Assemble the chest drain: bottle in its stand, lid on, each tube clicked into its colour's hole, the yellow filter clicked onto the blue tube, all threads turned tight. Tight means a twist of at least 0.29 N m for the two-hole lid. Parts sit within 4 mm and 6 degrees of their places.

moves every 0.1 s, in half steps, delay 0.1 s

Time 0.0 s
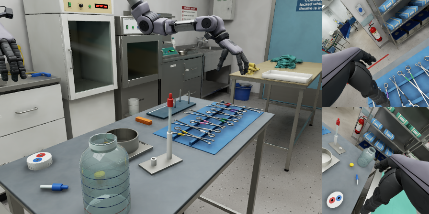C519 R403532404500600500580500440096t515488623i526605624m505606625r484606622l460602603e306460433 L578551526500600500420500560096t515512623i526395624m505394625r484394622l460398603e484501570

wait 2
Rr501490501l500498501
Rr504458494l505476507
Rr505437467l511447495
Rr503451447l512441467
Rr501480455l507464454
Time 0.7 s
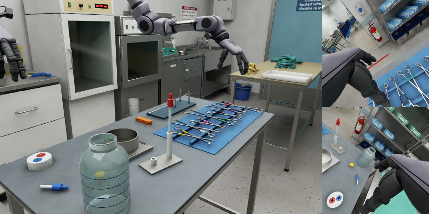C519 R403532404500600500580500440096t515488623i526605624m505606625r489548601l469559605e306460433 L578551525500600500420500560096t515512623i526395624m505394625r484394622l460398603e484501570

Rr500498478l501491467
Rr500500493l499502486
Rl500501494
R514500489500494500500t500504501i500497501m500496500r500500499
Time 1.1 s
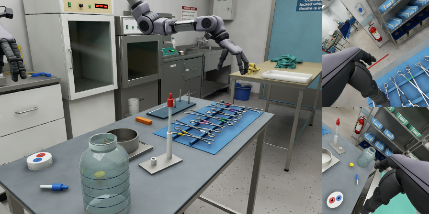C519 R403532404500600500580500440096t515488623i526605624m505606625r489540567l473538562e306460433 L578551525500600500420500560096t515512623i526395624m505394625r484394622l460398603e484501570

R539502477500482500500t500507501i499493501m500493500
R567504467500470500500t500508501i499490501m500490500
R588504455500462500500t500506500m500490500
R597502451500456500500t500505500i500497500m500495500
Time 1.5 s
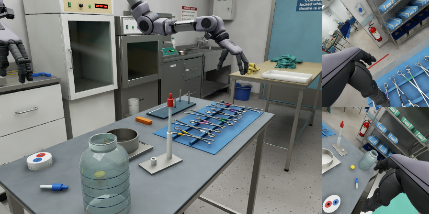C519 R413533399500600501588500452086t515496624i525596626m505597625r489540566l473538560e319485441 L578551526500600500420500560096t515512623i526395624m505394625r484394622l460398603e484501570

R603500448498454500500t500502500i500501500m500499500
R601500449498454500500t500513501i500494500m500494500r500500499l500500499
R601502449498454500500t500503500i500500499m500499500r500501500l500500499
R603500446498454498500i500501500m500499500r500500501
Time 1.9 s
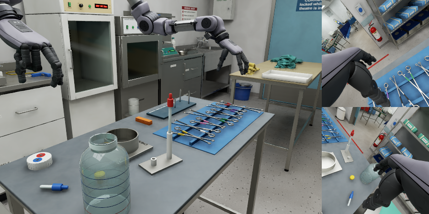C519 R434534388499600501599501484072t515504625i525592626m505591625r489540566l473538559e352501437 L578551526500600500420500560096t515512623i526395624m505394625r484394622l460398603e484501570

R601500447498456498500i500501500m500502500r500500501l500500501
R599502447498456500500t500498500i500498500
R601502447498454500500
R591500452498460500500
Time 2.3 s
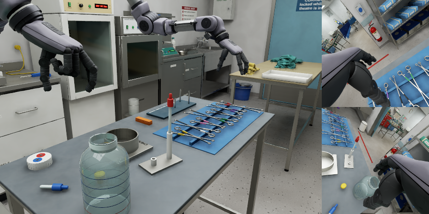C519 R456535377500600501598500518076t515502624i525592625m505592625r489540567l473538560e386496429 L578551526500600500420500560096t515512623i526395624m505394625r484394622l460398603e484501570

R573500462498468500500
R545502476498478500500
R518502489
hold
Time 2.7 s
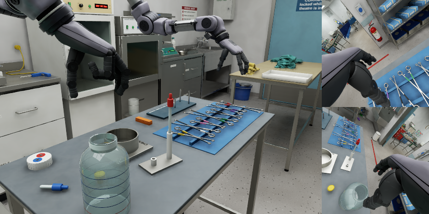C519 R470535370500600500592500538076t515501624i525592625m505592625r489540567l473538560e403485424 L579551525500600500420500560096t515512623i526395624m505394625r484394622l460398603e484501570

R498502500
hold
R500504500 L500504500
R498516500e498518500 L500516500e500516500
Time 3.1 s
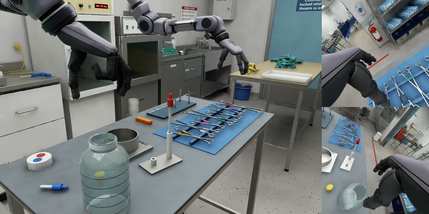C519 R470535370500600500592500539076t515501624i525592625m505592625r489540567l473538560e404484424 L579551525500600500420500560096t515512623i526395624m505394625r484394622l460398603e484501570

R498534500e498534500 L500534500e500534500
R498548500e500542500 L498546500e500542498
R500552500e502540500 L500550500e500542498
R502544500e502540500 L500546500e500540498
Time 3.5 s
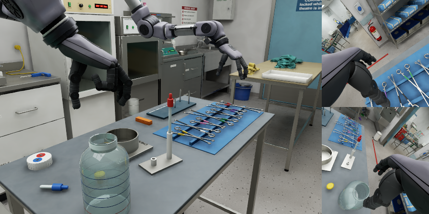C519 R470543370500600500592500539076t515501624i525592625m505592625r489540567l473538560e404492424 L578559525500600500420500560096t515512623i526395624m505394625r484394622l460398603e484509569

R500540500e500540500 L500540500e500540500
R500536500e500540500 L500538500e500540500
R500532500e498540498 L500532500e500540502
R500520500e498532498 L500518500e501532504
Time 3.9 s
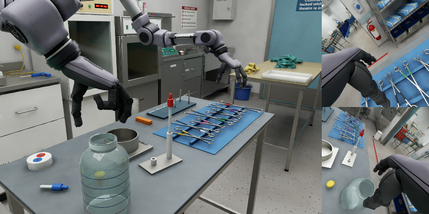C519 R470552370500600500592500539076t515501624i525592625m505592625r489540567l473538560e404501424 L578568525500600500420500560096t515512623i526395624m505394625r484394622l460398603e484517569

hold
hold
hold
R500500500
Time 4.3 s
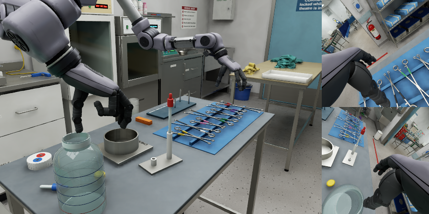C519 R470553370500600500592500539076t515501624i525592625m505592625r489540567l473538560e403503424 L578569526500600500420500560096t515512623i526395624m505394625r484394622l460398603e484519570

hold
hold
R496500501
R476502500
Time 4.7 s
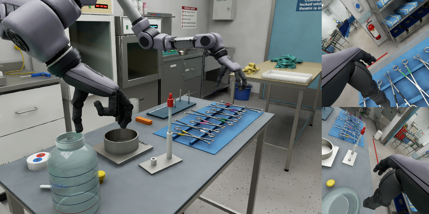C519 R470553370500600500592500539076t515501624i525592625m505592625r489540567l473538560e403503424 L578569525500600500420500560096t515512623i526395624m505394625r484394622l460398603e484519570

R451502500
R429502502
R421504503502500500500
R438522502
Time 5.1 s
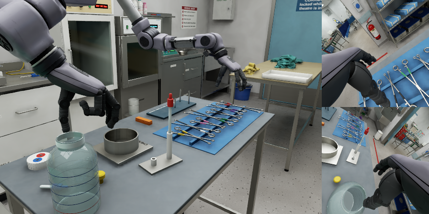C519 R458553370500600499592500539076t515501624i525592625m505592625r489540567l473538560e389509424 L578569525500600500420500560096t515512623i526395624m505394625r484394622l460398603e484519570

R465540500
R488546500
R498536500
R500518500
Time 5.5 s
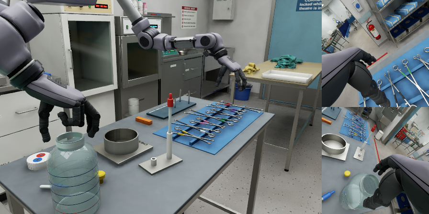C519 R452560371500600500592500539076t515501624i525592625m505592625r489540567l473538560e385510424 L578569526500600500420500560096t515512623i526395624m505394625r484394622l460398603e484519570

hold
hold
hold
R500502500t500503500i500496500m500497500
R500504500t500505500i500495500m500495500
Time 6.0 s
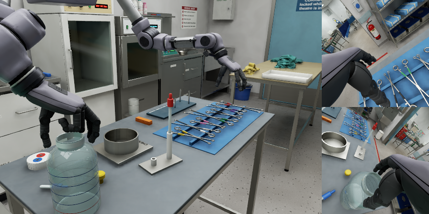C519 R452563371500600500592500539074t515502624i525591625m505592625r489540567l473538560e386511425 L578569525500600500420500560096t515512623i526395624m505394625r484394622l460398603e484519570

Ri500495500m500495500
Rt500504500i500495500m500495500
Rt500504500i500495500m500495500
Rt500504500i500495500m500495500
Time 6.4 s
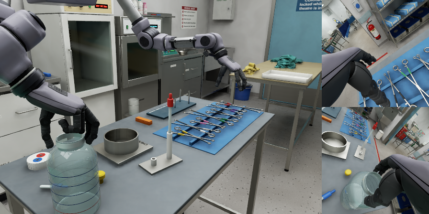C519 R452563371500600500592500539062t515508624i524584625m505585625r489540567l473538560e386511425 L578569525500600500420500560096t515512623i526395624m505394625r484394622l460398603e484519570

Rt500504500i500495500m500495500
Rt500504500i500501500m500495500
Rt500504500i500502500m500495500
Rt500499500i500499500m500499500
Rt501519498i499489499m500491498r500500498l500500498
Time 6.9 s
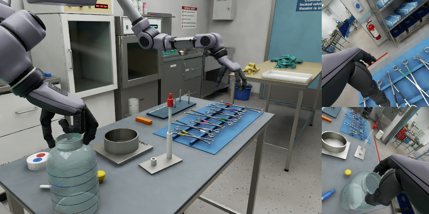C519 R452563371500600500592500539056t515511624i524583625m505580626r489540567l473538560e386511425 L578569525500600500420500560096t515512623i526395624m505394625r484394622l460398603e484519570

R500502500t503538491i498479497m500482495r500500497
Rt505551481i498474494m500475491r500500497l500500497
Rr500500497
R500498502t506551480i498472493m500473490r500500497l500500498
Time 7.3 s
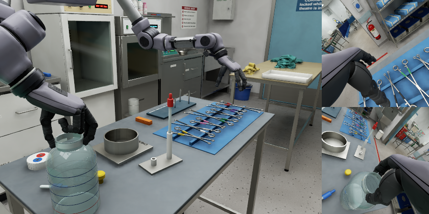C519 R452563370500600500592500539051t515514624i523580625m505579625r489540564l473538558e386511425 L578569525500600500420500560096t515512623i526395624m505394625r484394622l460398603e484519570

R500492502i498471493r500500497l500500498
R500468500r500500497l500500498
R505442503
R522430525500502500500r500501497l500501498
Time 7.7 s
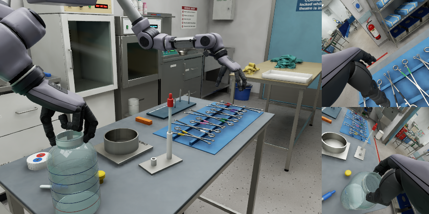C519 R452559371500600500592500539050t514514624i523580625m505579625r489540559l473538555e385511424 L578569526500600500420500560096t515512623i526395624m505394625r484394622l460398603e484519570

R539436550500506500500
R542452558502506500500
R536466547502506500500r500501499l500501498
R520480525
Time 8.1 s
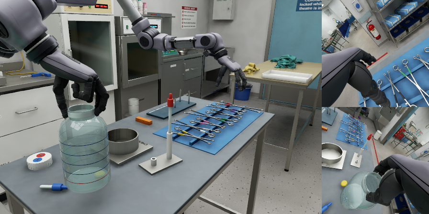C519 R458548379500600500593500536050t514514624i523580625m505579625r488541557l473539553e386513428 L578569526500600500420500560096t515512623i526395624m505394625r484394622l460398603e484519570

hold
R500498500
hold
hold
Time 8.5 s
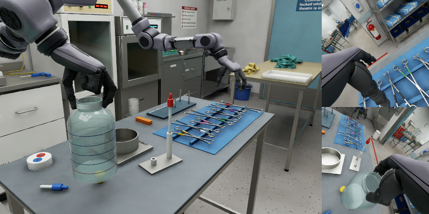C519 R461545383500600501594500534050t514514624i523580625m505579625r488542556l472539551e387515430 L578569525500600500420500560096t515512623i526395624m505394625r484394622l460398603e484519570

Rt507551480r500501499l500501499
B497500503
B487500514
B473500528
B460500542
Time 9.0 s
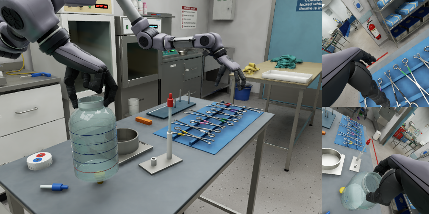C519 R462545386500600500593500537050t514514624i523580625m505579625r488543556l472540551e387514433 L576569532500600500419500558096t515512623i526395624m505394625r484394622l460398603e478519576

B450500553
B442499562
B440499564
B440499564
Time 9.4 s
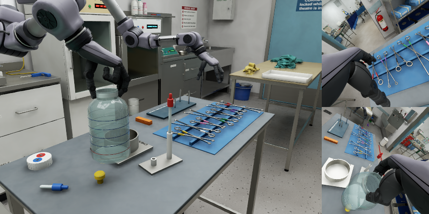C519 R466545408500600501587500550050t514514624i523580625m505579625r488543556l472540551e386514443 L558569569500600500411500546096t515512623i526395624m505394625r484394622l460398603e458519597

B444499560
R502498498500500498500 B450499554
B461499542
B473500529
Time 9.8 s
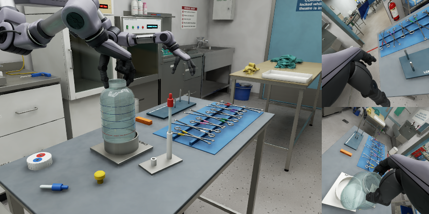C519 R466546440500600501575500566050t515514625i523580625m505579625r488543556l472540551e381515458 L525570615500600500404500528096t515512623i526395624m505394625r484394622l460398603e419519624

B486500515
hold
hold
hold
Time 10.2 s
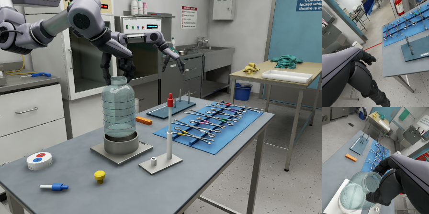C519 R466545445500600500573500569050t515514625i523580625m505579625r488543556l472540551e380515460 L517569623500600500403500524096t515512623i526395624m505394625r484394622l460398603e414519626

hold
hold
hold
R504506497
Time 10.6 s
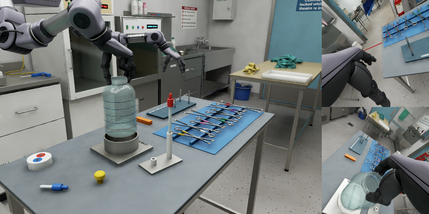C519 R466545445500600501573499569050t515514625i523580625m505579625r488543556l472540551e380515460 L518569623500600500403500524096t515512623i526395624m505394625r484394622l460398603e414519626

R505514495500500502500
R503510495
hold
R500498500498500500500
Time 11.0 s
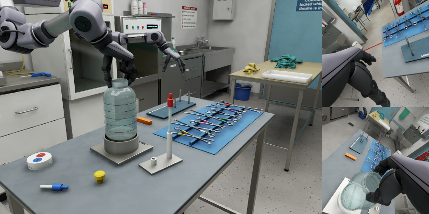C519 R467547444499600501573500569050t515514625i523580625m505579625r488543556l472540551e381514460 L518569623500600500403500524096t515512623i526395624m505394625r484394622l460398603e414519626

hold
hold
Rt508551479
hold
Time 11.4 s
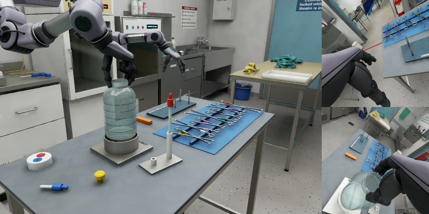C519 R467547444499600500573501569050t515514625i523580625m505579625r488543556l472540551e381514460 L518569623500600500403500524096t515512623i526395624m505394625r484394622l460398603e414519626

R502498498
hold
hold
hold
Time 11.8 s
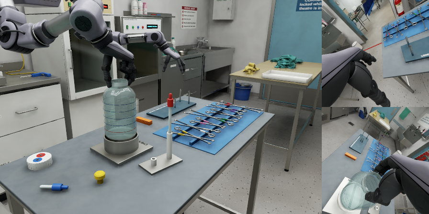C519 R467547444499600500573501569050t517514625i524580625m505578625r488543556l472540551e381514460 L518569623500600500403500524096t515512623i526395624m505394625r484394622l460398603e414519626

R500508500
R500514500
R500518502
R500518500
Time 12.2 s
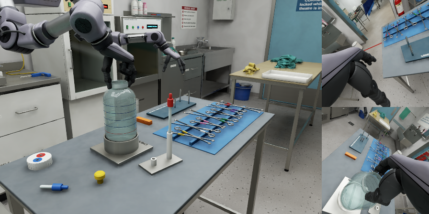C519 R467549444499600500573501569050t517514625i524580625m505578625r488543556l472540551e381515461 L518569623500600500403500524096t515512623i526395624m505394625r484394622l460398603e414519626

Rt505551480m500474491
hold
hold
R500514500
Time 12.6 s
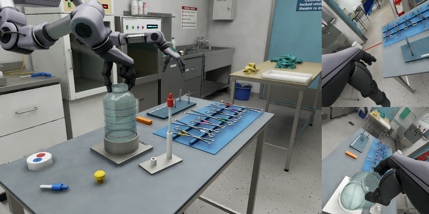C519 R467551444499600500573501569050t517514625i524580625m505578625r488543556l472540551e381515461 L518569623500600500403500524096t515512623i526395624m505394625r484394622l460398603e414519626

R500528500
R500534500
R500530500
R500524500t504551480
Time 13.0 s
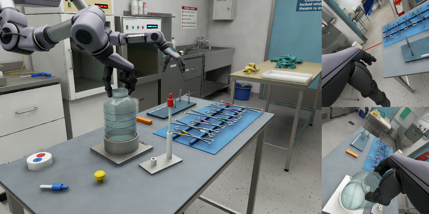C519 R467557444499600500573501569050t517514625i524580625m505578625r488543556l472540551e381515462 L518569623500600500403500524096t515512623i526395624m505394625r484394622l460398603e414519626

R500518500
hold
R500502500
hold
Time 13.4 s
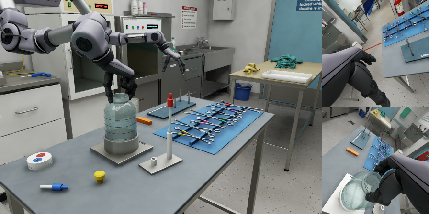C519 R467560444499600500573501569050t515514624i523580625m505579625r488543556l472540551e381516463 L518569623500600500403500524096t515512623i526395624m505394625r484394622l460398603e414519626

hold
Rt502528494i499485498m500486497
R498498502t501500500i500500501m500499500
Ri500501500m500501500
Rt501500500
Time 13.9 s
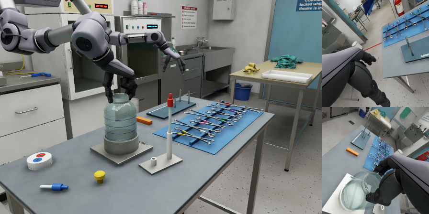C519 R467560444499600500573501569054t515512625i524581626m505580626r488543556l472540551e381516463 L518569623500600500403500524096t515512623i526395624m505394625r484394622l460398603e414519626

Rt500501500i500501500m500501500
R502496500t500501500i500501500m500501500
R502474500t500497499i500505500m500505500
R498450498500498500500t500493499i501507500m500508500r500498505l500499504
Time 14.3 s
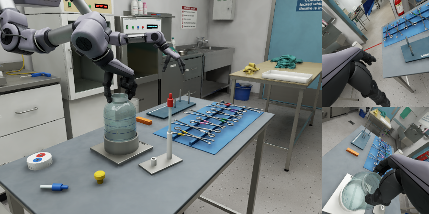C519 R467559444499600500573501568056t515511624i524583626m505581626r488543556l472540551e381515462 L518569623500600500403500524096t515512623i526395624m505394625r484394622l460398603e414519626

R478440489498490502500t500491499i501510500m500510500r500497506
R456446477497482505500t500492500i501510500m500510500r500498508l500499504
R429476465497472505500t500493501i501510500m500510500l500499504
R414512460497466505500r500500504l500499504
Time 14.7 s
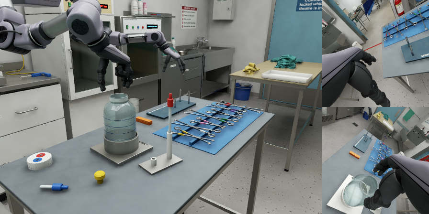C519 R460547441498600498566503575079t515501624i525595626m505594626r489540563l473539555e375514455 L518569623500600500403500524096t515512623i526395624m505394625r484394622l460398603e414519626

R408538459499466504500i500502500m500502500l500499504
R409550462501468504500i500499500m500499500
R411556464500470502500i500498500m500498500
R413560466502474502500i500498500
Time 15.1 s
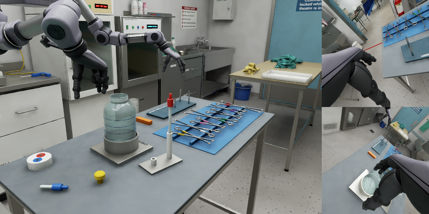C519 R440556432496600496545506589085t515497625i525599626m505597626r489540566l473538560e362513446 L518569623500600500403500524096t515512623i526395624m505394625r484394622l460398603e414519626

R414566468502474502500i500498500
R416570469502476500500i500498500
R418572473504478497500
R423576474504480497500
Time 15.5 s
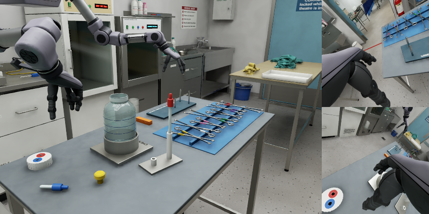C519 R422570425497600497528504596084t515497625i525596626m505596626r489540566l473538560e351511443 L518569623500600500403500524096t515512623i526395624m505394625r484394622l460398603e414519626

R433584477504482497500
R442586481504486497500
R453576487502488498500
R466560489500490498500
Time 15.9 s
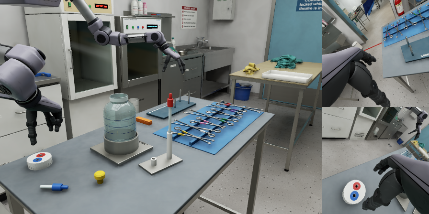C519 R408588421499600500516500599083t515497625i525596626m505596626r489540566l473538560e351513445 L518569623500600500403500524096t515512623i526395624m505394625r484394622l460398603e414519626

R485532492
R496510499
hold
hold
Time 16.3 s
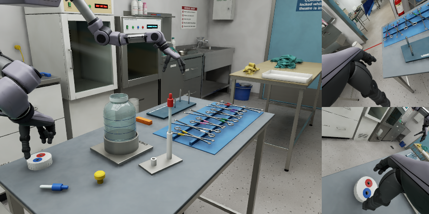C519 R405594420500600500512500599083t515497625i525596626m505596626r489540566l473538560e353514446 L518569623500600500403500524096t515512623i526395624m505394625r484394622l460398603e414519626

R503522495
R505542491
R506542497
R502532500500500500500
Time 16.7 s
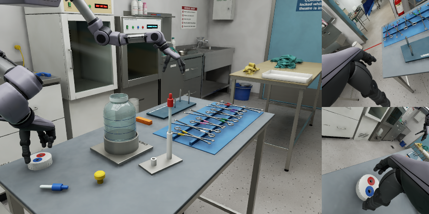C519 R405599419500600500513500599083t515497625i525596626m505596626r489540566l473538560e359514447 L518569623500600500403500524096t515512623i526395624m505394625r484394622l460398603e414519626

R498520500
hold
hold
hold
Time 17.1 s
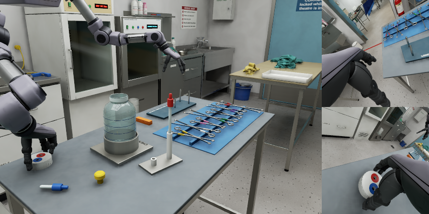C519 R405603419500600500513500599083t515497625i525596626m505596626r489540566l473538560e365513448 L518569623500600500403500524096t515512623i526395624m505394625r484394622l460398603e414519626

R500502500t500501500m500499500
R500504500t500504500i500496500m500496500
Rm500496500
Rt500504500i500496500m500495500
Rt500503500i500496500m500495500
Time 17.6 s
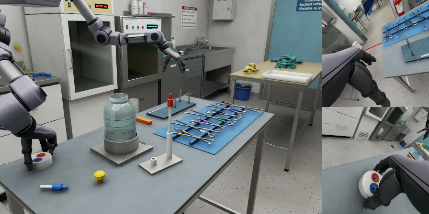C519 R405604419500600500513500599077t515501625i525592626m505593626r489540566l473538560e366512448 L518569623500600500403500524096t515512623i526395624m505394625r484394622l460398603e414519626

Rt500504500i500496500m500495500
Ri500496500m500495500
Rt500503500i500496500m500495500
Rt500499500i500496500m500499500
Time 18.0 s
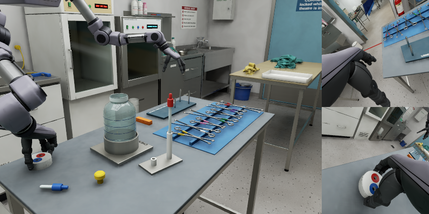C519 R405604419500600500513500599068t515504625i524587626m505587626r489540566l473538560e366512448 L518569623500600500403500524096t515512623i526395624m505394625r484394622l460398603e414519626

Rt500501500i500501500
Rt501513500i500496500m500494499r500500499l500500499
R500494500t501526498i499490500m500488498r500500497l500500497
R500472498t502533496i499485499m500484497
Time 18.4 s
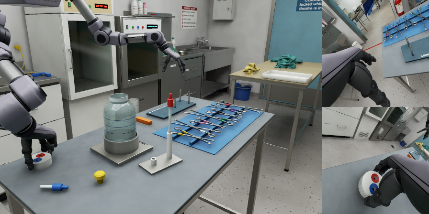C519 R406603419500600500513500599064t515507625i524586626m505586625r489540565l473538558e365513448 L518569623500600500403500524096t515512623i526395624m505394625r484394622l460398603e414519626

R502448500t502531496i499485499r500500497l500500498
R521434503t503532495i499482498m500482496r500500497l500500498
R544430507l500500498
R566428507502498500500r500500497l500500498
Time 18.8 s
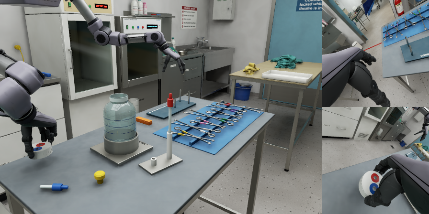C519 R410590420500600499512501599063t514507625i524585625m505585625r489540561l473538555e356513446 L518569623500600500403500524096t515512623i526395624m505394625r484394622l460398603e414519626

R572432506
R576432508500498500500t503533495i499484499r500501497l500501498
R577432510500496500500
R577434510
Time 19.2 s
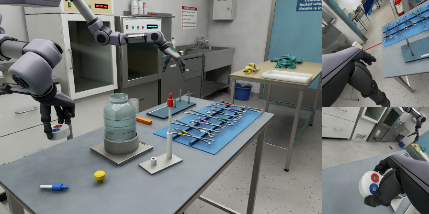C519 R426575421500600500510500599063t514507625i524585625m505585625r488541557l473539553e367511446 L518569623500600500403500524096t515512623i526395624m505394625r484394622l460398603e414519626

R577434510500498500500r500501499l500501498
R575434510500498500500
R574434508500498500500
R576432508500498500500m500483497r500501499l500501499
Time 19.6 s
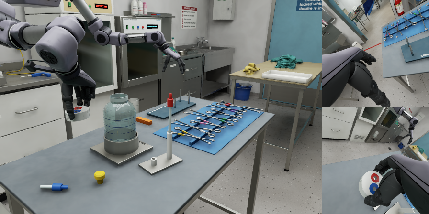C519 R442561423500600500509500600063t514507625i524585625m505585625r488542557l472540551e382505448 L518569623500600500403500524096t515512623i526395624m505394625r484394622l460398603e414519626

R577434512500496500500
R577440522
R573452539500496500500
R561478561500494500500
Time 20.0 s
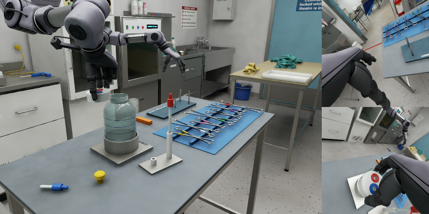C519 R459548428500600500506500600063t514507625i524585625m505585625r488543556l472540551e398495452 L518569623500600500403500524096t515512623i526395624m505394625r484394622l460398603e414519626

R545502578500492500500
R530516572500492500500
R521514555500494500500
R511508529
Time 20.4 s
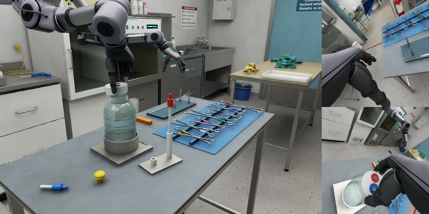C519 R466550443500600500501500600063t514507625i524585625m505585625r488543556l472540551e403497461 L518569623500600500403500524096t515512623i526395624m505394625r484394622l460398603e414519626

hold
hold
hold
R498500500500492500500
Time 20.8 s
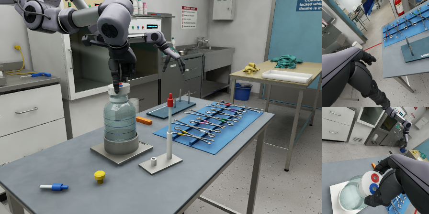C519 R467550444500600500501500600063t514507625i524585625m505585625r488543556l472540551e403498462 L518569623500600500403500524096t515512623i526395624m505394625r484394622l460398603e414519626

R496502501500486500500
R498502500500480500500
R498504498500478500500
R500508498500484500500
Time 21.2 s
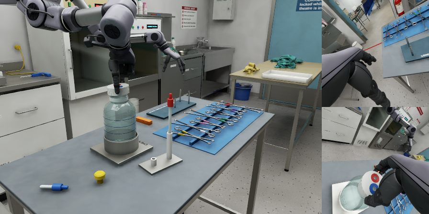C519 R466551444500600500487500599063t514507625i524585625m505585625r488543556l472540551e407494463 L518569623500600500403500524096t515512623i526395624m505394625r484394622l460398603e414519626

R498512500500490500500
R498508500
hold
hold
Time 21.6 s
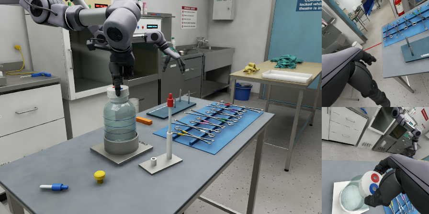C519 R466553444500600500483500598063t514507625i524585625m505585625r488543556l472540551e408492463 L518569623500600500403500524096t515512623i526395624m505394625r484394622l460398603e414519626

Rt504533495
R500502500
R500508500
R502516500
R502520500
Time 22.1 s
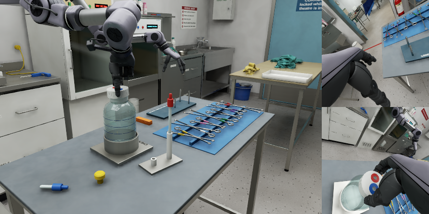C519 R466554444500600500483500598063t515507625i524585625m505584625r488543556l472540551e409491463 L518569623500600500403500524096t515512623i526395624m505394625r484394622l460398603e414519626

R500522500500504500500
R500516500500526500500
R496514501498550500500
R494514501500562500500
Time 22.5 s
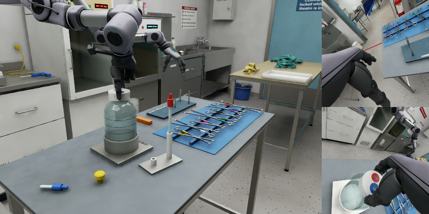C519 R467556444500600500495500600063t515508625i524586625m505585625r488543556l472540551e404497463 L518569623500600500403500524096t515512623i526395624m505394625r484394622l460398603e414519626

R494514501502576500500t502532495
R494514503500594502500
R492514503500606500500
R494512503502608500500
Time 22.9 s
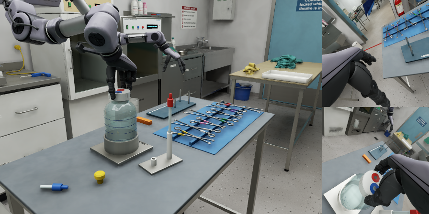C519 R467556444500600499554501584063t514507625i524586625m505585625r488543556l472540551e384513461 L518569623500600500403500524096t515512623i526395624m505394625r484394622l460398603e414519626

R495512505502606500500
R497512505500610500500
R497512505500610500500
R497512505500610500500t505533495
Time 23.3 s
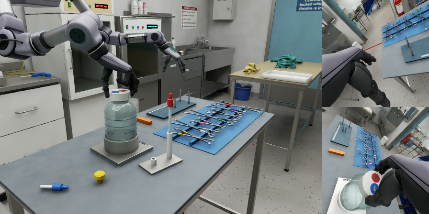C519 R467556444500600500598500521063t513507624i524585625m505585625r488543556l472540551e371524472 L518569623500600500403500524096t515512623i526395624m505394625r484394622l460398603e414519626

R498512502500606500500
R499512504500606500500
R499510504498608500500
R499510504498608502500
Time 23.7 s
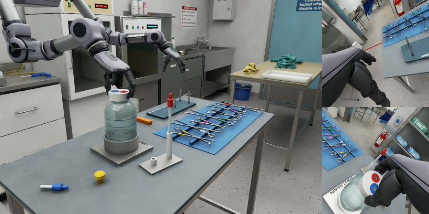C519 R467556444500600501583500445063t514507625i524585625m505585625r488543556l472540551e375526490 L518569623500600500403500524096t515512623i526395624m505394625r484394622l460398603e414519626

R501510504500608502500
R498510502500610500500
R498510500498610500500
R498510500498608502500
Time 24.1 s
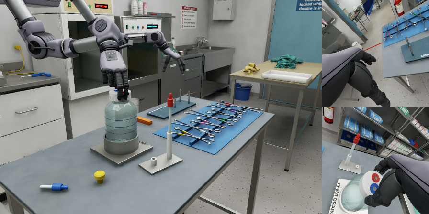C519 R467556444501600501518500402063t514507625i524585625m505584625r488543556l472540551e389520497 L518569623500600500403500524096t515512623i526395624m505394625r484394622l460398603e414519626

R498510500500608502500
R498510498500610502500
R496508499500606502500t506533495
R496508499500602502500
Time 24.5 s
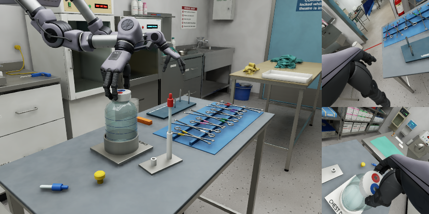C519 R467556444501600500443500418063t513507624i524585625m505585625r488543556l472540551e407505492 L518569623500600500403500524096t515512623i526395624m505394625r484394622l460398603e414519626

R496508499500582502500
R496504499500544502500
Rt507533495
R496504499
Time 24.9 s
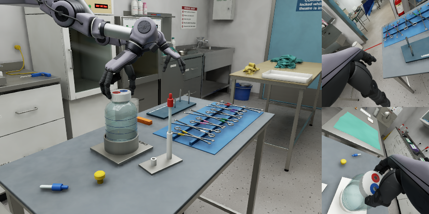C519 R467556444500600500412500453063t515507625i524585625m505584625r488543556l472540551e416493487 L518569623500600500403500524096t515512623i526395624m505394625r484394622l460398603e414519626

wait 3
R498502500t502519499i499491500m500491499
R498500500t500502500i500499500m500499500
Rt500499500i500501500m500501500
hold
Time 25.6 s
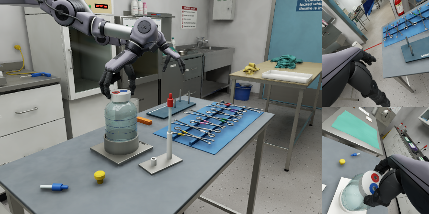C519 R467556444500600500412500453067t516504624i524587625m505586626r488543556l472540551e416493487 L518569623500600500403500524096t515512623i526395624m505394625r484394622l460398603e414519626

R498500498t501500500i500501500m500501500
R500500500500494500500i500501500
R502498502500458500500t500496500i500504500m500504500
R503494504500420500500t499493500i501507500m500510499r500498504l500498504
R497498505500400500500m500510499r500499505l501497505
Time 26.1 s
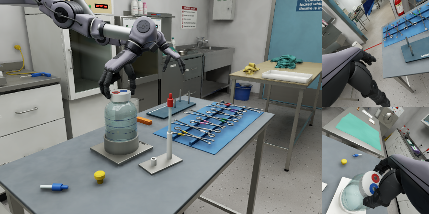C519 R468556444500600500418500443070t517503624i524589626m505588626r488543556l472540551e414497489 L518569623500600500403500524096t515512623i526395624m505394625r484394622l460398603e414519626

R498500502500394500500t499498500m500505500r500500506l501498506
R500500500500392500500m500500501r500499506l500499505
R500500500500394498500m500498500
R498500498498394498500r500499503l500500502
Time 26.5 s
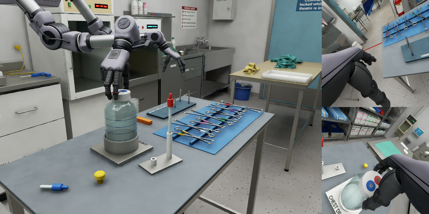C519 R467555444499600501491501400082t515498624i525594626m505596626r489541564l473537558e391519497 L518569623500600500403500524096t515512623i526395624m505394625r484394622l460398603e414519626

R498500498498394498500
R500498498500394498500
R500498498500392498500
R500500500500394500500
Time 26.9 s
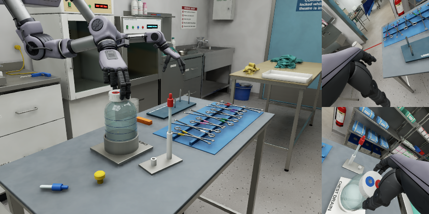C519 R467555444499600500557500418081t515498625i525594626m505594625r489540566l473537559e380525495 L518569623500600500403500524096t515512623i526395624m505394625r484394622l460398603e414519626

R502500500502394500500
R502498500502394500500
R500498500502394500500
R500500500504392499500
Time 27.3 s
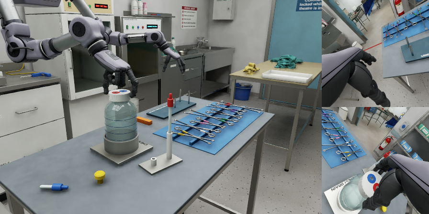C519 R467555444499600499600501492081t515498625i525594626m505595625r489540566l473537559e372524475 L518569623500600500403500524096t515512623i526395624m505394625r484394622l460398603e414519626

R500498498504392499500
R500498498504392499500
R502498500504394499500
R502498500502392500500
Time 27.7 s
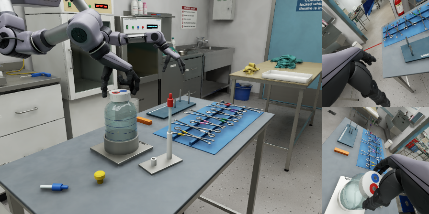C519 R467556444500600499575501566081t515498625i525594626m505595625r489540566l473537559e382514462 L518569623500600500403500524096t515512623i526395624m505394625r484394622l460398603e414519626

R502498500502394500500
R500498502502408502500
R500496502500420502500
R500496502500430502500
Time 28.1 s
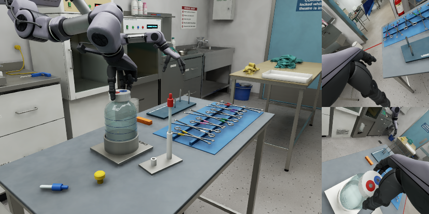C519 R467556444501600500512500599081t515498625i525594625m505595625r489540566l473537559e403498462 L518569623500600500403500524096t515512623i526395624m505394625r484394622l460398603e414519626

R500496502500456502500
hold
hold
hold
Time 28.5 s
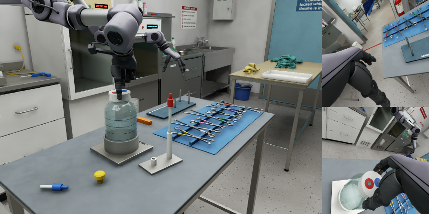C519 R467555444501600500485500599081t515498625i525594625m505595625r489540566l473537559e410490463 L518569623500600500403500524096t515512623i526395624m505394625r484394622l460398603e414519626

hold
hold
R500504500t500503500i500497500m500497500
R500506498t500505500i500495500m500495500
Rm500495500
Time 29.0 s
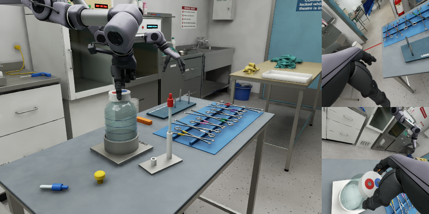C519 R467555444500600500486500599080t515499625i525594625m505594625r489540566l473537559e410490463 L518569623500600500403500524096t515512623i526395624m505394625r484394622l460398603e414519626

Rt500504500i500495500m500495500
R500500500500498500500t500504500i500495500m500495500
Rt500504500i500495500m500495500
Rt500504500i500501500m500499500
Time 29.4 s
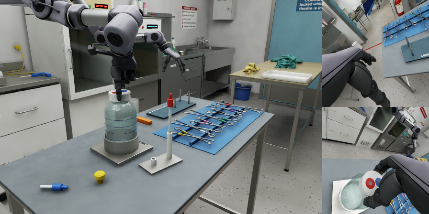C519 R467556444500600500485500599067t515505625i524587625m505587625r489540566l473537559e411488463 L518569623500600500403500524096t515512623i526395624m505394625r484394622l460398603e414519626

Rt500510500i500495500m500495500r500500499l500500499
Rt501523499i499488500m500489499r500500497l500500498
Rt501532496i499482499m500484497l500500497
Rr500500497
Rt502532495i499482499m500483497r500500497l500500498
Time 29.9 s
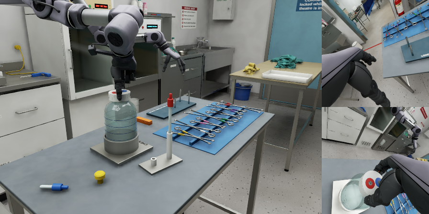C519 R467556444500600500485500599063t515508625i524586626m505585625r489540562l473537557e411488463 L518569623500600500403500524096t515512623i526395624m505394625r484394622l460398603e414519626

R502508500l500500498
R502514500500504500500r500500497l500500498
R500514500500520500500
R496514501498536500500i499482498m500483497r500501497l500501498
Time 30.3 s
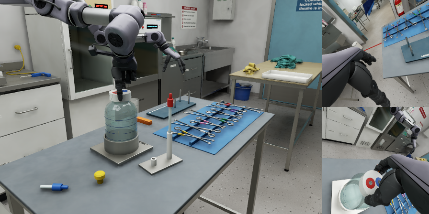C519 R468556444500600501491499600063t515508625i524587626m505586625r489540559l473537554e410489463 L518569623500600500403500524096t515512623i526395624m505394625r484394622l460398603e414519626

R494514499498542500500
R496514499500544500500
R496514499500552500500t502532495r500501499l500501498
R496514499498576500500
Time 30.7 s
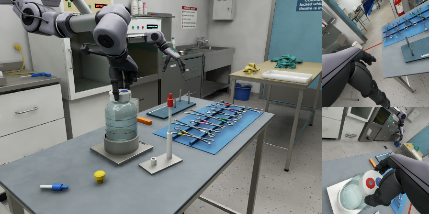C519 R468556444500600500519500598063t515508625i524586625m505585625r488541557l473538553e401500462 L518569623500600500403500524096t515512623i526395624m505394625r484394622l460398603e414519626

R494514499498598500500
R494514499500606500500
R494514499500606500500
R494514499500608500500
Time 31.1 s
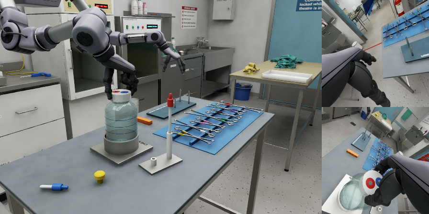C519 R468556444500600500583500556063t515508625i524586625m505585625r488542556l472539551e378518463 L518569623500600500403500524096t515512623i526395624m505394625r484394622l460398603e414519626

R494512501500608500500
R494512501500606500500
R496512501500610500500
R496512503498608502500
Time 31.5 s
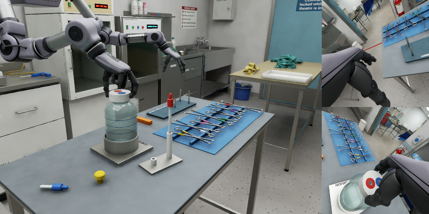C519 R467557444501600501598500479063t514508625i524586625m505585625r488542556l472539551e371526479 L518569623500600500403500524096t515512623i526395624m505394625r484394622l460398603e414519626

R496512503498606502500
R496512503498606502500
R496510503498608502500
R496510503498608502500
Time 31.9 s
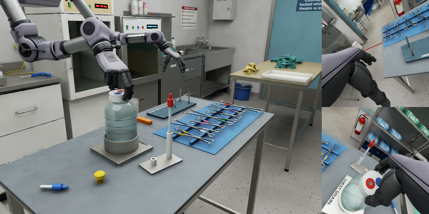C519 R467557444500600501555501416063t514508625i524586625m505585625r488542556l472539551e380525495 L518569623500600500403500524096t515512623i526395624m505394625r484394622l460398603e414519626

R496510503498608502500
R496510503500606502500
R498510502500606502500
R498510502500608502500t505533495i499484499m500484497r500501499l500501500
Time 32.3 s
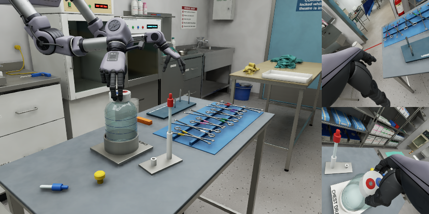C519 R467557444501600500479501402063t513508625i524586625m505585625r488542556l472539551e396516497 L518569623500600500403500524096t515512623i526395624m505394625r484394622l460398603e414519626

R498508502500606502500
R498508502500604502500
R498508500500592502500
R496504501502560500500
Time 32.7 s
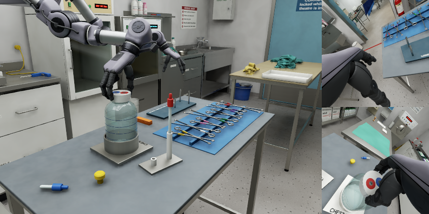C519 R468557444500600499419500441063t513508625i524586625m505585625r488543555l472540551e414497489 L518569623500600500403500524096t515512623i526395624m505394625r484394622l460398603e414519626

R496502503502524500500
hold
hold
hold
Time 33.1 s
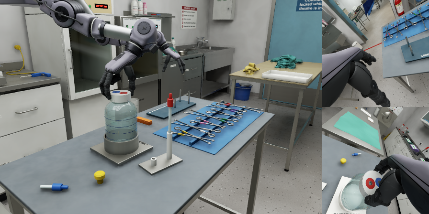C519 R467557444500600500413500450063t515508625i524586625m505585625r488543555l472540551e416494488 L518569623500600500403500524096t515512623i526395624m505394625r484394622l460398603e414519626

hold
R498500500t502517499i499491500m500492499
R498498500t499500500i500499500m500499500
Rt500499500i500501500m500501500
hold
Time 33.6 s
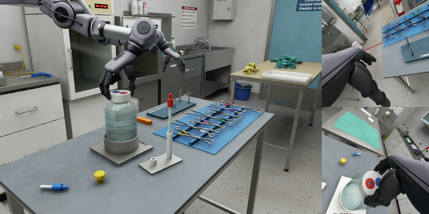C519 R467557444500600500413500450067t514505625i524587625m505587625r488543555l472540551e415495488 L518569623500600500403500524096t515512623i526395624m505394625r484394622l460398603e414519626

Rt500501500i500501500m500501500
R502500500500492500500t500501500i500501500m500501500
R502498498500458500500t500496500i500505500m500505500r500500501
R500496500500420500500t500492500i501507500m500509500r500498505l500499504
R496498503500400500500t500494500m500508500r500499505
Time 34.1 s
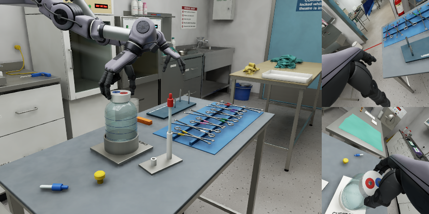C519 R468556444500600501426501433073t515503625i525591625m505590625r488543556l472540551e409504492 L518569623500600500403500524096t515512623i526395624m505394625r484394622l460398603e414519626

R498500500500396500500m500503500r500499505l500499505
R500500498498392500500r500499505l500499504
R500500500498394498500r500499504l500499504
R500500500500396498500r500499503
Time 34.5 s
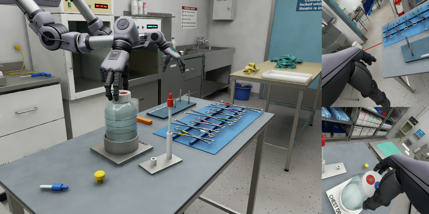C519 R467556444499600501484501401082t514498625i525595625m505596625r489541562l473539557e395516497 L518569623500600500403500524096t515512623i526395624m505394625r484394622l460398603e414519626

R500500498500394498500t501501500r500499502
R500498498500394498500
R500500500500394498500
R500500500500394498500
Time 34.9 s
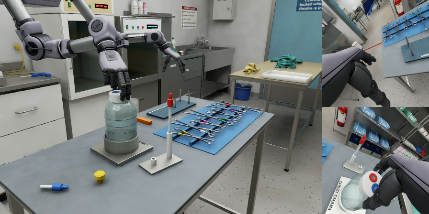C519 R467556444499600500566501425081t515499625i525595625m505595625r489540566l473538559e377526492 L518569623500600500403500524096t515512623i526395624m505394625r484394622l460398603e414519626

R500498500500394498500
R500498500502392500500
R502498498502394500500
R502498498502394500500
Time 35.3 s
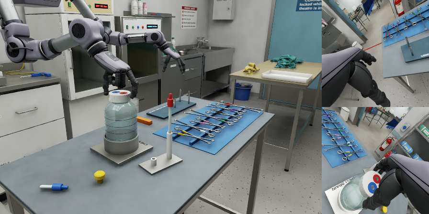C519 R467556444499600499600501494081t515499625i525595625m505595625r489540566l473538559e372524474 L518569623500600500403500524096t515512623i526395624m505394625r484394622l460398603e414519626

R500500500502392500500
R500498500504392499500
R502498500504394499500
R502498498502396500500
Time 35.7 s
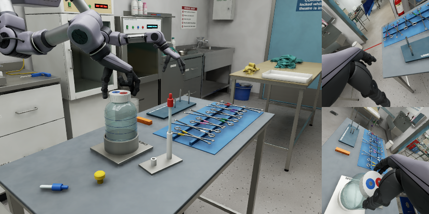C519 R467556444500600499574501567081t515499625i525595625m505595625r489540566l473538559e382514462 L518569623500600500403500524096t515512623i526395624m505394625r484394622l460398603e414519626

R500498500502396502500
R500498502502406502500
R502496502500422502500
R500498502500432502500
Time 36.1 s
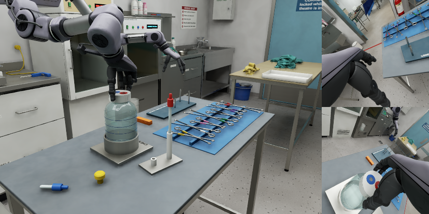C519 R467556444501600500512500599081t515499625i525595625m505595625r489540566l473538559e403498462 L518569623500600500403500524096t515512623i526395624m505394625r484394622l460398603e414519626

R500498502500454502500
R500496502
hold
R498500500500500500500
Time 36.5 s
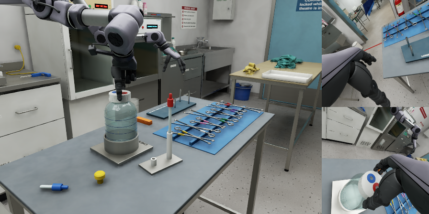C519 R467556444500600500485500599081t515499625i525595625m505595625r489540566l473538559e411489464 L518569623500600500403500524096t515512623i526395624m505394625r484394622l460398603e414519626

hold
hold
hold
hold
R500504500t500502500i500496500m500497500
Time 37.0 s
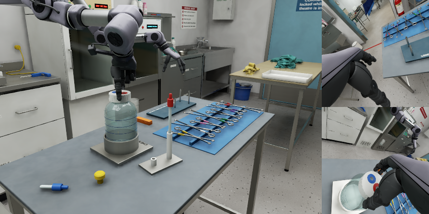C519 R467556444500600500485500599081t515499625i525595625m505595625r489540566l473538559e410489463 L518569623500600500403500524096t515512623i526395624m505394625r484394622l460398603e414519626

R502506498t500504500i499494500m500495500
Rt500504500i499494500m500495500
Rt500504500i499494500m500495500
Rt500504500i499494500m500495500
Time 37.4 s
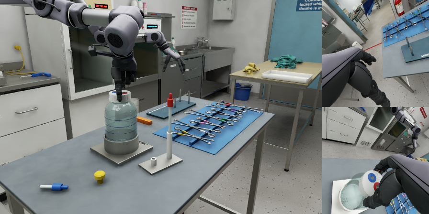C519 R467557444500600500485500599070t515504625i524589625m505590625r489540566l473538559e412487463 L518569623500600500403500524096t515512623i526395624m505394625r484394622l460398603e414519626

Rt500504500i500499500m500495500
R500500500t500499500m500495500
Rt499500500i500498500m500499500
Rt500512500i499492500m500495499r500500499l500500499
Rt501526498i499487500m500490498r500500497l500500497
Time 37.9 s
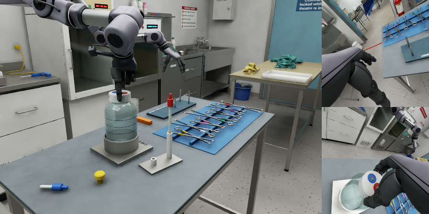C519 R467557444500600500485500599067t515504625i524587625m505586625r489540566l473538559e411488463 L518569623500600500403500524096t515512623i526395624m505394625r484394622l460398603e414519626

Rt502534495i499483499m500485497
Rr500500497l500500498
R502506500t503533495i499481498m500483497r500500497l500500498
R502512500500502500500t503532495l500500498
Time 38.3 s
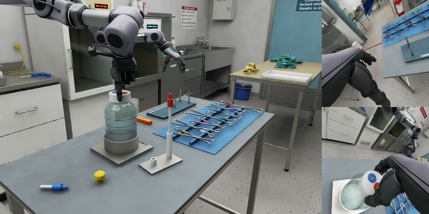C519 R467557444500600500485500599063t515508625i524586625m505585625r489540563l473538556e411488463 L518569623500600500403500524096t515512623i526395624m505394625r484394622l460398603e414519626

R500514500500514500500r500500497l500500498
R498512500500530500500
R494514501498538500500m500484497r500501497l500501498
R494514501498538500500
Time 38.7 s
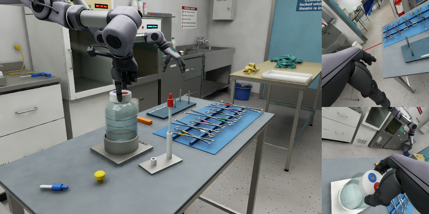C519 R468557444500600500499500600062t515508625i524586625m505585625r489540559l473538554e405495463 L518569623500600500403500524096t515512623i526395624m505394625r484394622l460398603e414519626

R496512499500538500500
R496512499500548500500i499482499r500501499l500501498
R495512497500576500500
R494512499500598500500
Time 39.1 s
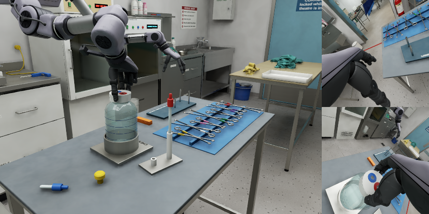C519 R468557444500600500532500595062t515508625i524586625m505585625r488541557l472540552e392507461 L518569623500600500403500524096t515512623i526395624m505394625r484394622l460398603e414519626

R494512499500606500500r500501499
R496512501500606500500
R496512499500608500500
R494512501500608500500
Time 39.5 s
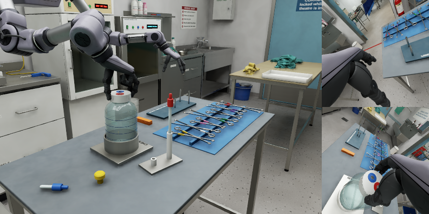C519 R468557444500600500589500545062t515508625i524586625m505585625r488542556l472540551e374521467 L518569623500600500403500524096t515512623i526395624m505394625r484394622l460398603e414519626

R494512501498608500500
R496510501498608500500
R496510501498608500500
R496510501498606500500
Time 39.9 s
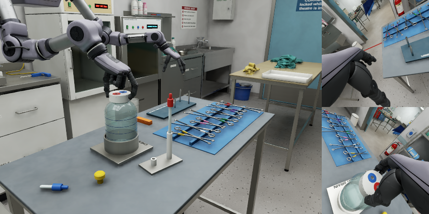C519 R467557444500600501595500468063t515508625i524586625m505585625r488542556l472540551e372527484 L518569623500600500403500524096t515512623i526395624m505394625r484394622l460398603e414519626

R496510503498608502500
R496510503498606502500
R496510503498606502500
R496510503498608502500
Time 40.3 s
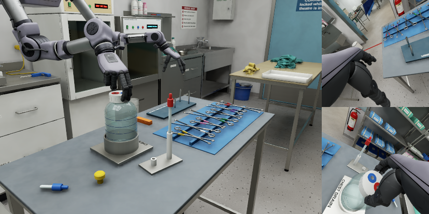C519 R467558444500600501545500411063t515507625i524585625m505585625r488542556l472540551e383524497 L518569623500600500403500524096t515512623i526395624m505394625r484394622l460398603e414519626

R498508502500608502500
R498508502500606502500
R498508502500608502500
R498508502500606502500
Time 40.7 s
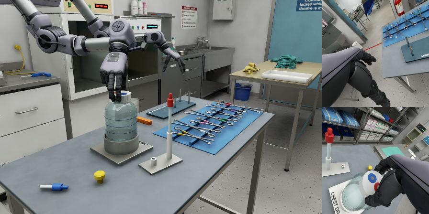C519 R467558444501600501478501403063t514507624i524585625m505585625r488543556l472540551e396516496 L518569623500600500403500524096t515512623i526395624m505394625r484394622l460398603e414519626

R498508500500602502500
R498508500500592502500t508533495
R496504503500558502500
R496502501t510533495
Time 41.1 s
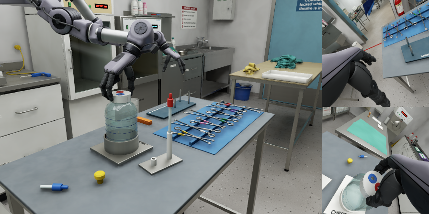C519 R468558444500600499416500446062t511508624i524585625m505585625r488543556l472540551e416494488 L518569623500600500403500524096t515512623i526395624m505394625r484394622l460398603e414519626

hold
R498502500
hold
hold
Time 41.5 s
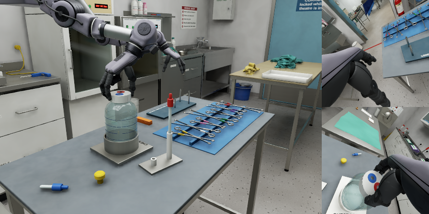C519 R467558444500600500414500450063t516507625i524585625m505585625r488543556l472540551e416494488 L518569623500600500403500524096t515512623i526395624m505394625r484394622l460398603e414519626

hold
Lt500503499i501495498m500498499
Lt500512495i501491495m500490495r499495497l500498499
Lt500519490i502478485m500482489r499490494l499493496
Lt500521486i503478483m500482487r498482488l497486489
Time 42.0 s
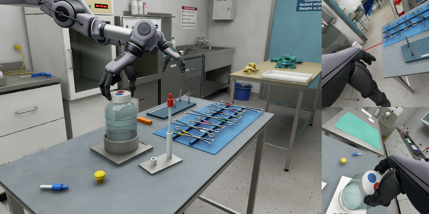C519 R467558445500600500414500450063t516507625i524585625m505585625r488543556l472540551e416494488 L518569623500600500403500524096t515520620i527389622m505387622r484391620l460397602e414519626

Rt504533494 Lt500514488i502484484m500484486r498482486l496481482
Li501493492m500490491l497485485
Lm500494494r499493494
Lr499495495
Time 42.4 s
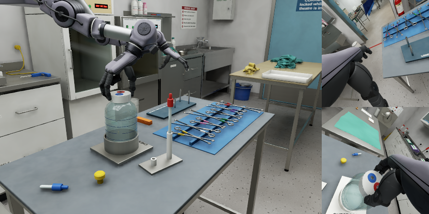C519 R467558445500600500414500450062t516508624i524586625m505585625r488543556l472540551e416494488 L518569623500600500403500524096t515537607i529368605m505368607r482371605l456379588e414519626

Rt502525497i499487499m500488498 L499500496498500500500t500498501i500501501m500502502r500501502l501503503
R500500498t501509500i500495500m500496500 L491500473490500504500t500494504i499505505m500506506r501505504l501504505
R500498498t500499500i500501500m500501500 L483498446481502505500m500505505
L477498421471502509500t500496504i499505504m500505504r501505504
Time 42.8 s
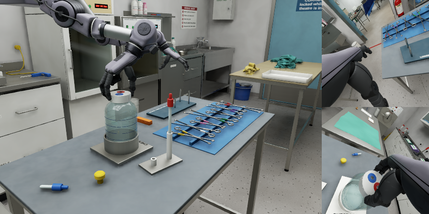C519 R467557444500600500414500450064t515506624i524586625m505585625r488543556l472540551e416494488 L516569619498600495403500524096t515533610i529371608m505371609r482373607l457383591e413520625

Ri500501500m500501500 L474498407465502510500t500498503i499505504m500505504r500504503
Rt501500500i500501500 L471500401463502510500t500497501i500502501m500501500
R500496500500496500500t501498500i500503500m500503500 L469500402463502512500t500487506i500506503m500504501r500501501
R500482500502474500500t500493500i501507500m500507500r500499503l500499502 L471498399463502512500t500501500i500501501m500501501
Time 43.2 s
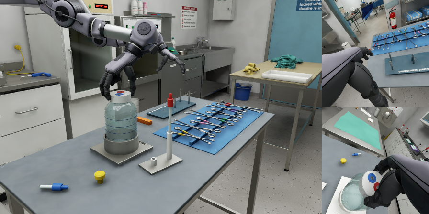C519 R467557444500600500413500450067t515505624i524588625m505587625r488543556l472540551e416494488 L511569601493596474403499526096t515530613i528376611m505375613r482377610l457383591e411522622

R500468500502448500500t500491500i501509500m500510500r500498506l500499504 L473498399463502510500t500497502i500501501m500501501
R498468502500426500500t499494500i501505500m500506500r500498507l500499505 L472500403463502510500t500490505i500505502m500503501
R499472504500410500500t500499500i500501500r500499506l500499505 L471502401463502512500t500480509i500510504m500506502
R501482506498404500500r500500504l500499504 L471502399463502512500t500506497i500497499m500498500
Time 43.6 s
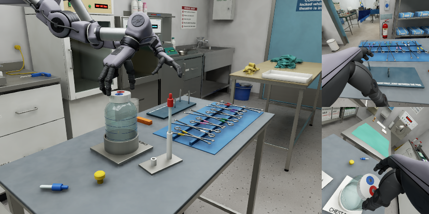C519 R467551445500600501442501419085t515496624i525596625m505596625r489540562l473539555e404509494 L504568575483583447404499528096t515519619i527381614m505378614r482377610l457383591e408524613

R501492504498402500500t500501500l500499503 L469500398463502510500t500506498i501497499m500498500
R501500506500404500500 L469502402463502510500t500516492i501494498m500497499
R501500506500404498500r500500501 L471502399463502510500m500499500
R501500504500404498500 L473500399463502510500t500508495
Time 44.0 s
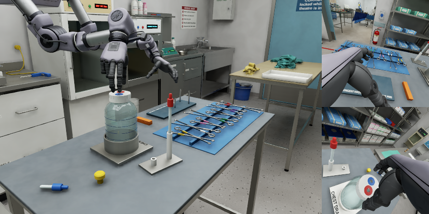C519 R468549446499600501510501401083t515497624i525596626m505596625r489540565l473537559e389520499 L497568552476564427405499530096t515524618i528378613m505377614r482377610l457383591e406525604

R501500504500404498500 L471502397463502510500
R501500504500402500500 L471502397463502512500
R501498506500404500500 L472502403465502512500
R504498513502404498500 L478500416471502509500
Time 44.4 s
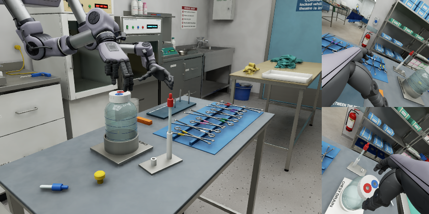C519 R468549447499600500574500433083t515497624i525596626m505596625r489540566l473537559e378526492 L491567530470539413405499532096t515530614i528377613m505376614r482377610l457383591e407524595

R508500521502406500500 L482502438479500506500
R513500540502404500500 L491500469488500502500
R518498560502402500500
R519498576504404499500
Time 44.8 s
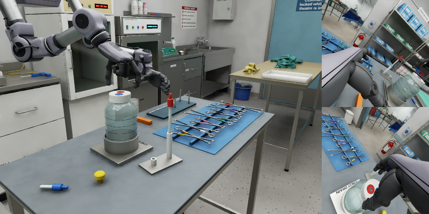C519 R470549453500600499600500498083t515497624i525596626m505596625r489540566l473537559e376525483 L488566518469526409405500532096t515530614i528377613m505376614r482377610l457383591e408523591

R520498584504406501500
R522498586502406502500
R525498589502402500500
R523500589502402502500
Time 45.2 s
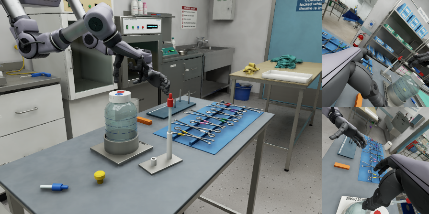C519 R474549471500600499577501563083t515497624i525596626m505596625r489540566l473537559e388520485 L488567519469526409405500532096t515530614i528377613m505376614r482377610l457383591e408523591

R523498589502402502500
R525496587502406502500
R522496586502406502500
R518498570500422500500 L500500500
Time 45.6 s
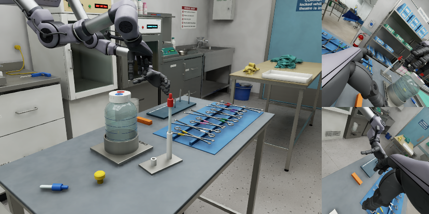C519 R479548490500600500517500599083t515497624i525596626m505596625r489540566l473537559e406507493 L488567519469526409405500532096t515530614i528377613m505376614r482377610l457383591e408523591

R513498555500438500500
R505498528500468500500
R502498510500488500500
hold
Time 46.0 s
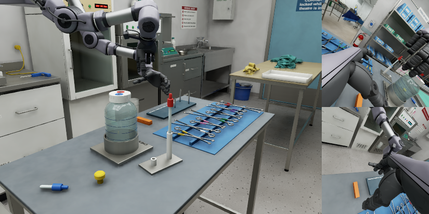C519 R481548499500600500479500598083t515497624i525596625m505596625r489540566l473537559e414498497 L488567518469526409405500532096t515530614i528377613m505376614r482377610l457383591e408523591

hold
B501499500
B500493500
B500481500
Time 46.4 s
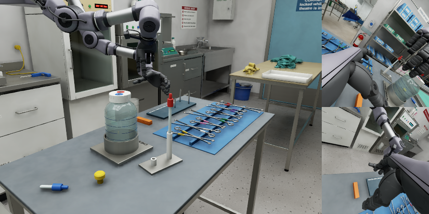C519 R481548499500600500479500598083t515497624i525596625m505596625r489540566l473537559e414498496 L488567518469526409405500532096t515530614i528377613m505376614r482377610l457383591e408523590

B500466499
B500453499
B500445499
B500439500
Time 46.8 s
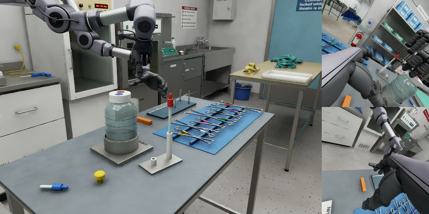C519 R477548480500600500479500598083t515497624i525596626m505596625r489540566l473537559e409498478 L483567500468526409406500533096t515530614i528377613m505376614r482377610l457383591e404523572

B500438499
B500440499
B500446499
B500453500
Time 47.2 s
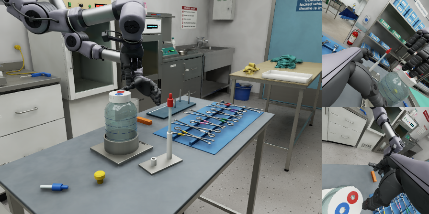C519 R471548457500600500479500598083t515497624i525596626m505596625r489540566l473537559e404498459 L477567477468526409406500533096t515530614i528377613m505376614r482377610l457383591e399523553

B500465500
B500478500
hold
hold
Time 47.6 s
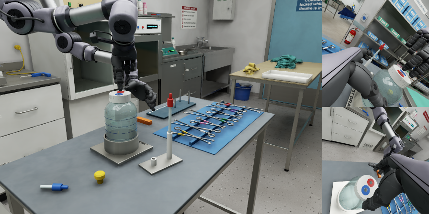C519 R467548444500600500479500598083t515497624i525596626m505596625r489540566l473537559e400498443 L474567463468526409406500533096t515530614i528377613m505376614r482377610l457383591e395523537

Rt500501500 L501504504i500501500l500501501 B500500500
R500506500500492500500t500503500i500499500m500498500 L502522500506504499500t500496503i500504503m500504503r500503503l501504504
R500512498500486500500t500501500m500499500 L503540493510506496500t500494504i499505504m500505504r500504504l501505504
R501514504500480500500 L504544489510506496500t500495503m500505504r501505504l501505504
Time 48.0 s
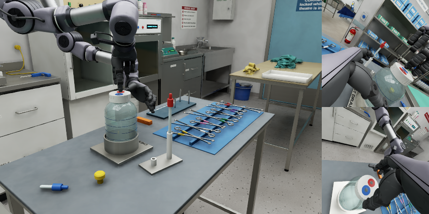C519 R467549444500600500474500597080t516499624i525595626m505595625r489540566l473537559e401496443 L474571463466529411406500535096t515527616i528380616m505380617r482379613l458386595e399520536

R499520504500476500500 L497542480510506496500i499505504m500505504r501506504l501503503
R500524502500478500500 L488524465m500504502
R500526502500484500500 L483510458504502499500t500499500r500502501
R500526500500492500500 L481504457i500501500
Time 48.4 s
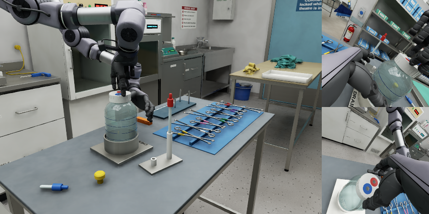C519 R467554445500600500461500592081t515499624i525595625m505595625r489540566l473537559e405491442 L473577458464534413407500538096t515524618i527385619m505384620r483385617l458389597e405516533

R498526500 L483502458t500498500
R500514500 L486500462t500497502i500503501m500501501
L486498466t500499500i500499500m500499500
L490500479t500497501i500501501m500500499
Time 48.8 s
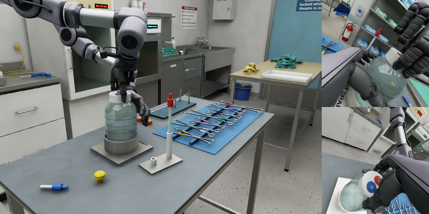C519 R467558445500600500459500591081t515499624i525595625m505595625r489540566l473537559e407486442 L469577449464534413408500538096t515521619i527387620m505385620r483385616l458390597e403515527

L497500492t500491503i500504501m500502500
Lt500501499i500500499m500500501
Li500498499m500499501
Lm500499500
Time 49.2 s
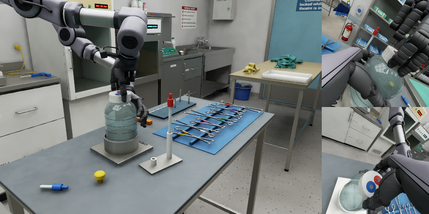C519 R467558445500600500459500591081t515499624i525595625m505595625r489540566l473537559e407486442 L468577448464534413407500538096t515520619i527387619m505385621r483385616l458390597e403515526

hold
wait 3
Rt500504500i500497500m500496500 Lt500496502i500503502m500504502r500503502l501503502
Rt500505500i500495500m500495500 Lt500495503i499505503m500505503r500505503l501505503
Rt499505500m500495500 Li499505503m500505503l501505503
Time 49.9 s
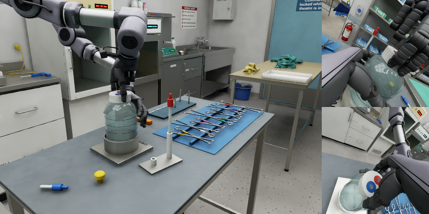C519 R467558445500600500459500591075t516502624i525592625m505592625r489540566l473537559e407486442 L468577448464534413407500538096t515519619i527388621m505388622r483387618l459393600e403515526

Rt499505500i500495500m500495500 Lt500496502i499506503m500505503r500505503l501504503
Rt499500500i500495500m500495500 Lt500497502i499505503m500505502r500504503l501504503
R500500502t500499500i500495500m500495500 Lt500497502i500501500m500505501r500505502l501504503
Ri500495500m500495500 Lt500501500m500505501r501506501l501504502
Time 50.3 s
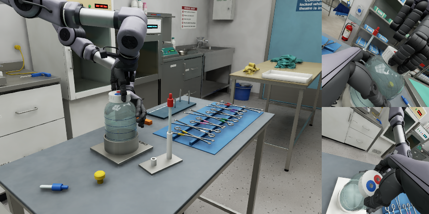C519 R467558445500600500459500591068t515503624i524587625m505586625r489540566l473537559e407486442 L468577448464534413407500538096t515516622i526392623m505394625r484393622l460398603e403515526

Ri500501500m500495500 Lt500502498i500499499m500505500r501506500l501503502
R500500500t500502500i500499500m500499500 Lt500493502i500502501m500502500l500502501
Rt500511500i500495500m500496499r500500499l500500499 Lt500484505i500507503m500504501r500502500
Rt501520500i499490500m500492499r500500497l500500498 Lt500475505i499511503m500507501
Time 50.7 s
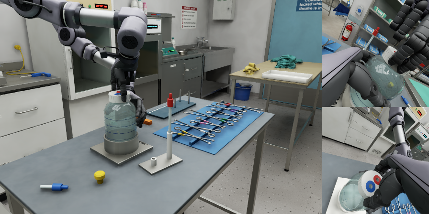C519 R467558445500600500459500591067t515503624i524586625m505584625r489540566l473537559e407487442 L468577448464534413407500538096t515514622i526393623m505395625r484398621l461402605e403515526

Rt501525498i499488499m500489498l500500497 Lt500475505i499511503m500509501r500505501
R500502500500508500500r500500497 Lt500477504i499511503
R500504500500520500500t502525498i499488499m500488498r500500497l500500498
R500504500500530500500t503525498l500500498
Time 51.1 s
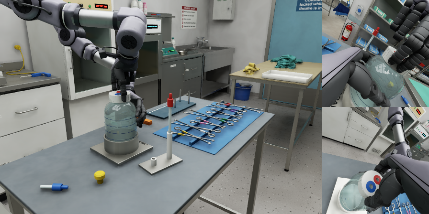C519 R467558445500600500465500594063t512505624i524584625m505583625r489540562l473537556e405491442 L468577448464534413408500538096t515512623i526394624m505395625r484399622l461402605e403515526

R500504500500534500500t505525498r500500497l500500498
R500502500500534500500
R500502500500534500500t507525498r500501497l500501498
R500502502500536500500
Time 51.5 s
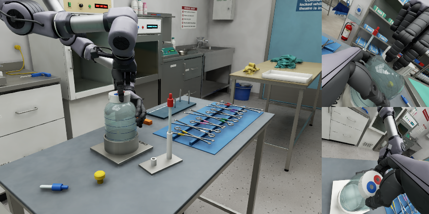C519 R467558445500600500487500599063t511505624i524584625m505583625r488541558l473538554e398500442 L468577448463534414408499539096t514512623i526394624m505395625r484399622l461402605e404515526

R500502502500538500500
R500502500500538500500t509525498r500501498l500501499
R502502500500536500500 L500502498t503477504
R502502500500530500500t513526498r500501499l500501499
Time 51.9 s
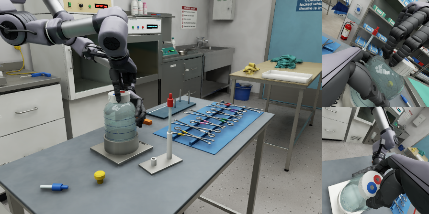C519 R467558445500600500511500599063t509505624i524583625m505582625r488542556l473539552e392507443 L468577448462534414408499540096t514513623i526395624m505396625r484399622l461402605e404514526

R500502502500518500500
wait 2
R498500500t510519499i499491499m500493498l500501499 Lt503482504i500506501m500506500r500502500
R498498502t503506501i500497500m500498500l500501500 Lt501494502i500502501m500502500r500501500
Rt500499500i500501500m500501500l500499500 Lt500501500i500499500m500499500r500499500
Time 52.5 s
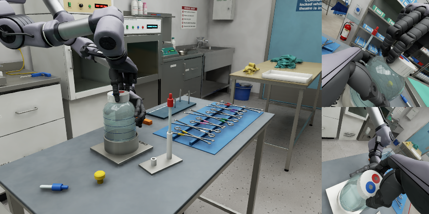C519 R467558445500600500517500599062t510505624i524584625m505581625r488543556l472540551e391508444 L468577448463534414408500540096t514514622i526396624m505397625r484400622l461402605e404514526

Rl500499501 Ll500499500
Ri500501500m500501500 Li500499499m500499500r500498500
R500498500t501500500i500501500m500502500 L500500502t500499500i500498499m500498500r500498500l500499499
R500484500t501498500i500503500m500503500 L507498519t500501500i500496498m500496499r500496500l499497498
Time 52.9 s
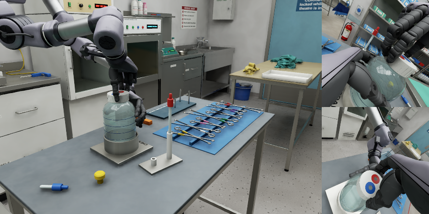C519 R467558445500600500518500598066t509503624i524585625m505582625r488543556l472539552e390509444 L468577448464534413408500538096t514517621i526395624m505395625r484399622l461402606e403515526

R500470500t503494500i501508500m500509500r500499503l500499502 L516494538t501504498i501492496m500493497r499491498l499494497
R500464500t504491500i501510500m500512500r500498506l500499504 L523490553t501507496i501489493m500491495r499488495l497489493
R500468500t504494500r500497506l500499505 L523490555t501509495i501487491m500490493r499487493l497486490
R500482500t503499501r500499506l500499505 L521492551t500508496i501488491m500489493r499489493
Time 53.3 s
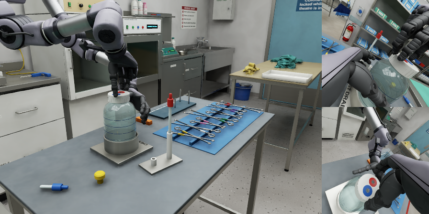C519 R467552445500600500518500598083t513495624i525594625m505593625r489541560l473538555e391509444 L472576456464534413407500538096t515523618i527384618m505387621r483388619l460396602e402517532

R500494500t501503501r500500504 L519490543t500507496i501491493m500492494r499491494l497489491
Rr500500503 L510494525t500504497i500496497r499495496
Rt500502500l500500501 L503498508t500502498
Rr500500501 L500500500i500502501l499498498
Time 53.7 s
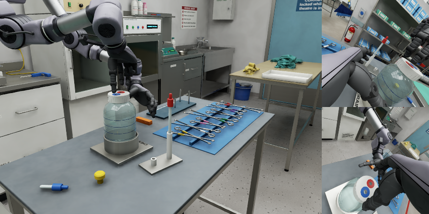C519 R467550446500600500518500598084t515497625i525596625m505595625r489540565l473538559e391509445 L475574464464534413408500538096t515524617i528374610m505377614r482377611l457384593e403518535

Rt500501500 Li500502502l500499499
Li500503502
Lt500503498i500502502
R490500487500502502500t500503500i500496500m500496500 L503486506t500500499
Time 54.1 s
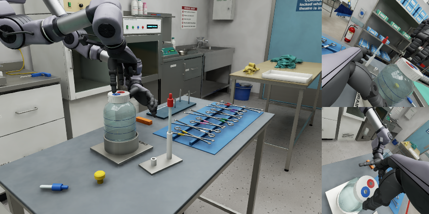C519 R467550445500600500518500598083t515498625i525596625m505595625r489540566l473538559e391508445 L475574464464534413407500538096t515530614i528377612m505377614r482377611l457383592e403518536

R472500468503504504500t500506500i499493500m500493500 L509460519
R451504447505504507500t500509500i499491500m500490500 L513436530
R436510434506506509500t500510500i499490500m500490500 L516418538
R431516426506506509500t500510500i499490500m500489500 L519408543
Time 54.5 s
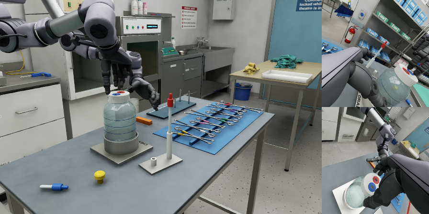C519 R459551437496600503521498598066t515505625i524587625m505587625r489540566l473538559e384514437 L477564469464535413407500538096t515530613i528377613m505377614r482377611l457383592e397522539

R426522423504506512500t500510500i499489500m500489500 L520402547
R425522427504504512500t500509500i499489500m500489500 L520402545
R424520432504504510500t500509500i500495500m500495500 L522404545
R422520432504502510500t500504500i500495500m500496500 L522404545
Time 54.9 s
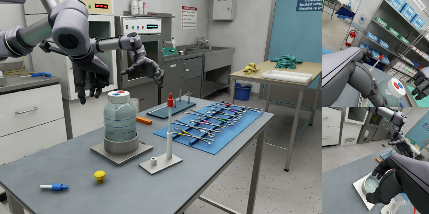C519 R445554423490599506525497597043t515516625i523575625m505574625r489540566l473538559e375518426 L481546477465535413407500538096t515530613i528377613m505377614r482377611l457383592e396524544

R420518434502502510500t500504500 L522406545
R417516437502500512500t500502500i500498500 L519414539
R413516439502500512500t501510498i500495499m500495499r500500499l500500499 L516428534
R413512441502498512500t500502500i500499500m500499500r500500501l500500501 L510454521
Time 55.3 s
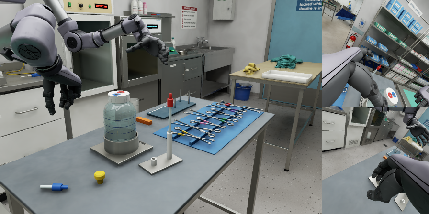C519 R425558407482598508526497597033t515522625i523570625m505570625r489540566l473538559e356521409 L486524488464535413407500538096t515530613i528377613m505377614r482377611l457383592e401521553

R409512442502498512500i500501500r500500501l500500501
R412514448502496512500 L500498500
R410520448500494514500t500499500m500501500
R420522457500494512500r500500499l500500499
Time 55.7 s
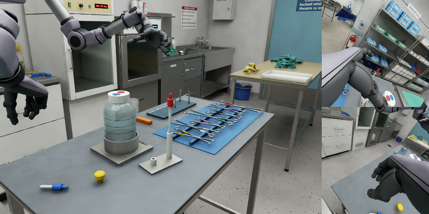C519 R408561397474596508525498597030t515524625i523570625m505569625r489540567l473538560e344518399 L487519490464534413407500538096t515530613i528377613m505377614r482377611l457383592e402521554

R436522468502496510500
R460516480501496506500
R482508491
R496502499500500502500
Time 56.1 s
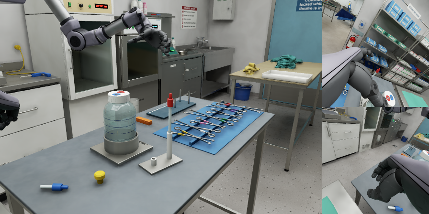C519 R393565389467594507521500598031t515524624i523570625m505570625r489540566l473538559e334515393 L487520490464534413407500538096t515530613i528377613m505377614r482377611l457383592e402521554

hold
hold
B504498505
B515492519
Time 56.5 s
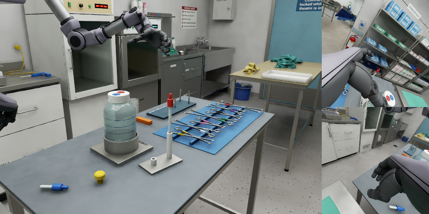C519 R393565389467594508521500598031t515524624i523570625m505570625r489540566l473538559e336516393 L487520490464534413407500538096t515530613i528377613m505377614r482377611l457383592e402521554

B528485537
B539480551
B543478555
B538481548
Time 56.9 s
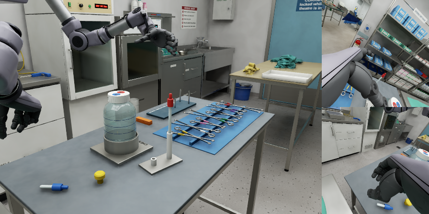C519 R417565387466594504510500600031t515524624i523570625m505570625r489540566l473538559e363516383 L498519498475534409404500527096t515530613i528377613m505377614r482377611l457383592e407521552

B527486535
B512494515
hold
hold
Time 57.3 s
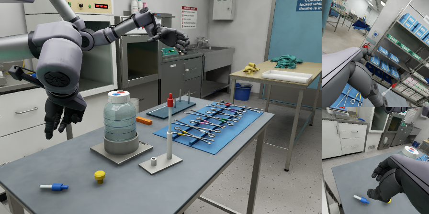C519 R435565387466594501501500600031t515524624i523570625m505570625r489540566l473538559e377516380 L506519505483534408402500519096t515530613i528377613m505377614r482377611l457383592e410521551

hold
hold
hold
R500524500
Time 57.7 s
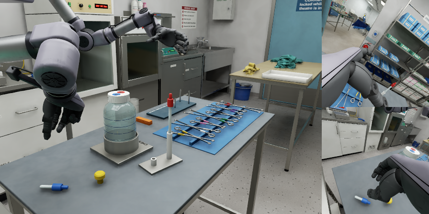C519 R434565388466594501501500600031t515524624i523570625m505570625r489540566l473538559e376516380 L506520505482534408402500519096t515530613i528377613m505377614r482377611l457383592e410521551

R500552498
R500576500
R500590500
R502596500
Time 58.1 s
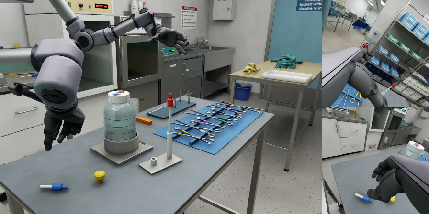C519 R434575387465594501502499600031t515524624i523570625m505570625r489540566l473538559e378518385 L506520505482534408402500519096t515530613i528377613m505377614r482377611l457383592e410521551

R502594498
R502586498
R500576498
R500558500
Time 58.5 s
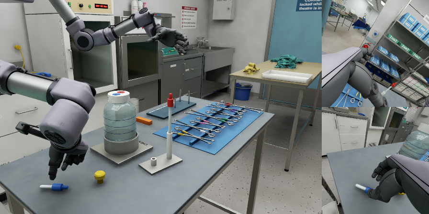C519 R434597387465594502502499600031t515524624i523570625m505570625r489540566l473538559e391520395 L506520505482534408402500519096t515530613i528377613m505377614r482377611l457383592e410521551

R500540500
R502520498
hold
R500500500
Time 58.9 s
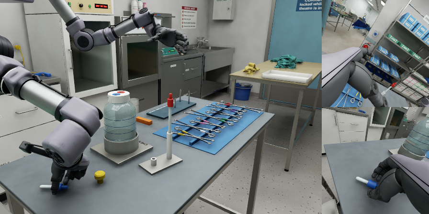C519 R434605387466594501501499600031t515524624i523570625m505570625r489540566l473538559e397518397 L506520505482534408402500519096t515530613i528377613m505377614r482377611l457383592e410521551

hold
hold
R500502500t500502500i500499500m500498500
R500504500t500505500i500495500m500495500
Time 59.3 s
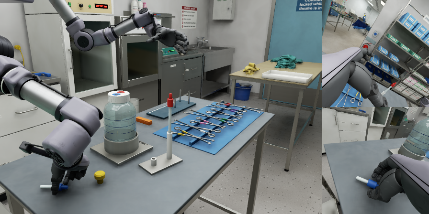C519 R434605387466594501501500600031t515524624i523570625m505570625r489540566l473538559e396518397 L506520505482534408402500519096t515530613i528377613m505377614r482377611l457383592e410521551

Rt500505500
Rt500505500i500495500m500496500
Rt500504500i500495500m500496500
Rt500504500i500495500m500496500
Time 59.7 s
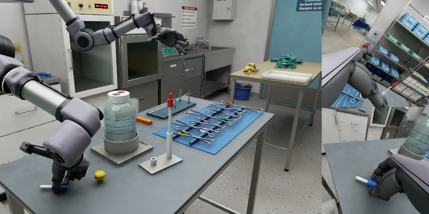C519 R434605387466594501501499600020t515530624i522564625m505565625r489540566l473538559e397518397 L506520505482534408402500519096t515530613i528377613m505377614r482377611l457383592e410521551

Rt500504500i500495500m500496501
Rt500500499i500500499m500496501
Rt501510497i500495498m500497499
R498504498498500500500t503529488i499486495m500489494r500500498l500500498
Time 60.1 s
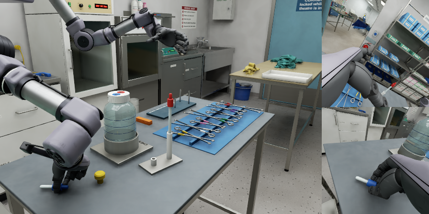C519 R434605387466594501501499600016t515531625i522562625m505561626r489540566l473538559e397518397 L506520505482534408402500519096t515530613i528377613m505377614r482377611l457383592e410521551

R498502498t506543477i498478491m500481489r500500497
R500496500t507545473i498475489m500478488r500500497l500500497
R500474500i498474488m500478487r500500497
R502448500500500498500t506537480i498478491m500480490r500500497l500500498
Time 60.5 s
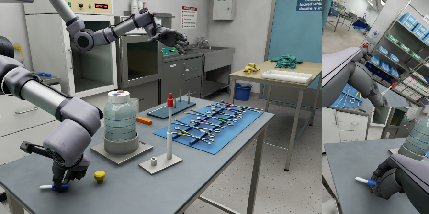C519 R434604387466594501501500600010t514536623i522560625m505561625r489540563l473538556e394519397 L506520505482534408402500519096t515530613i528377613m505377614r482377611l457383592e410521551

R504430510500500490500t506533484i498481492m500483491r500500497l500500498
R510418523501500480500t508539478i498478490m500479489r500501497l500500498
R512412537501500471500t509543474i498475488m500477487r500501497l500501498
R517408542502500465500l500501498
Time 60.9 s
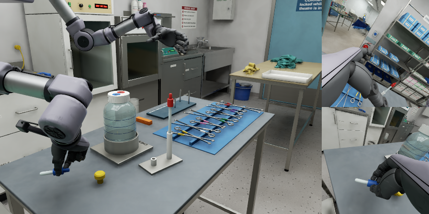C519 R436589390476597500501501600010t513536623i522560625m505561625r488541559l473538554e376522390 L506520505482534408402500519096t515530613i528377613m505377614r482377611l457383592e410521551

R517408544502498463500r500501498l500501498
R518408546502498463500t510543474
R518408546504500463500
R520410545504500463500r500501499l500501499
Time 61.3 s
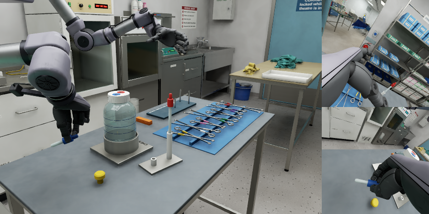C519 R441571398500600499500501600009t513536623i522560625m505561625r488542556l473539552e365519383 L506520505482534408402500519096t515530613i528377613m505377614r482377611l457383592e410521551

R520410545502498463500
R520412549502498461500
R521424553503498457500
R524434559504498451500
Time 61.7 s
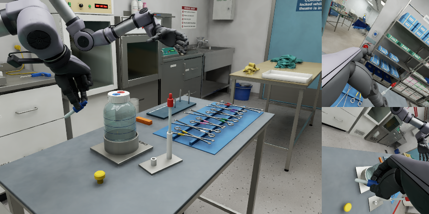C519 R446550410531595501499500600009t514536623i522560625m505561625r488543555l472540551e355512374 L506520505482534408402500519096t515530613i528377613m505377614r482377611l457383592e410521551

R527456562503498447500
R529476564501498445500
R529492566501498445500
R531500566501498445500t510539477i498477489m500480488l500501500
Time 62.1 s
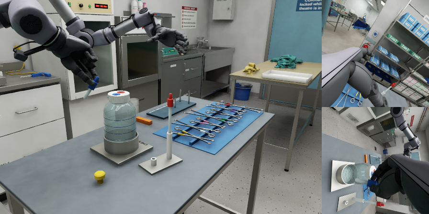C519 R454541423565576503497499600009t514536623i522560625m505560625r488543555l472540551e347522390 L506520505482534408402500519096t515530613i528377613m505377614r482377611l457383592e410521551

R531506562501500445500
R529508562501500447500t508533484i498481492m500483491
R525508553501498455500t507535482i498479491m500483491
R521504539498498466500t505531485i498481492m500486493
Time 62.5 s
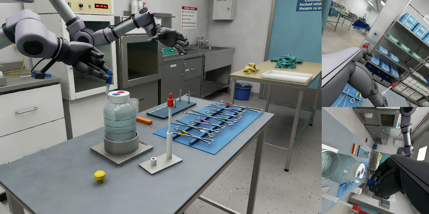C519 R461540437589546504496499600009t517535624i522560625m505559624r488543555l472541551e341529417 L506520505482534408402500519096t515530613i528377613m505377614r482377611l457383592e410521551

R511502520499500480500
R503502508
hold
hold
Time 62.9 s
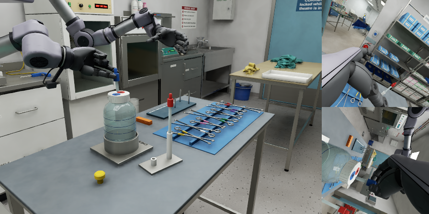C519 R463541441594534504496500600010t517535624i522560625m505559624r488543555l472541551e341530422 L506520505482534408402500519096t515530613i528377613m505377614r482377611l457383592e410521551

R498500500503498504500
R498502498505498507500
R499506496503500508500
R500508498503500506500
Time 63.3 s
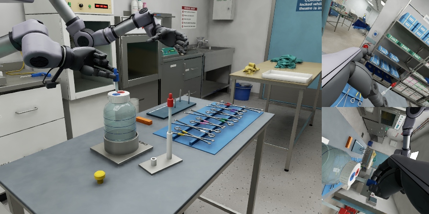C519 R463541441593537506495498600010t517535624i522560625m505559624r488543555l472541551e341529420 L506520505482534408402500519096t515530613i528377613m505377614r482377611l457383592e410521551

hold
hold
hold
R500506498t503531485
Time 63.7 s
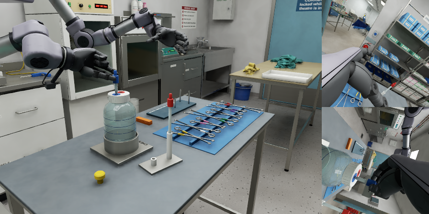C519 R463542441592539506495497600010t517535624i522560625m505559624r488543555l472541551e341529419 L506520505482534408402500519096t515530613i528377613m505377614r482377611l457383592e410521551

R500512498
R500514498
R500514500
R500510500
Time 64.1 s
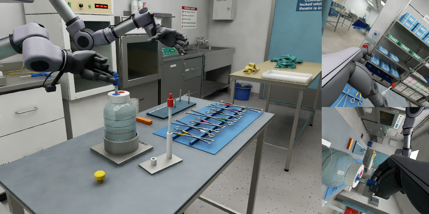C519 R463545440592539506495497600010t516535624i522560625m505560624r488543555l472541551e341529419 L506520505482534408402500519096t515530613i528377613m505377614r482377611l457383592e410521551

hold
hold
hold
R500516498
R500530498
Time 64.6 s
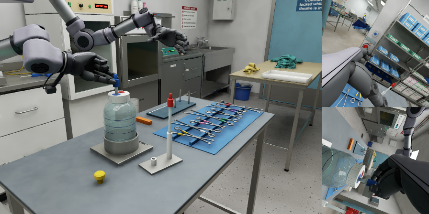C519 R463545440592539506495497600010t516535624i522560625m505560624r488543555l472541551e341529419 L506520505482534408402500519096t515530613i528377613m505377614r482377611l457383592e410521551

R498532500
R498530500
R496526501
R496526499
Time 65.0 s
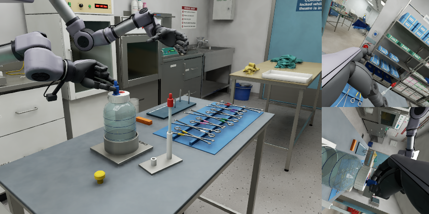C519 R463552440592538506495497600010t515535624i522560625m505560624r488543555l472541551e340529419 L506520505482534408402500519096t515530613i528377613m505377614r482377611l457383592e410521551

R494532499t506535482i498478490m500483491
R491538497t507540477m500481490
R491538497497500507500t508544472i498475488m500479489
R491534497
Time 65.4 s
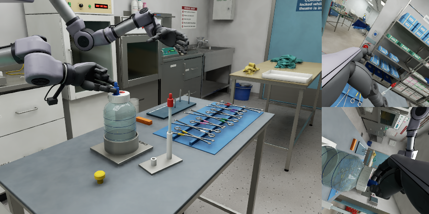C519 R463553440593536506495496600010t513535623i522560625m505561624r488543555l472541551e339529419 L506519505482534408402500519096t515530613i528377613m505377614r482377611l457383592e410521551

R494520499t509544473
R500502498i498476489
R502492500
R502484500
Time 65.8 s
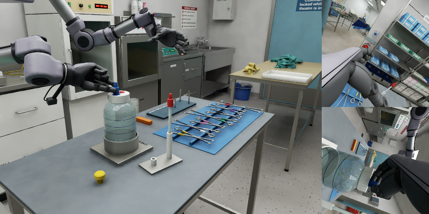C519 R462553440592539506495496600010t512536623i522559625m505562624r488543555l472541551e340529419 L506520505482534408402500519096t515530613i528377613m505377614r482377611l457383592e410521551

hold
R502492500
hold
hold
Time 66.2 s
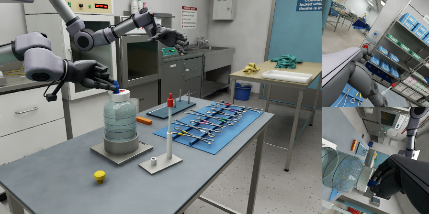C519 R463551440592539506495497600010t512536623i522559625m505562624r488543555l472541551e341529420 L506519505482534408402500519096t515530613i528377613m505377614r482377611l457383592e410521551

R500504498t506535483i499482492m500483492
R500510498t502513496i499494498m500494498
R500510500t500499500i500501500m500500501
R496502501m500501500
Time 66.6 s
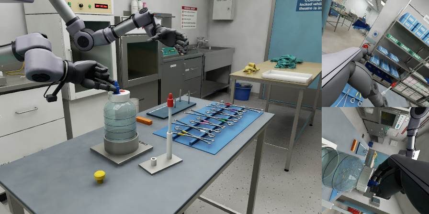C519 R463552440592539506495497600012t513534624i522560625m505562625r488543555l472541551e341529420 L506519505482534408402500519096t515530613i528377613m505377614r482377611l457383592e410521551

R480492499i500501500
R463484498500502502500t500501499m500501499
R475468494504506510500t500497500i500503500m500503500r500500501l500500501
R505450491510514521500t501492500i501507500m500507500r500499505l500499504
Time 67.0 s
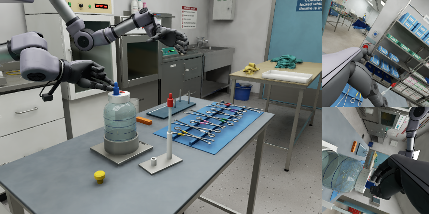C519 R458550440591541505496497600014t512534623i522561625m505563624r488543555l472541551e336528419 L506520505482534408402500519096t515530613i528377613m505377614r482377611l457383592e410521551

R541436489513522530500t502491501i501508500m500509501l501497505
R563438490514526538500m500506501r500499505l501498506
R575446488515528542500m500502500r500499505
R575466486515528542500m500499500r500499505l500500503
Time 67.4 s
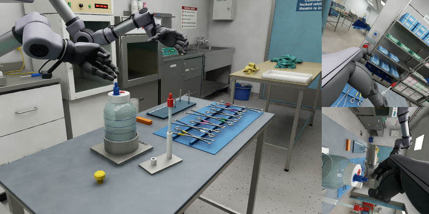C519 R467538437579561496514488598031t514525624i522569625m505572625r488541561l473538557e355532427 L506520505482534408402500519096t515530613i528377613m505377614r482377611l457383592e410521551

R575480486517528544500t501499500m500498500
R577490485517530542500r500499502
R577494485515530542500
R575496486515528542500
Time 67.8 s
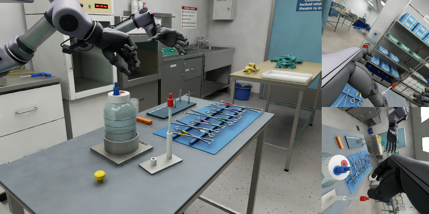C519 R482535434555583491539485591031t515524624i523570625m505570625r489540566l473538559e381530431 L506519505482534408402500519096t515530613i528377613m505377614r482377611l457383592e410521551

R577498485517528542500
R578506483515530542500
R576520483515528542500
R572532484515528540500
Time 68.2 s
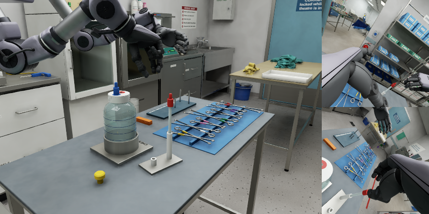C519 R497536431523597493561491579031t515524624i523570625m505570625r489540566l473538559e405521428 L506520505482534408402500519096t515530613i528377613m505377614r482377611l457383592e410521551

R559534486511522533500
R545532490510516523500
R525520494506510511500
hold
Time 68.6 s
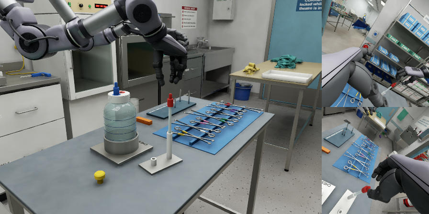C519 R508543428500600500573500569031t515524624i523570625m505570625r489540566l473538559e417513426 L506519505482534408402500519096t515530613i528377613m505377614r482377611l457383592e410521551

hold
hold
R500518500
R500538500
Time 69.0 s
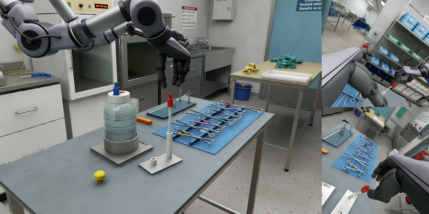C519 R509543428500600500573500568031t515524624i523570625m505570625r489540566l473538559e416513426 L506520505482534408402500519096t515530613i528377613m505377614r482377611l457383592e410521551

R498548500
R500546500
R500538500
R498528500
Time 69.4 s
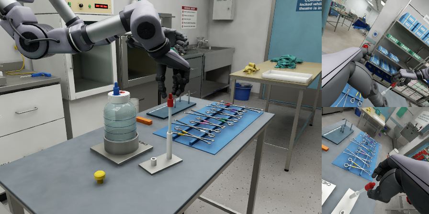C519 R508553428500600500573500568031t515524624i523570625m505570625r489540566l473538559e415515426 L506520505482534408402500519096t515530613i528377613m505377614r482377611l457383592e410521551

R498516500
R500506500
hold
hold
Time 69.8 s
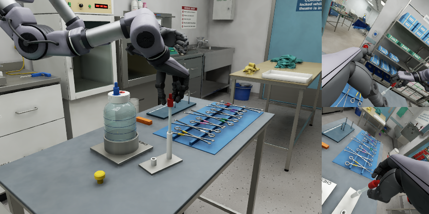C519 R508556428500600500573500568031t515524624i523570625m505570625r489540566l473538559e414515426 L506520505482534408402500519096t515530613i528377613m505377614r482377611l457383592e410521551

R500502500t500501500i500499500m500498500
R502504500t500505500i500495500m500495500
Rm500495500
Rt500504500i500495500m500495500
Rt500504500i500495500m500495500
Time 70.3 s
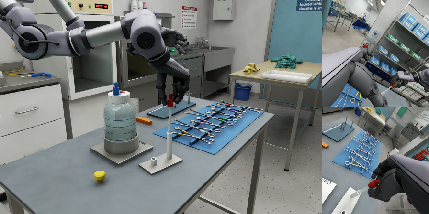C519 R509557428500600500573500568022t515528624i522565625m505565625r489540566l473538559e414515426 L506520505482534408402500519096t515530613i528377613m505377614r482377611l457383592e410521551

Rt500504500i500495500m500495500
Rt500504500i500495500m500495500
Rt500504500i500495500m500495500
Rt500501500i500499500m500499500
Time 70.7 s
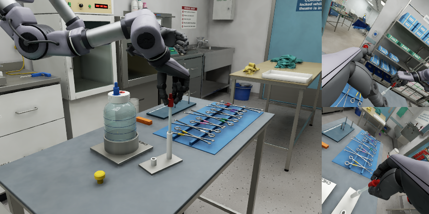C519 R509557428500600500573500568014t515531625i522560626m505560626r489540566l473538559e414515426 L506520505482534408402500519096t515530613i528377613m505377614r482377611l457383592e410521551

Rt502520493i499491496m500492495r500500498l500500499
Rt504537482i499483492m500484490r500500497l500500497
R500494500t507546472i498476488m500478486r500500497
R500474500r500500497l500500498
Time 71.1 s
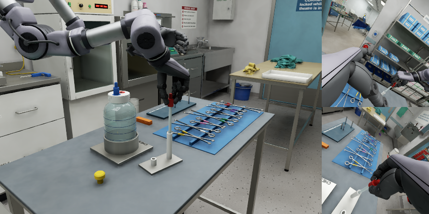C519 R508557428500600500573500568010t515534624i521559625m505559625r489540564l473538557e414515426 L506520505482534408402500519096t515530613i528377613m505377614r482377611l457383592e410521551

R500454500i498476488m500476486r500500497l500500498
R500438500r500500497l500500498
R500428500i498475488r500500497l500500498
R500424500
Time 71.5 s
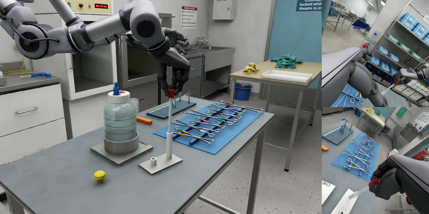C519 R508546428501600500573499568009t515535623i521559625m505559625r489540560l473538555e416514426 L506520505482534408402500519096t515530613i528377613m505377614r482377611l457383592e410521551

R500422500r500501497l500501498
R500436500
R502450500
R500474500t507543474r500501499l500501498
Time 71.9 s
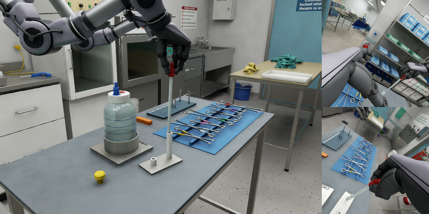C519 R508531428501600500573499568009t515535623i522559625m505559625r488541557l473539553e419511425 L506520505482534408402500519096t515530613i528377613m505377614r482377611l457383592e410521551

hold
R500500500
Rr500502499l500501500
B499501500
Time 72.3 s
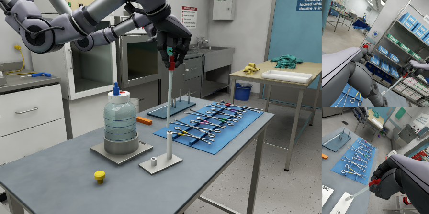C519 R508529428500600500573500568009t515535623i522559625m505559625r488542556l472540551e420510425 L506520505482534408402500519096t515530613i528377613m505377614r482377611l457383592e410521551

B495507500
B487518500
B478530500
B472539500
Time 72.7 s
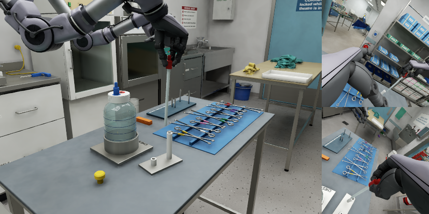C519 R504529435500600500573500568009t515535623i522559625m505559625r488543555l472540551e415510433 L501519512482534408402500519096t515530613i528377613m505377614r482377611l457383592e405521559

B468544499
B467546499
B469543500
B475535500
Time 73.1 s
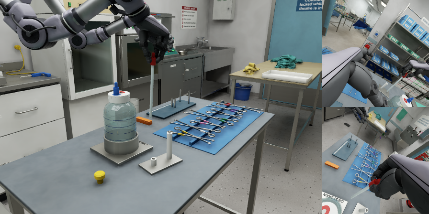C519 R491529455500600500573500568009t515535623i522559625m505559625r488543555l472540551e402510452 L488520532482534408402500519096t515530613i528377613m505377614r482377611l457383592e392521578

B483524500
B493511500
hold
hold
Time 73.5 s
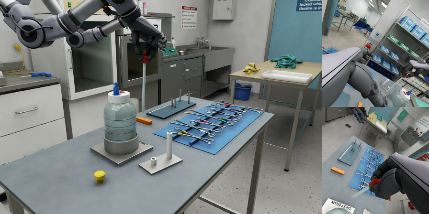C519 R487529462500600500573500568009t515535623i522559625m505559625r488543555l472540551e398510459 L484520539482534408402500519096t515530613i528377613m505377614r482377611l457383592e388521585

hold
hold
hold
R491476493500510500500
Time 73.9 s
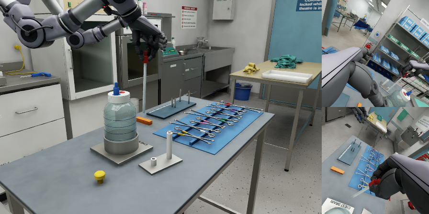C519 R487529461500600500573500568009t515535623i522559625m505559625r488543555l472540551e398510459 L484520538482534408402500519096t515530613i528377613m505377614r482377611l457383592e388521585

R482450487500520500500
R474426480500528500500
R468416477500534502500
R463416474500540502500
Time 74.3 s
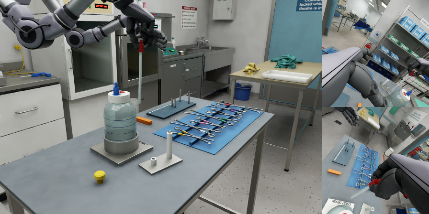C519 R482515458500600500585500552009t515535623i522559625m505559625r488543555l472541551e397511458 L484520538482534408402500519096t515530613i528377613m505377614r482377611l457383592e388521585

R459424470500544500500
R454450469500548500500
R452478469500548502500
R459494472500542502500
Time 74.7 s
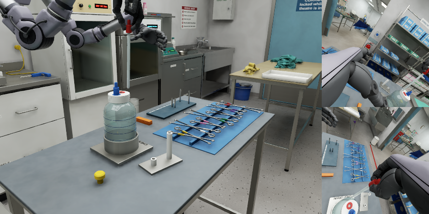C519 R472503451501600501598499520009t515535623i522559625m505559625r488543555l472541551e395513460 L484520538482534408402500519096t515530613i528377613m505377614r482377611l457383592e388521585

R470498479498532502500t508542474
R484500488498518502500
hold
hold
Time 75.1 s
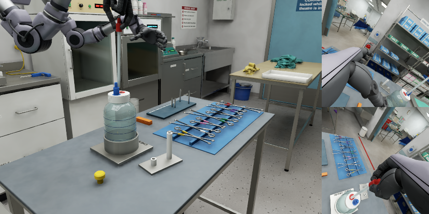C519 R468503448500600500600500504009t515535623i522559625m505559625r488543555l472541551e393514461 L484520538482534408402500519096t515530613i528377613m505377614r482377611l457383592e388521585

hold
R500504498499500496500
R497506496499500492500
R496512499499500494500
R498514500499500496500i498474487m500475484
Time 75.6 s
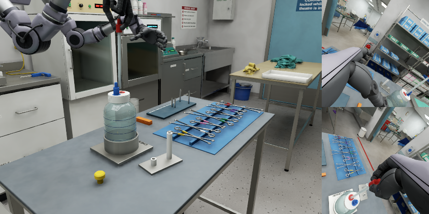C519 R468504448503600499600497505009t515535623i522559625m505559625r488543555l472541551e391516461 L484520538482534408402500519096t515530613i528377613m505377614r482377611l457383592e388521585

R500510500
hold
hold
R500500500
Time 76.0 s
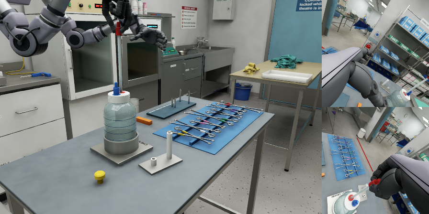C519 R468506448504600499600496505009t515535623i522559625m505559625r488543555l472541551e390517461 L484520538482534408402500519096t515530613i528377613m505377614r482377611l457383592e388521585

hold
R500506500
R500510502
R498514502
R498514500
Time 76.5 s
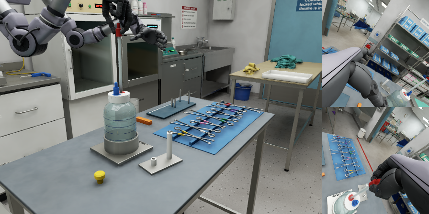C519 R468507448504600499600496505009t515535623i522559625m505559625r488543555l472541551e388518462 L484520538482534408402500519096t515530613i528377613m505377614r482377611l457383592e388521585

R500508500
hold
hold
hold
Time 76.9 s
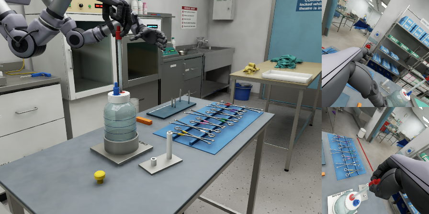C519 R467509448504600499600496505009t515535623i522559625m505559625r488543555l472541551e388518462 L484520538482534408402500519096t515530613i528377613m505377614r482377611l457383592e388521585

R500524500
R500550500
R498568500
R500572500
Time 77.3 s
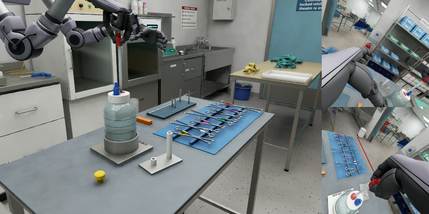C519 R467518448504600499600496505009t515535623i522559625m505559625r488543555l472541551e382522462 L484520538482534408402500519096t515530613i528377613m505377614r482377611l457383592e388521585

R500572500
R500574500
R500572500
R498572498
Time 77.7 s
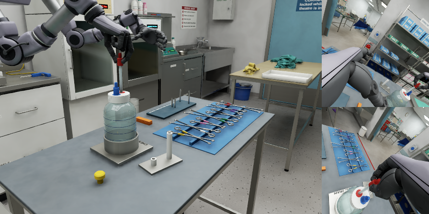C519 R468533448504600499600496505009t515535623i522559625m505559625r488543555l472541551e374526462 L484520538482534408402500519096t515530613i528377613m505377614r482377611l457383592e388521585

R498572500
R500570500
R500560500
R500548500
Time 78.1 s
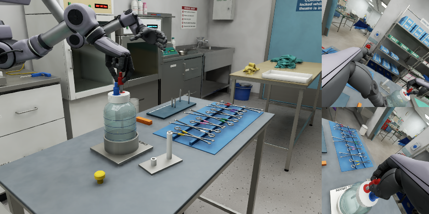C519 R467548448504600499600496505009t515535623i522559625m505559625r488543555l472541551e368528462 L484520538482534408402500519096t515530613i528377613m505377614r482377611l457383592e388521585

R498538500
R496532501
R492534501
R490542502t507544473i498476488m500477487
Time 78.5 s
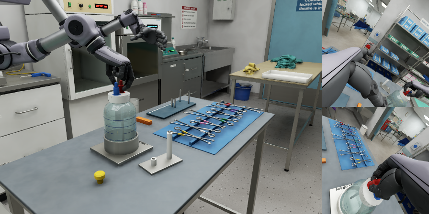C519 R468552448506600499600494504009t515534623i521558625m505558624r488543555l472541551e365529463 L484519538482534408402500519096t515530613i528377613m505377614r482377611l457383592e388521585

R490542504
R490538504
R492526503
R496512503
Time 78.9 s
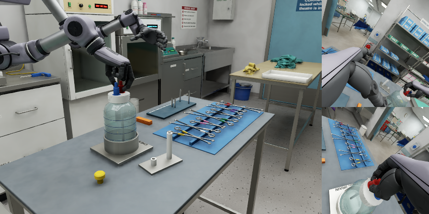C519 R468552448506600499600494504009t515534623i521558624m505558624r488543555l472541551e365529463 L484520538482534408402500519096t515530613i528377613m505377614r482377611l457383592e388521585

R498502502503498504500
R500494502
R500492500
hold
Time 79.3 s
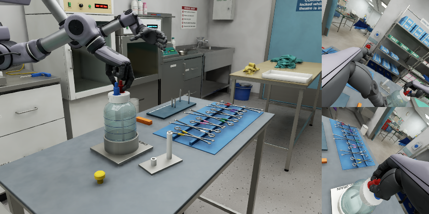C519 R467552448504600500600496505009t514535623i521558625m505559625r488543555l472541551e367529462 L484520538482534408402500519096t515530613i528377613m505377614r482377611l457383592e388521585

hold
hold
R500500500t505534483i498482492m500481490
R500504500t502513496i499494498m500493497
Rt500499500i500501500m500501500
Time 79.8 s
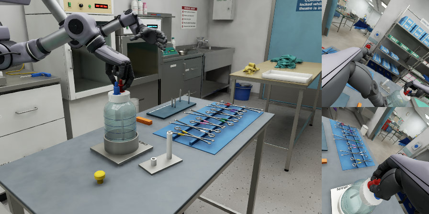C519 R467551448505600500600495505009t514534623i521559625m505559625r488543555l472541551e366529462 L484519538482534408402500519096t515530613i528377613m505377614r482377611l457383592e388521585

R500498500
R500478500m500501500
R499458496t500500499i500500499
R498462478500504500500t500499500i500503500m500502500
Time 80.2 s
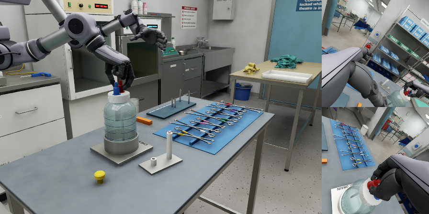C519 R467548448505600500600495505014t514532623i522560625m505561626r488543555l472541551e368528462 L484520538482534408402500519096t515530613i528377613m505377614r482377611l457383592e388521585

R494486454500510500500t500494500i501507500m500506499r500499503l500499502
R492514430500514500500t500491501i501510501m500509500r500499505l501498505
R492538416500516502500t501489501i501511501m500511500r500499505l501498506
R491548406500518502500t501491501i501509501m500509501r500499505l500499505
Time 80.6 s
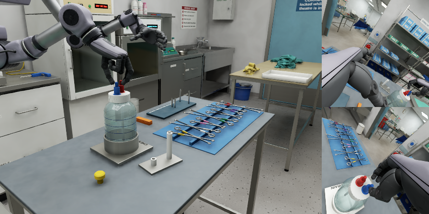C519 R467546439505600500600495499025t514527623i522567625m505567625r488543558l472539553e367528454 L484520538482534408402500519096t515530613i528377613m505377614r482377611l457383592e388521585

R489548407500520500500i500505500m500505500r500499505l500499503
R489548409500520500500r500498504
R489550409500518502500r500499503l500500501
R489552411500520502500l500500501
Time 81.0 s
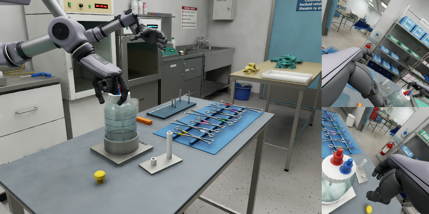C519 R464558417503600500599497483042t515518624i523575625m505575625r489540565l473538559e360525435 L484520538482534408402500519096t515530613i528377613m505377614r482377611l457383592e388521585

R490558415500522500500r500500501
R489572431498528500500
R488586449498534502500
R488596474500536502500
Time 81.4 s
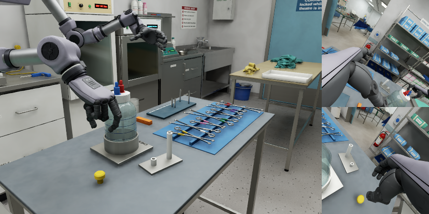C519 R462572399502600500594498465042t515518624i523575625m505575625r489540566l473538560e360524431 L484520538482534408402500519096t515530613i528377613m505377614r482377611l457383592e388521585

R490598491500538502500
R492584501498532502500
R495566505498524500500
R498536502500514500500
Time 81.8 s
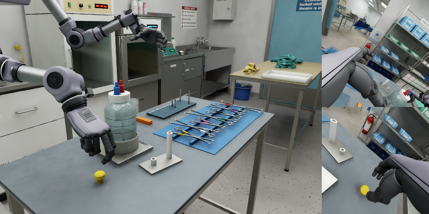C519 R460589397500600500583500445042t515518624i523575625m505575625r489540566l473538560e364525437 L484520538482534408402500519096t515530613i528377613m505377614r482377611l457383592e388521585

R498512502
hold
hold
R500518500
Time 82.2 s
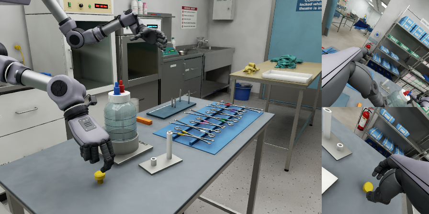C519 R459594397500600500580500439042t515518624i523575625m505575625r489540566l473538560e366525439 L484520538482534408402500519096t515530613i528377613m505377614r482377611l457383592e388521585

R500536500
R500538500
R500530500
R500516500
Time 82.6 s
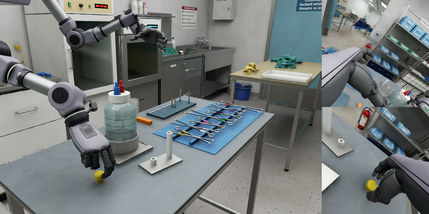C519 R459600397500600500580500440042t515518624i523575625m505575625r489540566l473538560e369524440 L484520538482534408402500519096t515530613i528377613m505377614r482377611l457383592e388521585

hold
hold
R500504500t500502500i500498500m500498500
R500506500t500505500i500495500m500495500
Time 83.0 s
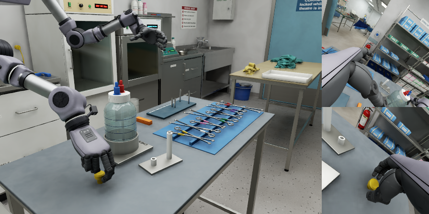C519 R459602397500600500580500440041t515518624i523575625m505575625r489540566l473538560e370524441 L484520538482534408402500519096t515530613i528377613m505377614r482377611l457383592e388521585

Rt500505500
Rt500505500i500495500m500495500
Rt500504500i500495500m500495500
Rt500504500i500495500m500495500
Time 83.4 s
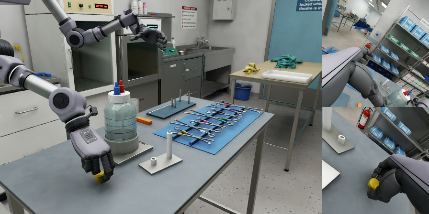C519 R459602397500600500580500440029t515524624i522569625m505568625r489540566l473538560e370524441 L484520538482534408402500519096t515530613i528377613m505377614r482377611l457383592e388521585

Rt500504500i499495500m500495500
Rt500499500i499495500m500495500
Rt500508498i500496499m500496499
Rt503529490i499488496m500489495r500500497l500500498
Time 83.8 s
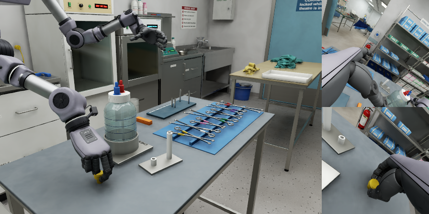C519 R459602397500600500580500440024t515525625i522564626m505564626r489540566l473538560e370524441 L484520538482534408402500519096t515530613i528377613m505377614r482377611l457383592e388521585

R500500498t505545479i498480492m500481490
R500492498t507548474i498476489m500478487r500500497l500500497
R500468500t507547474i498474489m500476487r500500497
R503444504l500500498
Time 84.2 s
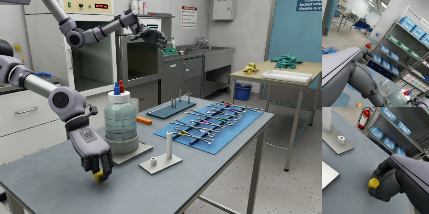C519 R459600397500600500580500440020t514529624i522564625m505564625r489540562l473538556e368525440 L484520538482534408402500519096t515530613i528377613m505377614r482377611l457383592e388521585

R511424516500496500500r500500497l500500498
R519414531498494500500r500500497l500500498
R526412544498492502500
R528412556500488502500r500501497l500501498
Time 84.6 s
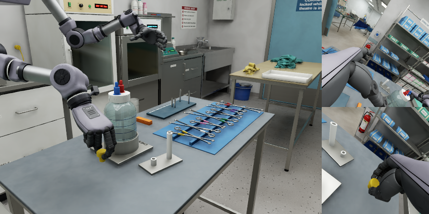C519 R463582403500600499582500443020t514529624i522564625m505565625r489540559l473538554e365526441 L484520538482534408402500519096t515530613i528377613m505377614r482377611l457383592e388521585

R528416560502488502500
R527414562500486502500
R523416563500486500500r500501499l500501498
R519414566500486500500
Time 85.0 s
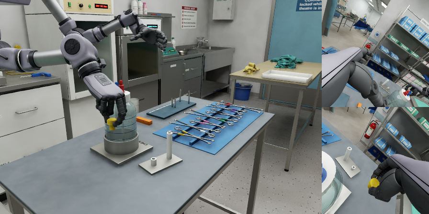C519 R468563416499600499587500451020t514529624i522564625m505565625r488542556l473539552e368526447 L484520538482534408402500519096t515530613i528377613m505377614r482377611l457383592e388521585

R511416567500486502500
R507414568500484500500
R497416567502484500500
R489424567502484500500
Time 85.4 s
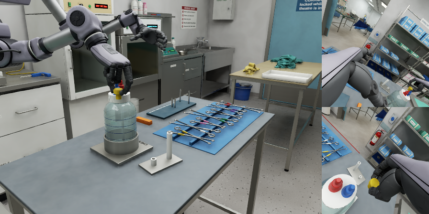C519 R469545431500600499592500461020t514529624i522564625m505565625r488542556l472539551e373526456 L484520538482534408402500519096t515530613i528377613m505377614r482377611l457383592e388521585

R484442561502484500500
R480470548502486500500
R485488529
hold
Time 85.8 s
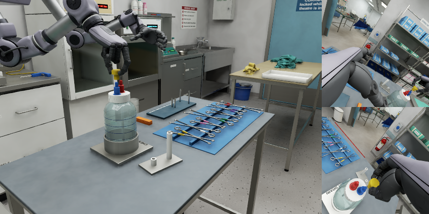C519 R465537441501600500595499470020t514529624i522564625m505565625r488542556l472539551e373526465 L484520538482534408402500519096t515530613i528377613m505377614r482377611l457383592e388521585

hold
hold
R501508504502498500500
R499516506502498498500t509547474r500501500l500501500
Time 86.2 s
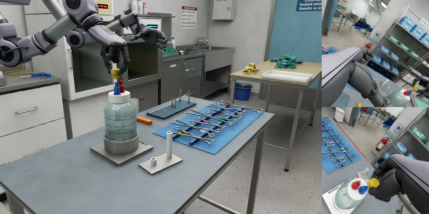C519 R466537441500600500595500470020t514529624i522564625m505565625r488542556l472539551e373526465 L484520538482534408402500519096t515530613i528377613m505377614r482377611l457383592e388521585

hold
R498506502500502498500
hold
hold
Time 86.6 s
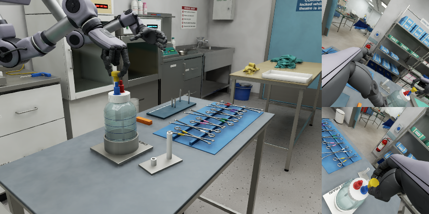C519 R465539442502600501595498470020t515529624i522564625m505564625r488543556l472540551e371527465 L484520538482534408402500519096t515530613i528377613m505377614r482377611l457383592e388521585

R500506498
R502512498
R500516500
R500514500
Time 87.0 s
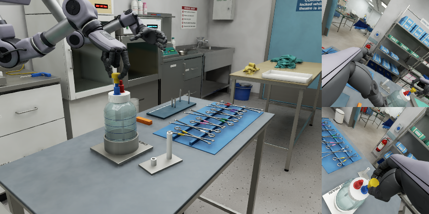C519 R465541442502600501595498470020t515529624i522564625m505564625r488543556l472540551e370527465 L484520538482534408402500519096t515530613i528377613m505377614r482377611l457383592e388521585

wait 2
R500500500
hold
R500502500
R500510500
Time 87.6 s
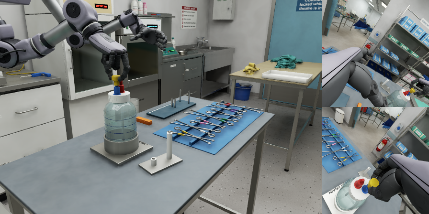C519 R465542442502600501595498470020t515529624i522564625m505564625r488543556l472540551e370527465 L484520538482534408402500519096t515530613i528377613m505377614r482377611l457383592e388521585

R498520500
R496524501
R494528501
R492536503t506547474
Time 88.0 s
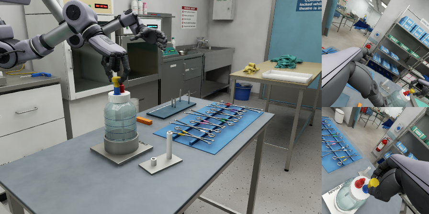C519 R466544442503600500595497470020t516528624i522564625m505564625r488543556l472540551e368528465 L484519538482534408402500519096t515530613i528377613m505377614r482377611l457383592e388521585

R492542503
R490544502
R492538501501498504500
R494526503
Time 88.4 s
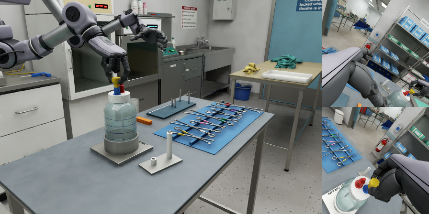C519 R466544442504600500595496470020t515528624i522563625m505563624r488543556l472540551e368528465 L485519538482534408402500519096t515530613i528377613m505377614r482377611l457383592e388521585

R496512503
R498500500
R500494500
R500492500
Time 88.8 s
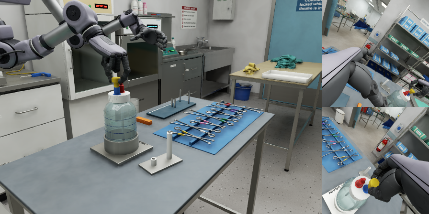C519 R465544442502600501596498470020t514528624i522563625m505564624r488543556l472540551e369528465 L484520538482534408402500519096t515530613i528377613m505377614r482377611l457383592e388521585

hold
hold
hold
R500502500t505538484i498481493m500482492
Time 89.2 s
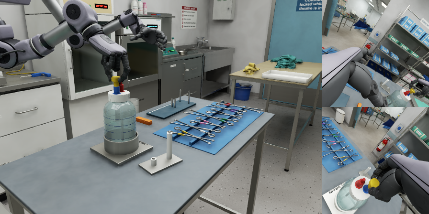C519 R465543442502600501596498471021t514528624i522563625m505564625r488543556l472540551e369528465 L484519538482534408402500519096t515530613i528377613m505377614r482377611l457383592e388521585

R500504500t502514496i499493498m500493498
Rt500499500i500501500m500499500
Rm500501500
Ri500501500
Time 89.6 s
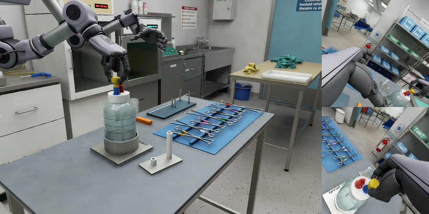C519 R465543442502600501596498471025t514525624i522565625m505565625r488543556l472540551e369528465 L484519538482534408402500519096t515530613i528377613m505377614r482377611l457383592e388521585

R500498500t500501500i500501500m500501500
R500476500t500499500i500503500m500503500
R500450500t501494500i501507500m500507500r500499503l500499502
R492432501t501492499i501509500m500511499r500499505l500499504
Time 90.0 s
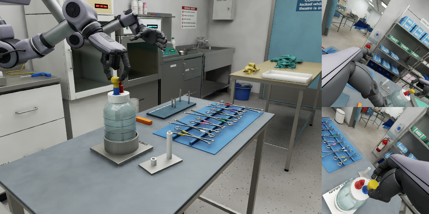C519 R465538442502600501596498471031t514523624i522569625m505569625r488543557l472540551e371527465 L484520538482534408402500519096t515530613i528377613m505377614r482377611l457383592e388521585

R484428503t501494500m500508500r500499505l500499504
R478432504t500498500m500503500r500499505l500499505
R478442504m500499500r500499504l500499504
R484468503r500499504l500499503
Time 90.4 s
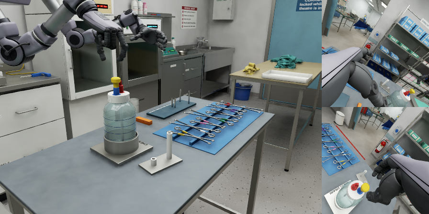C519 R461524443502600501596498471043t515518624i523575625m505576625r489541563l473538558e376525466 L484520538482534408402500519096t515530613i528377613m505377614r482377611l457383592e388521585

Rm500499500l500499502
hold
R502500500
hold
hold
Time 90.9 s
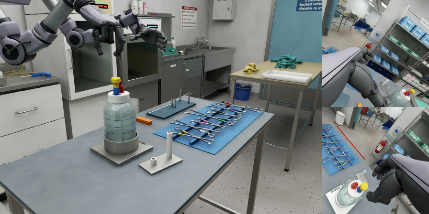C519 R461522443502600501596498471042t515518624i523575625m505575625r489541566l473537559e376525466 L484520538482534408402500519096t515530613i528377613m505377614r482377611l457383592e388521585

hold
hold
hold
hold
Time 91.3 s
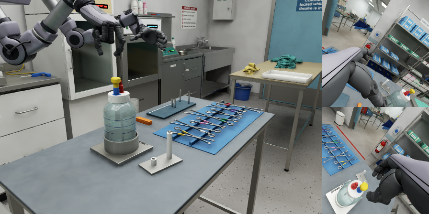C519 R461522443502600501596498471042t515518624i523575625m505575625r489541566l473537559e376525466 L484520538482534408402500519096t515530613i528377613m505377614r482377611l457383592e388521585

hold
hold
hold
hold
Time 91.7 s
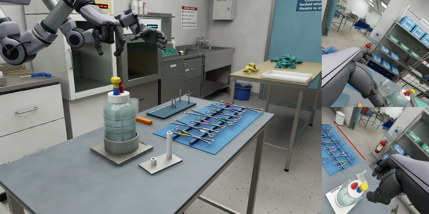C519 R461522443502600501596498471042t515518624i523575625m505575625r489541566l473537559e376525466 L484520538482534408402500519096t515530613i528377613m505377614r482377611l457383592e388521585

done
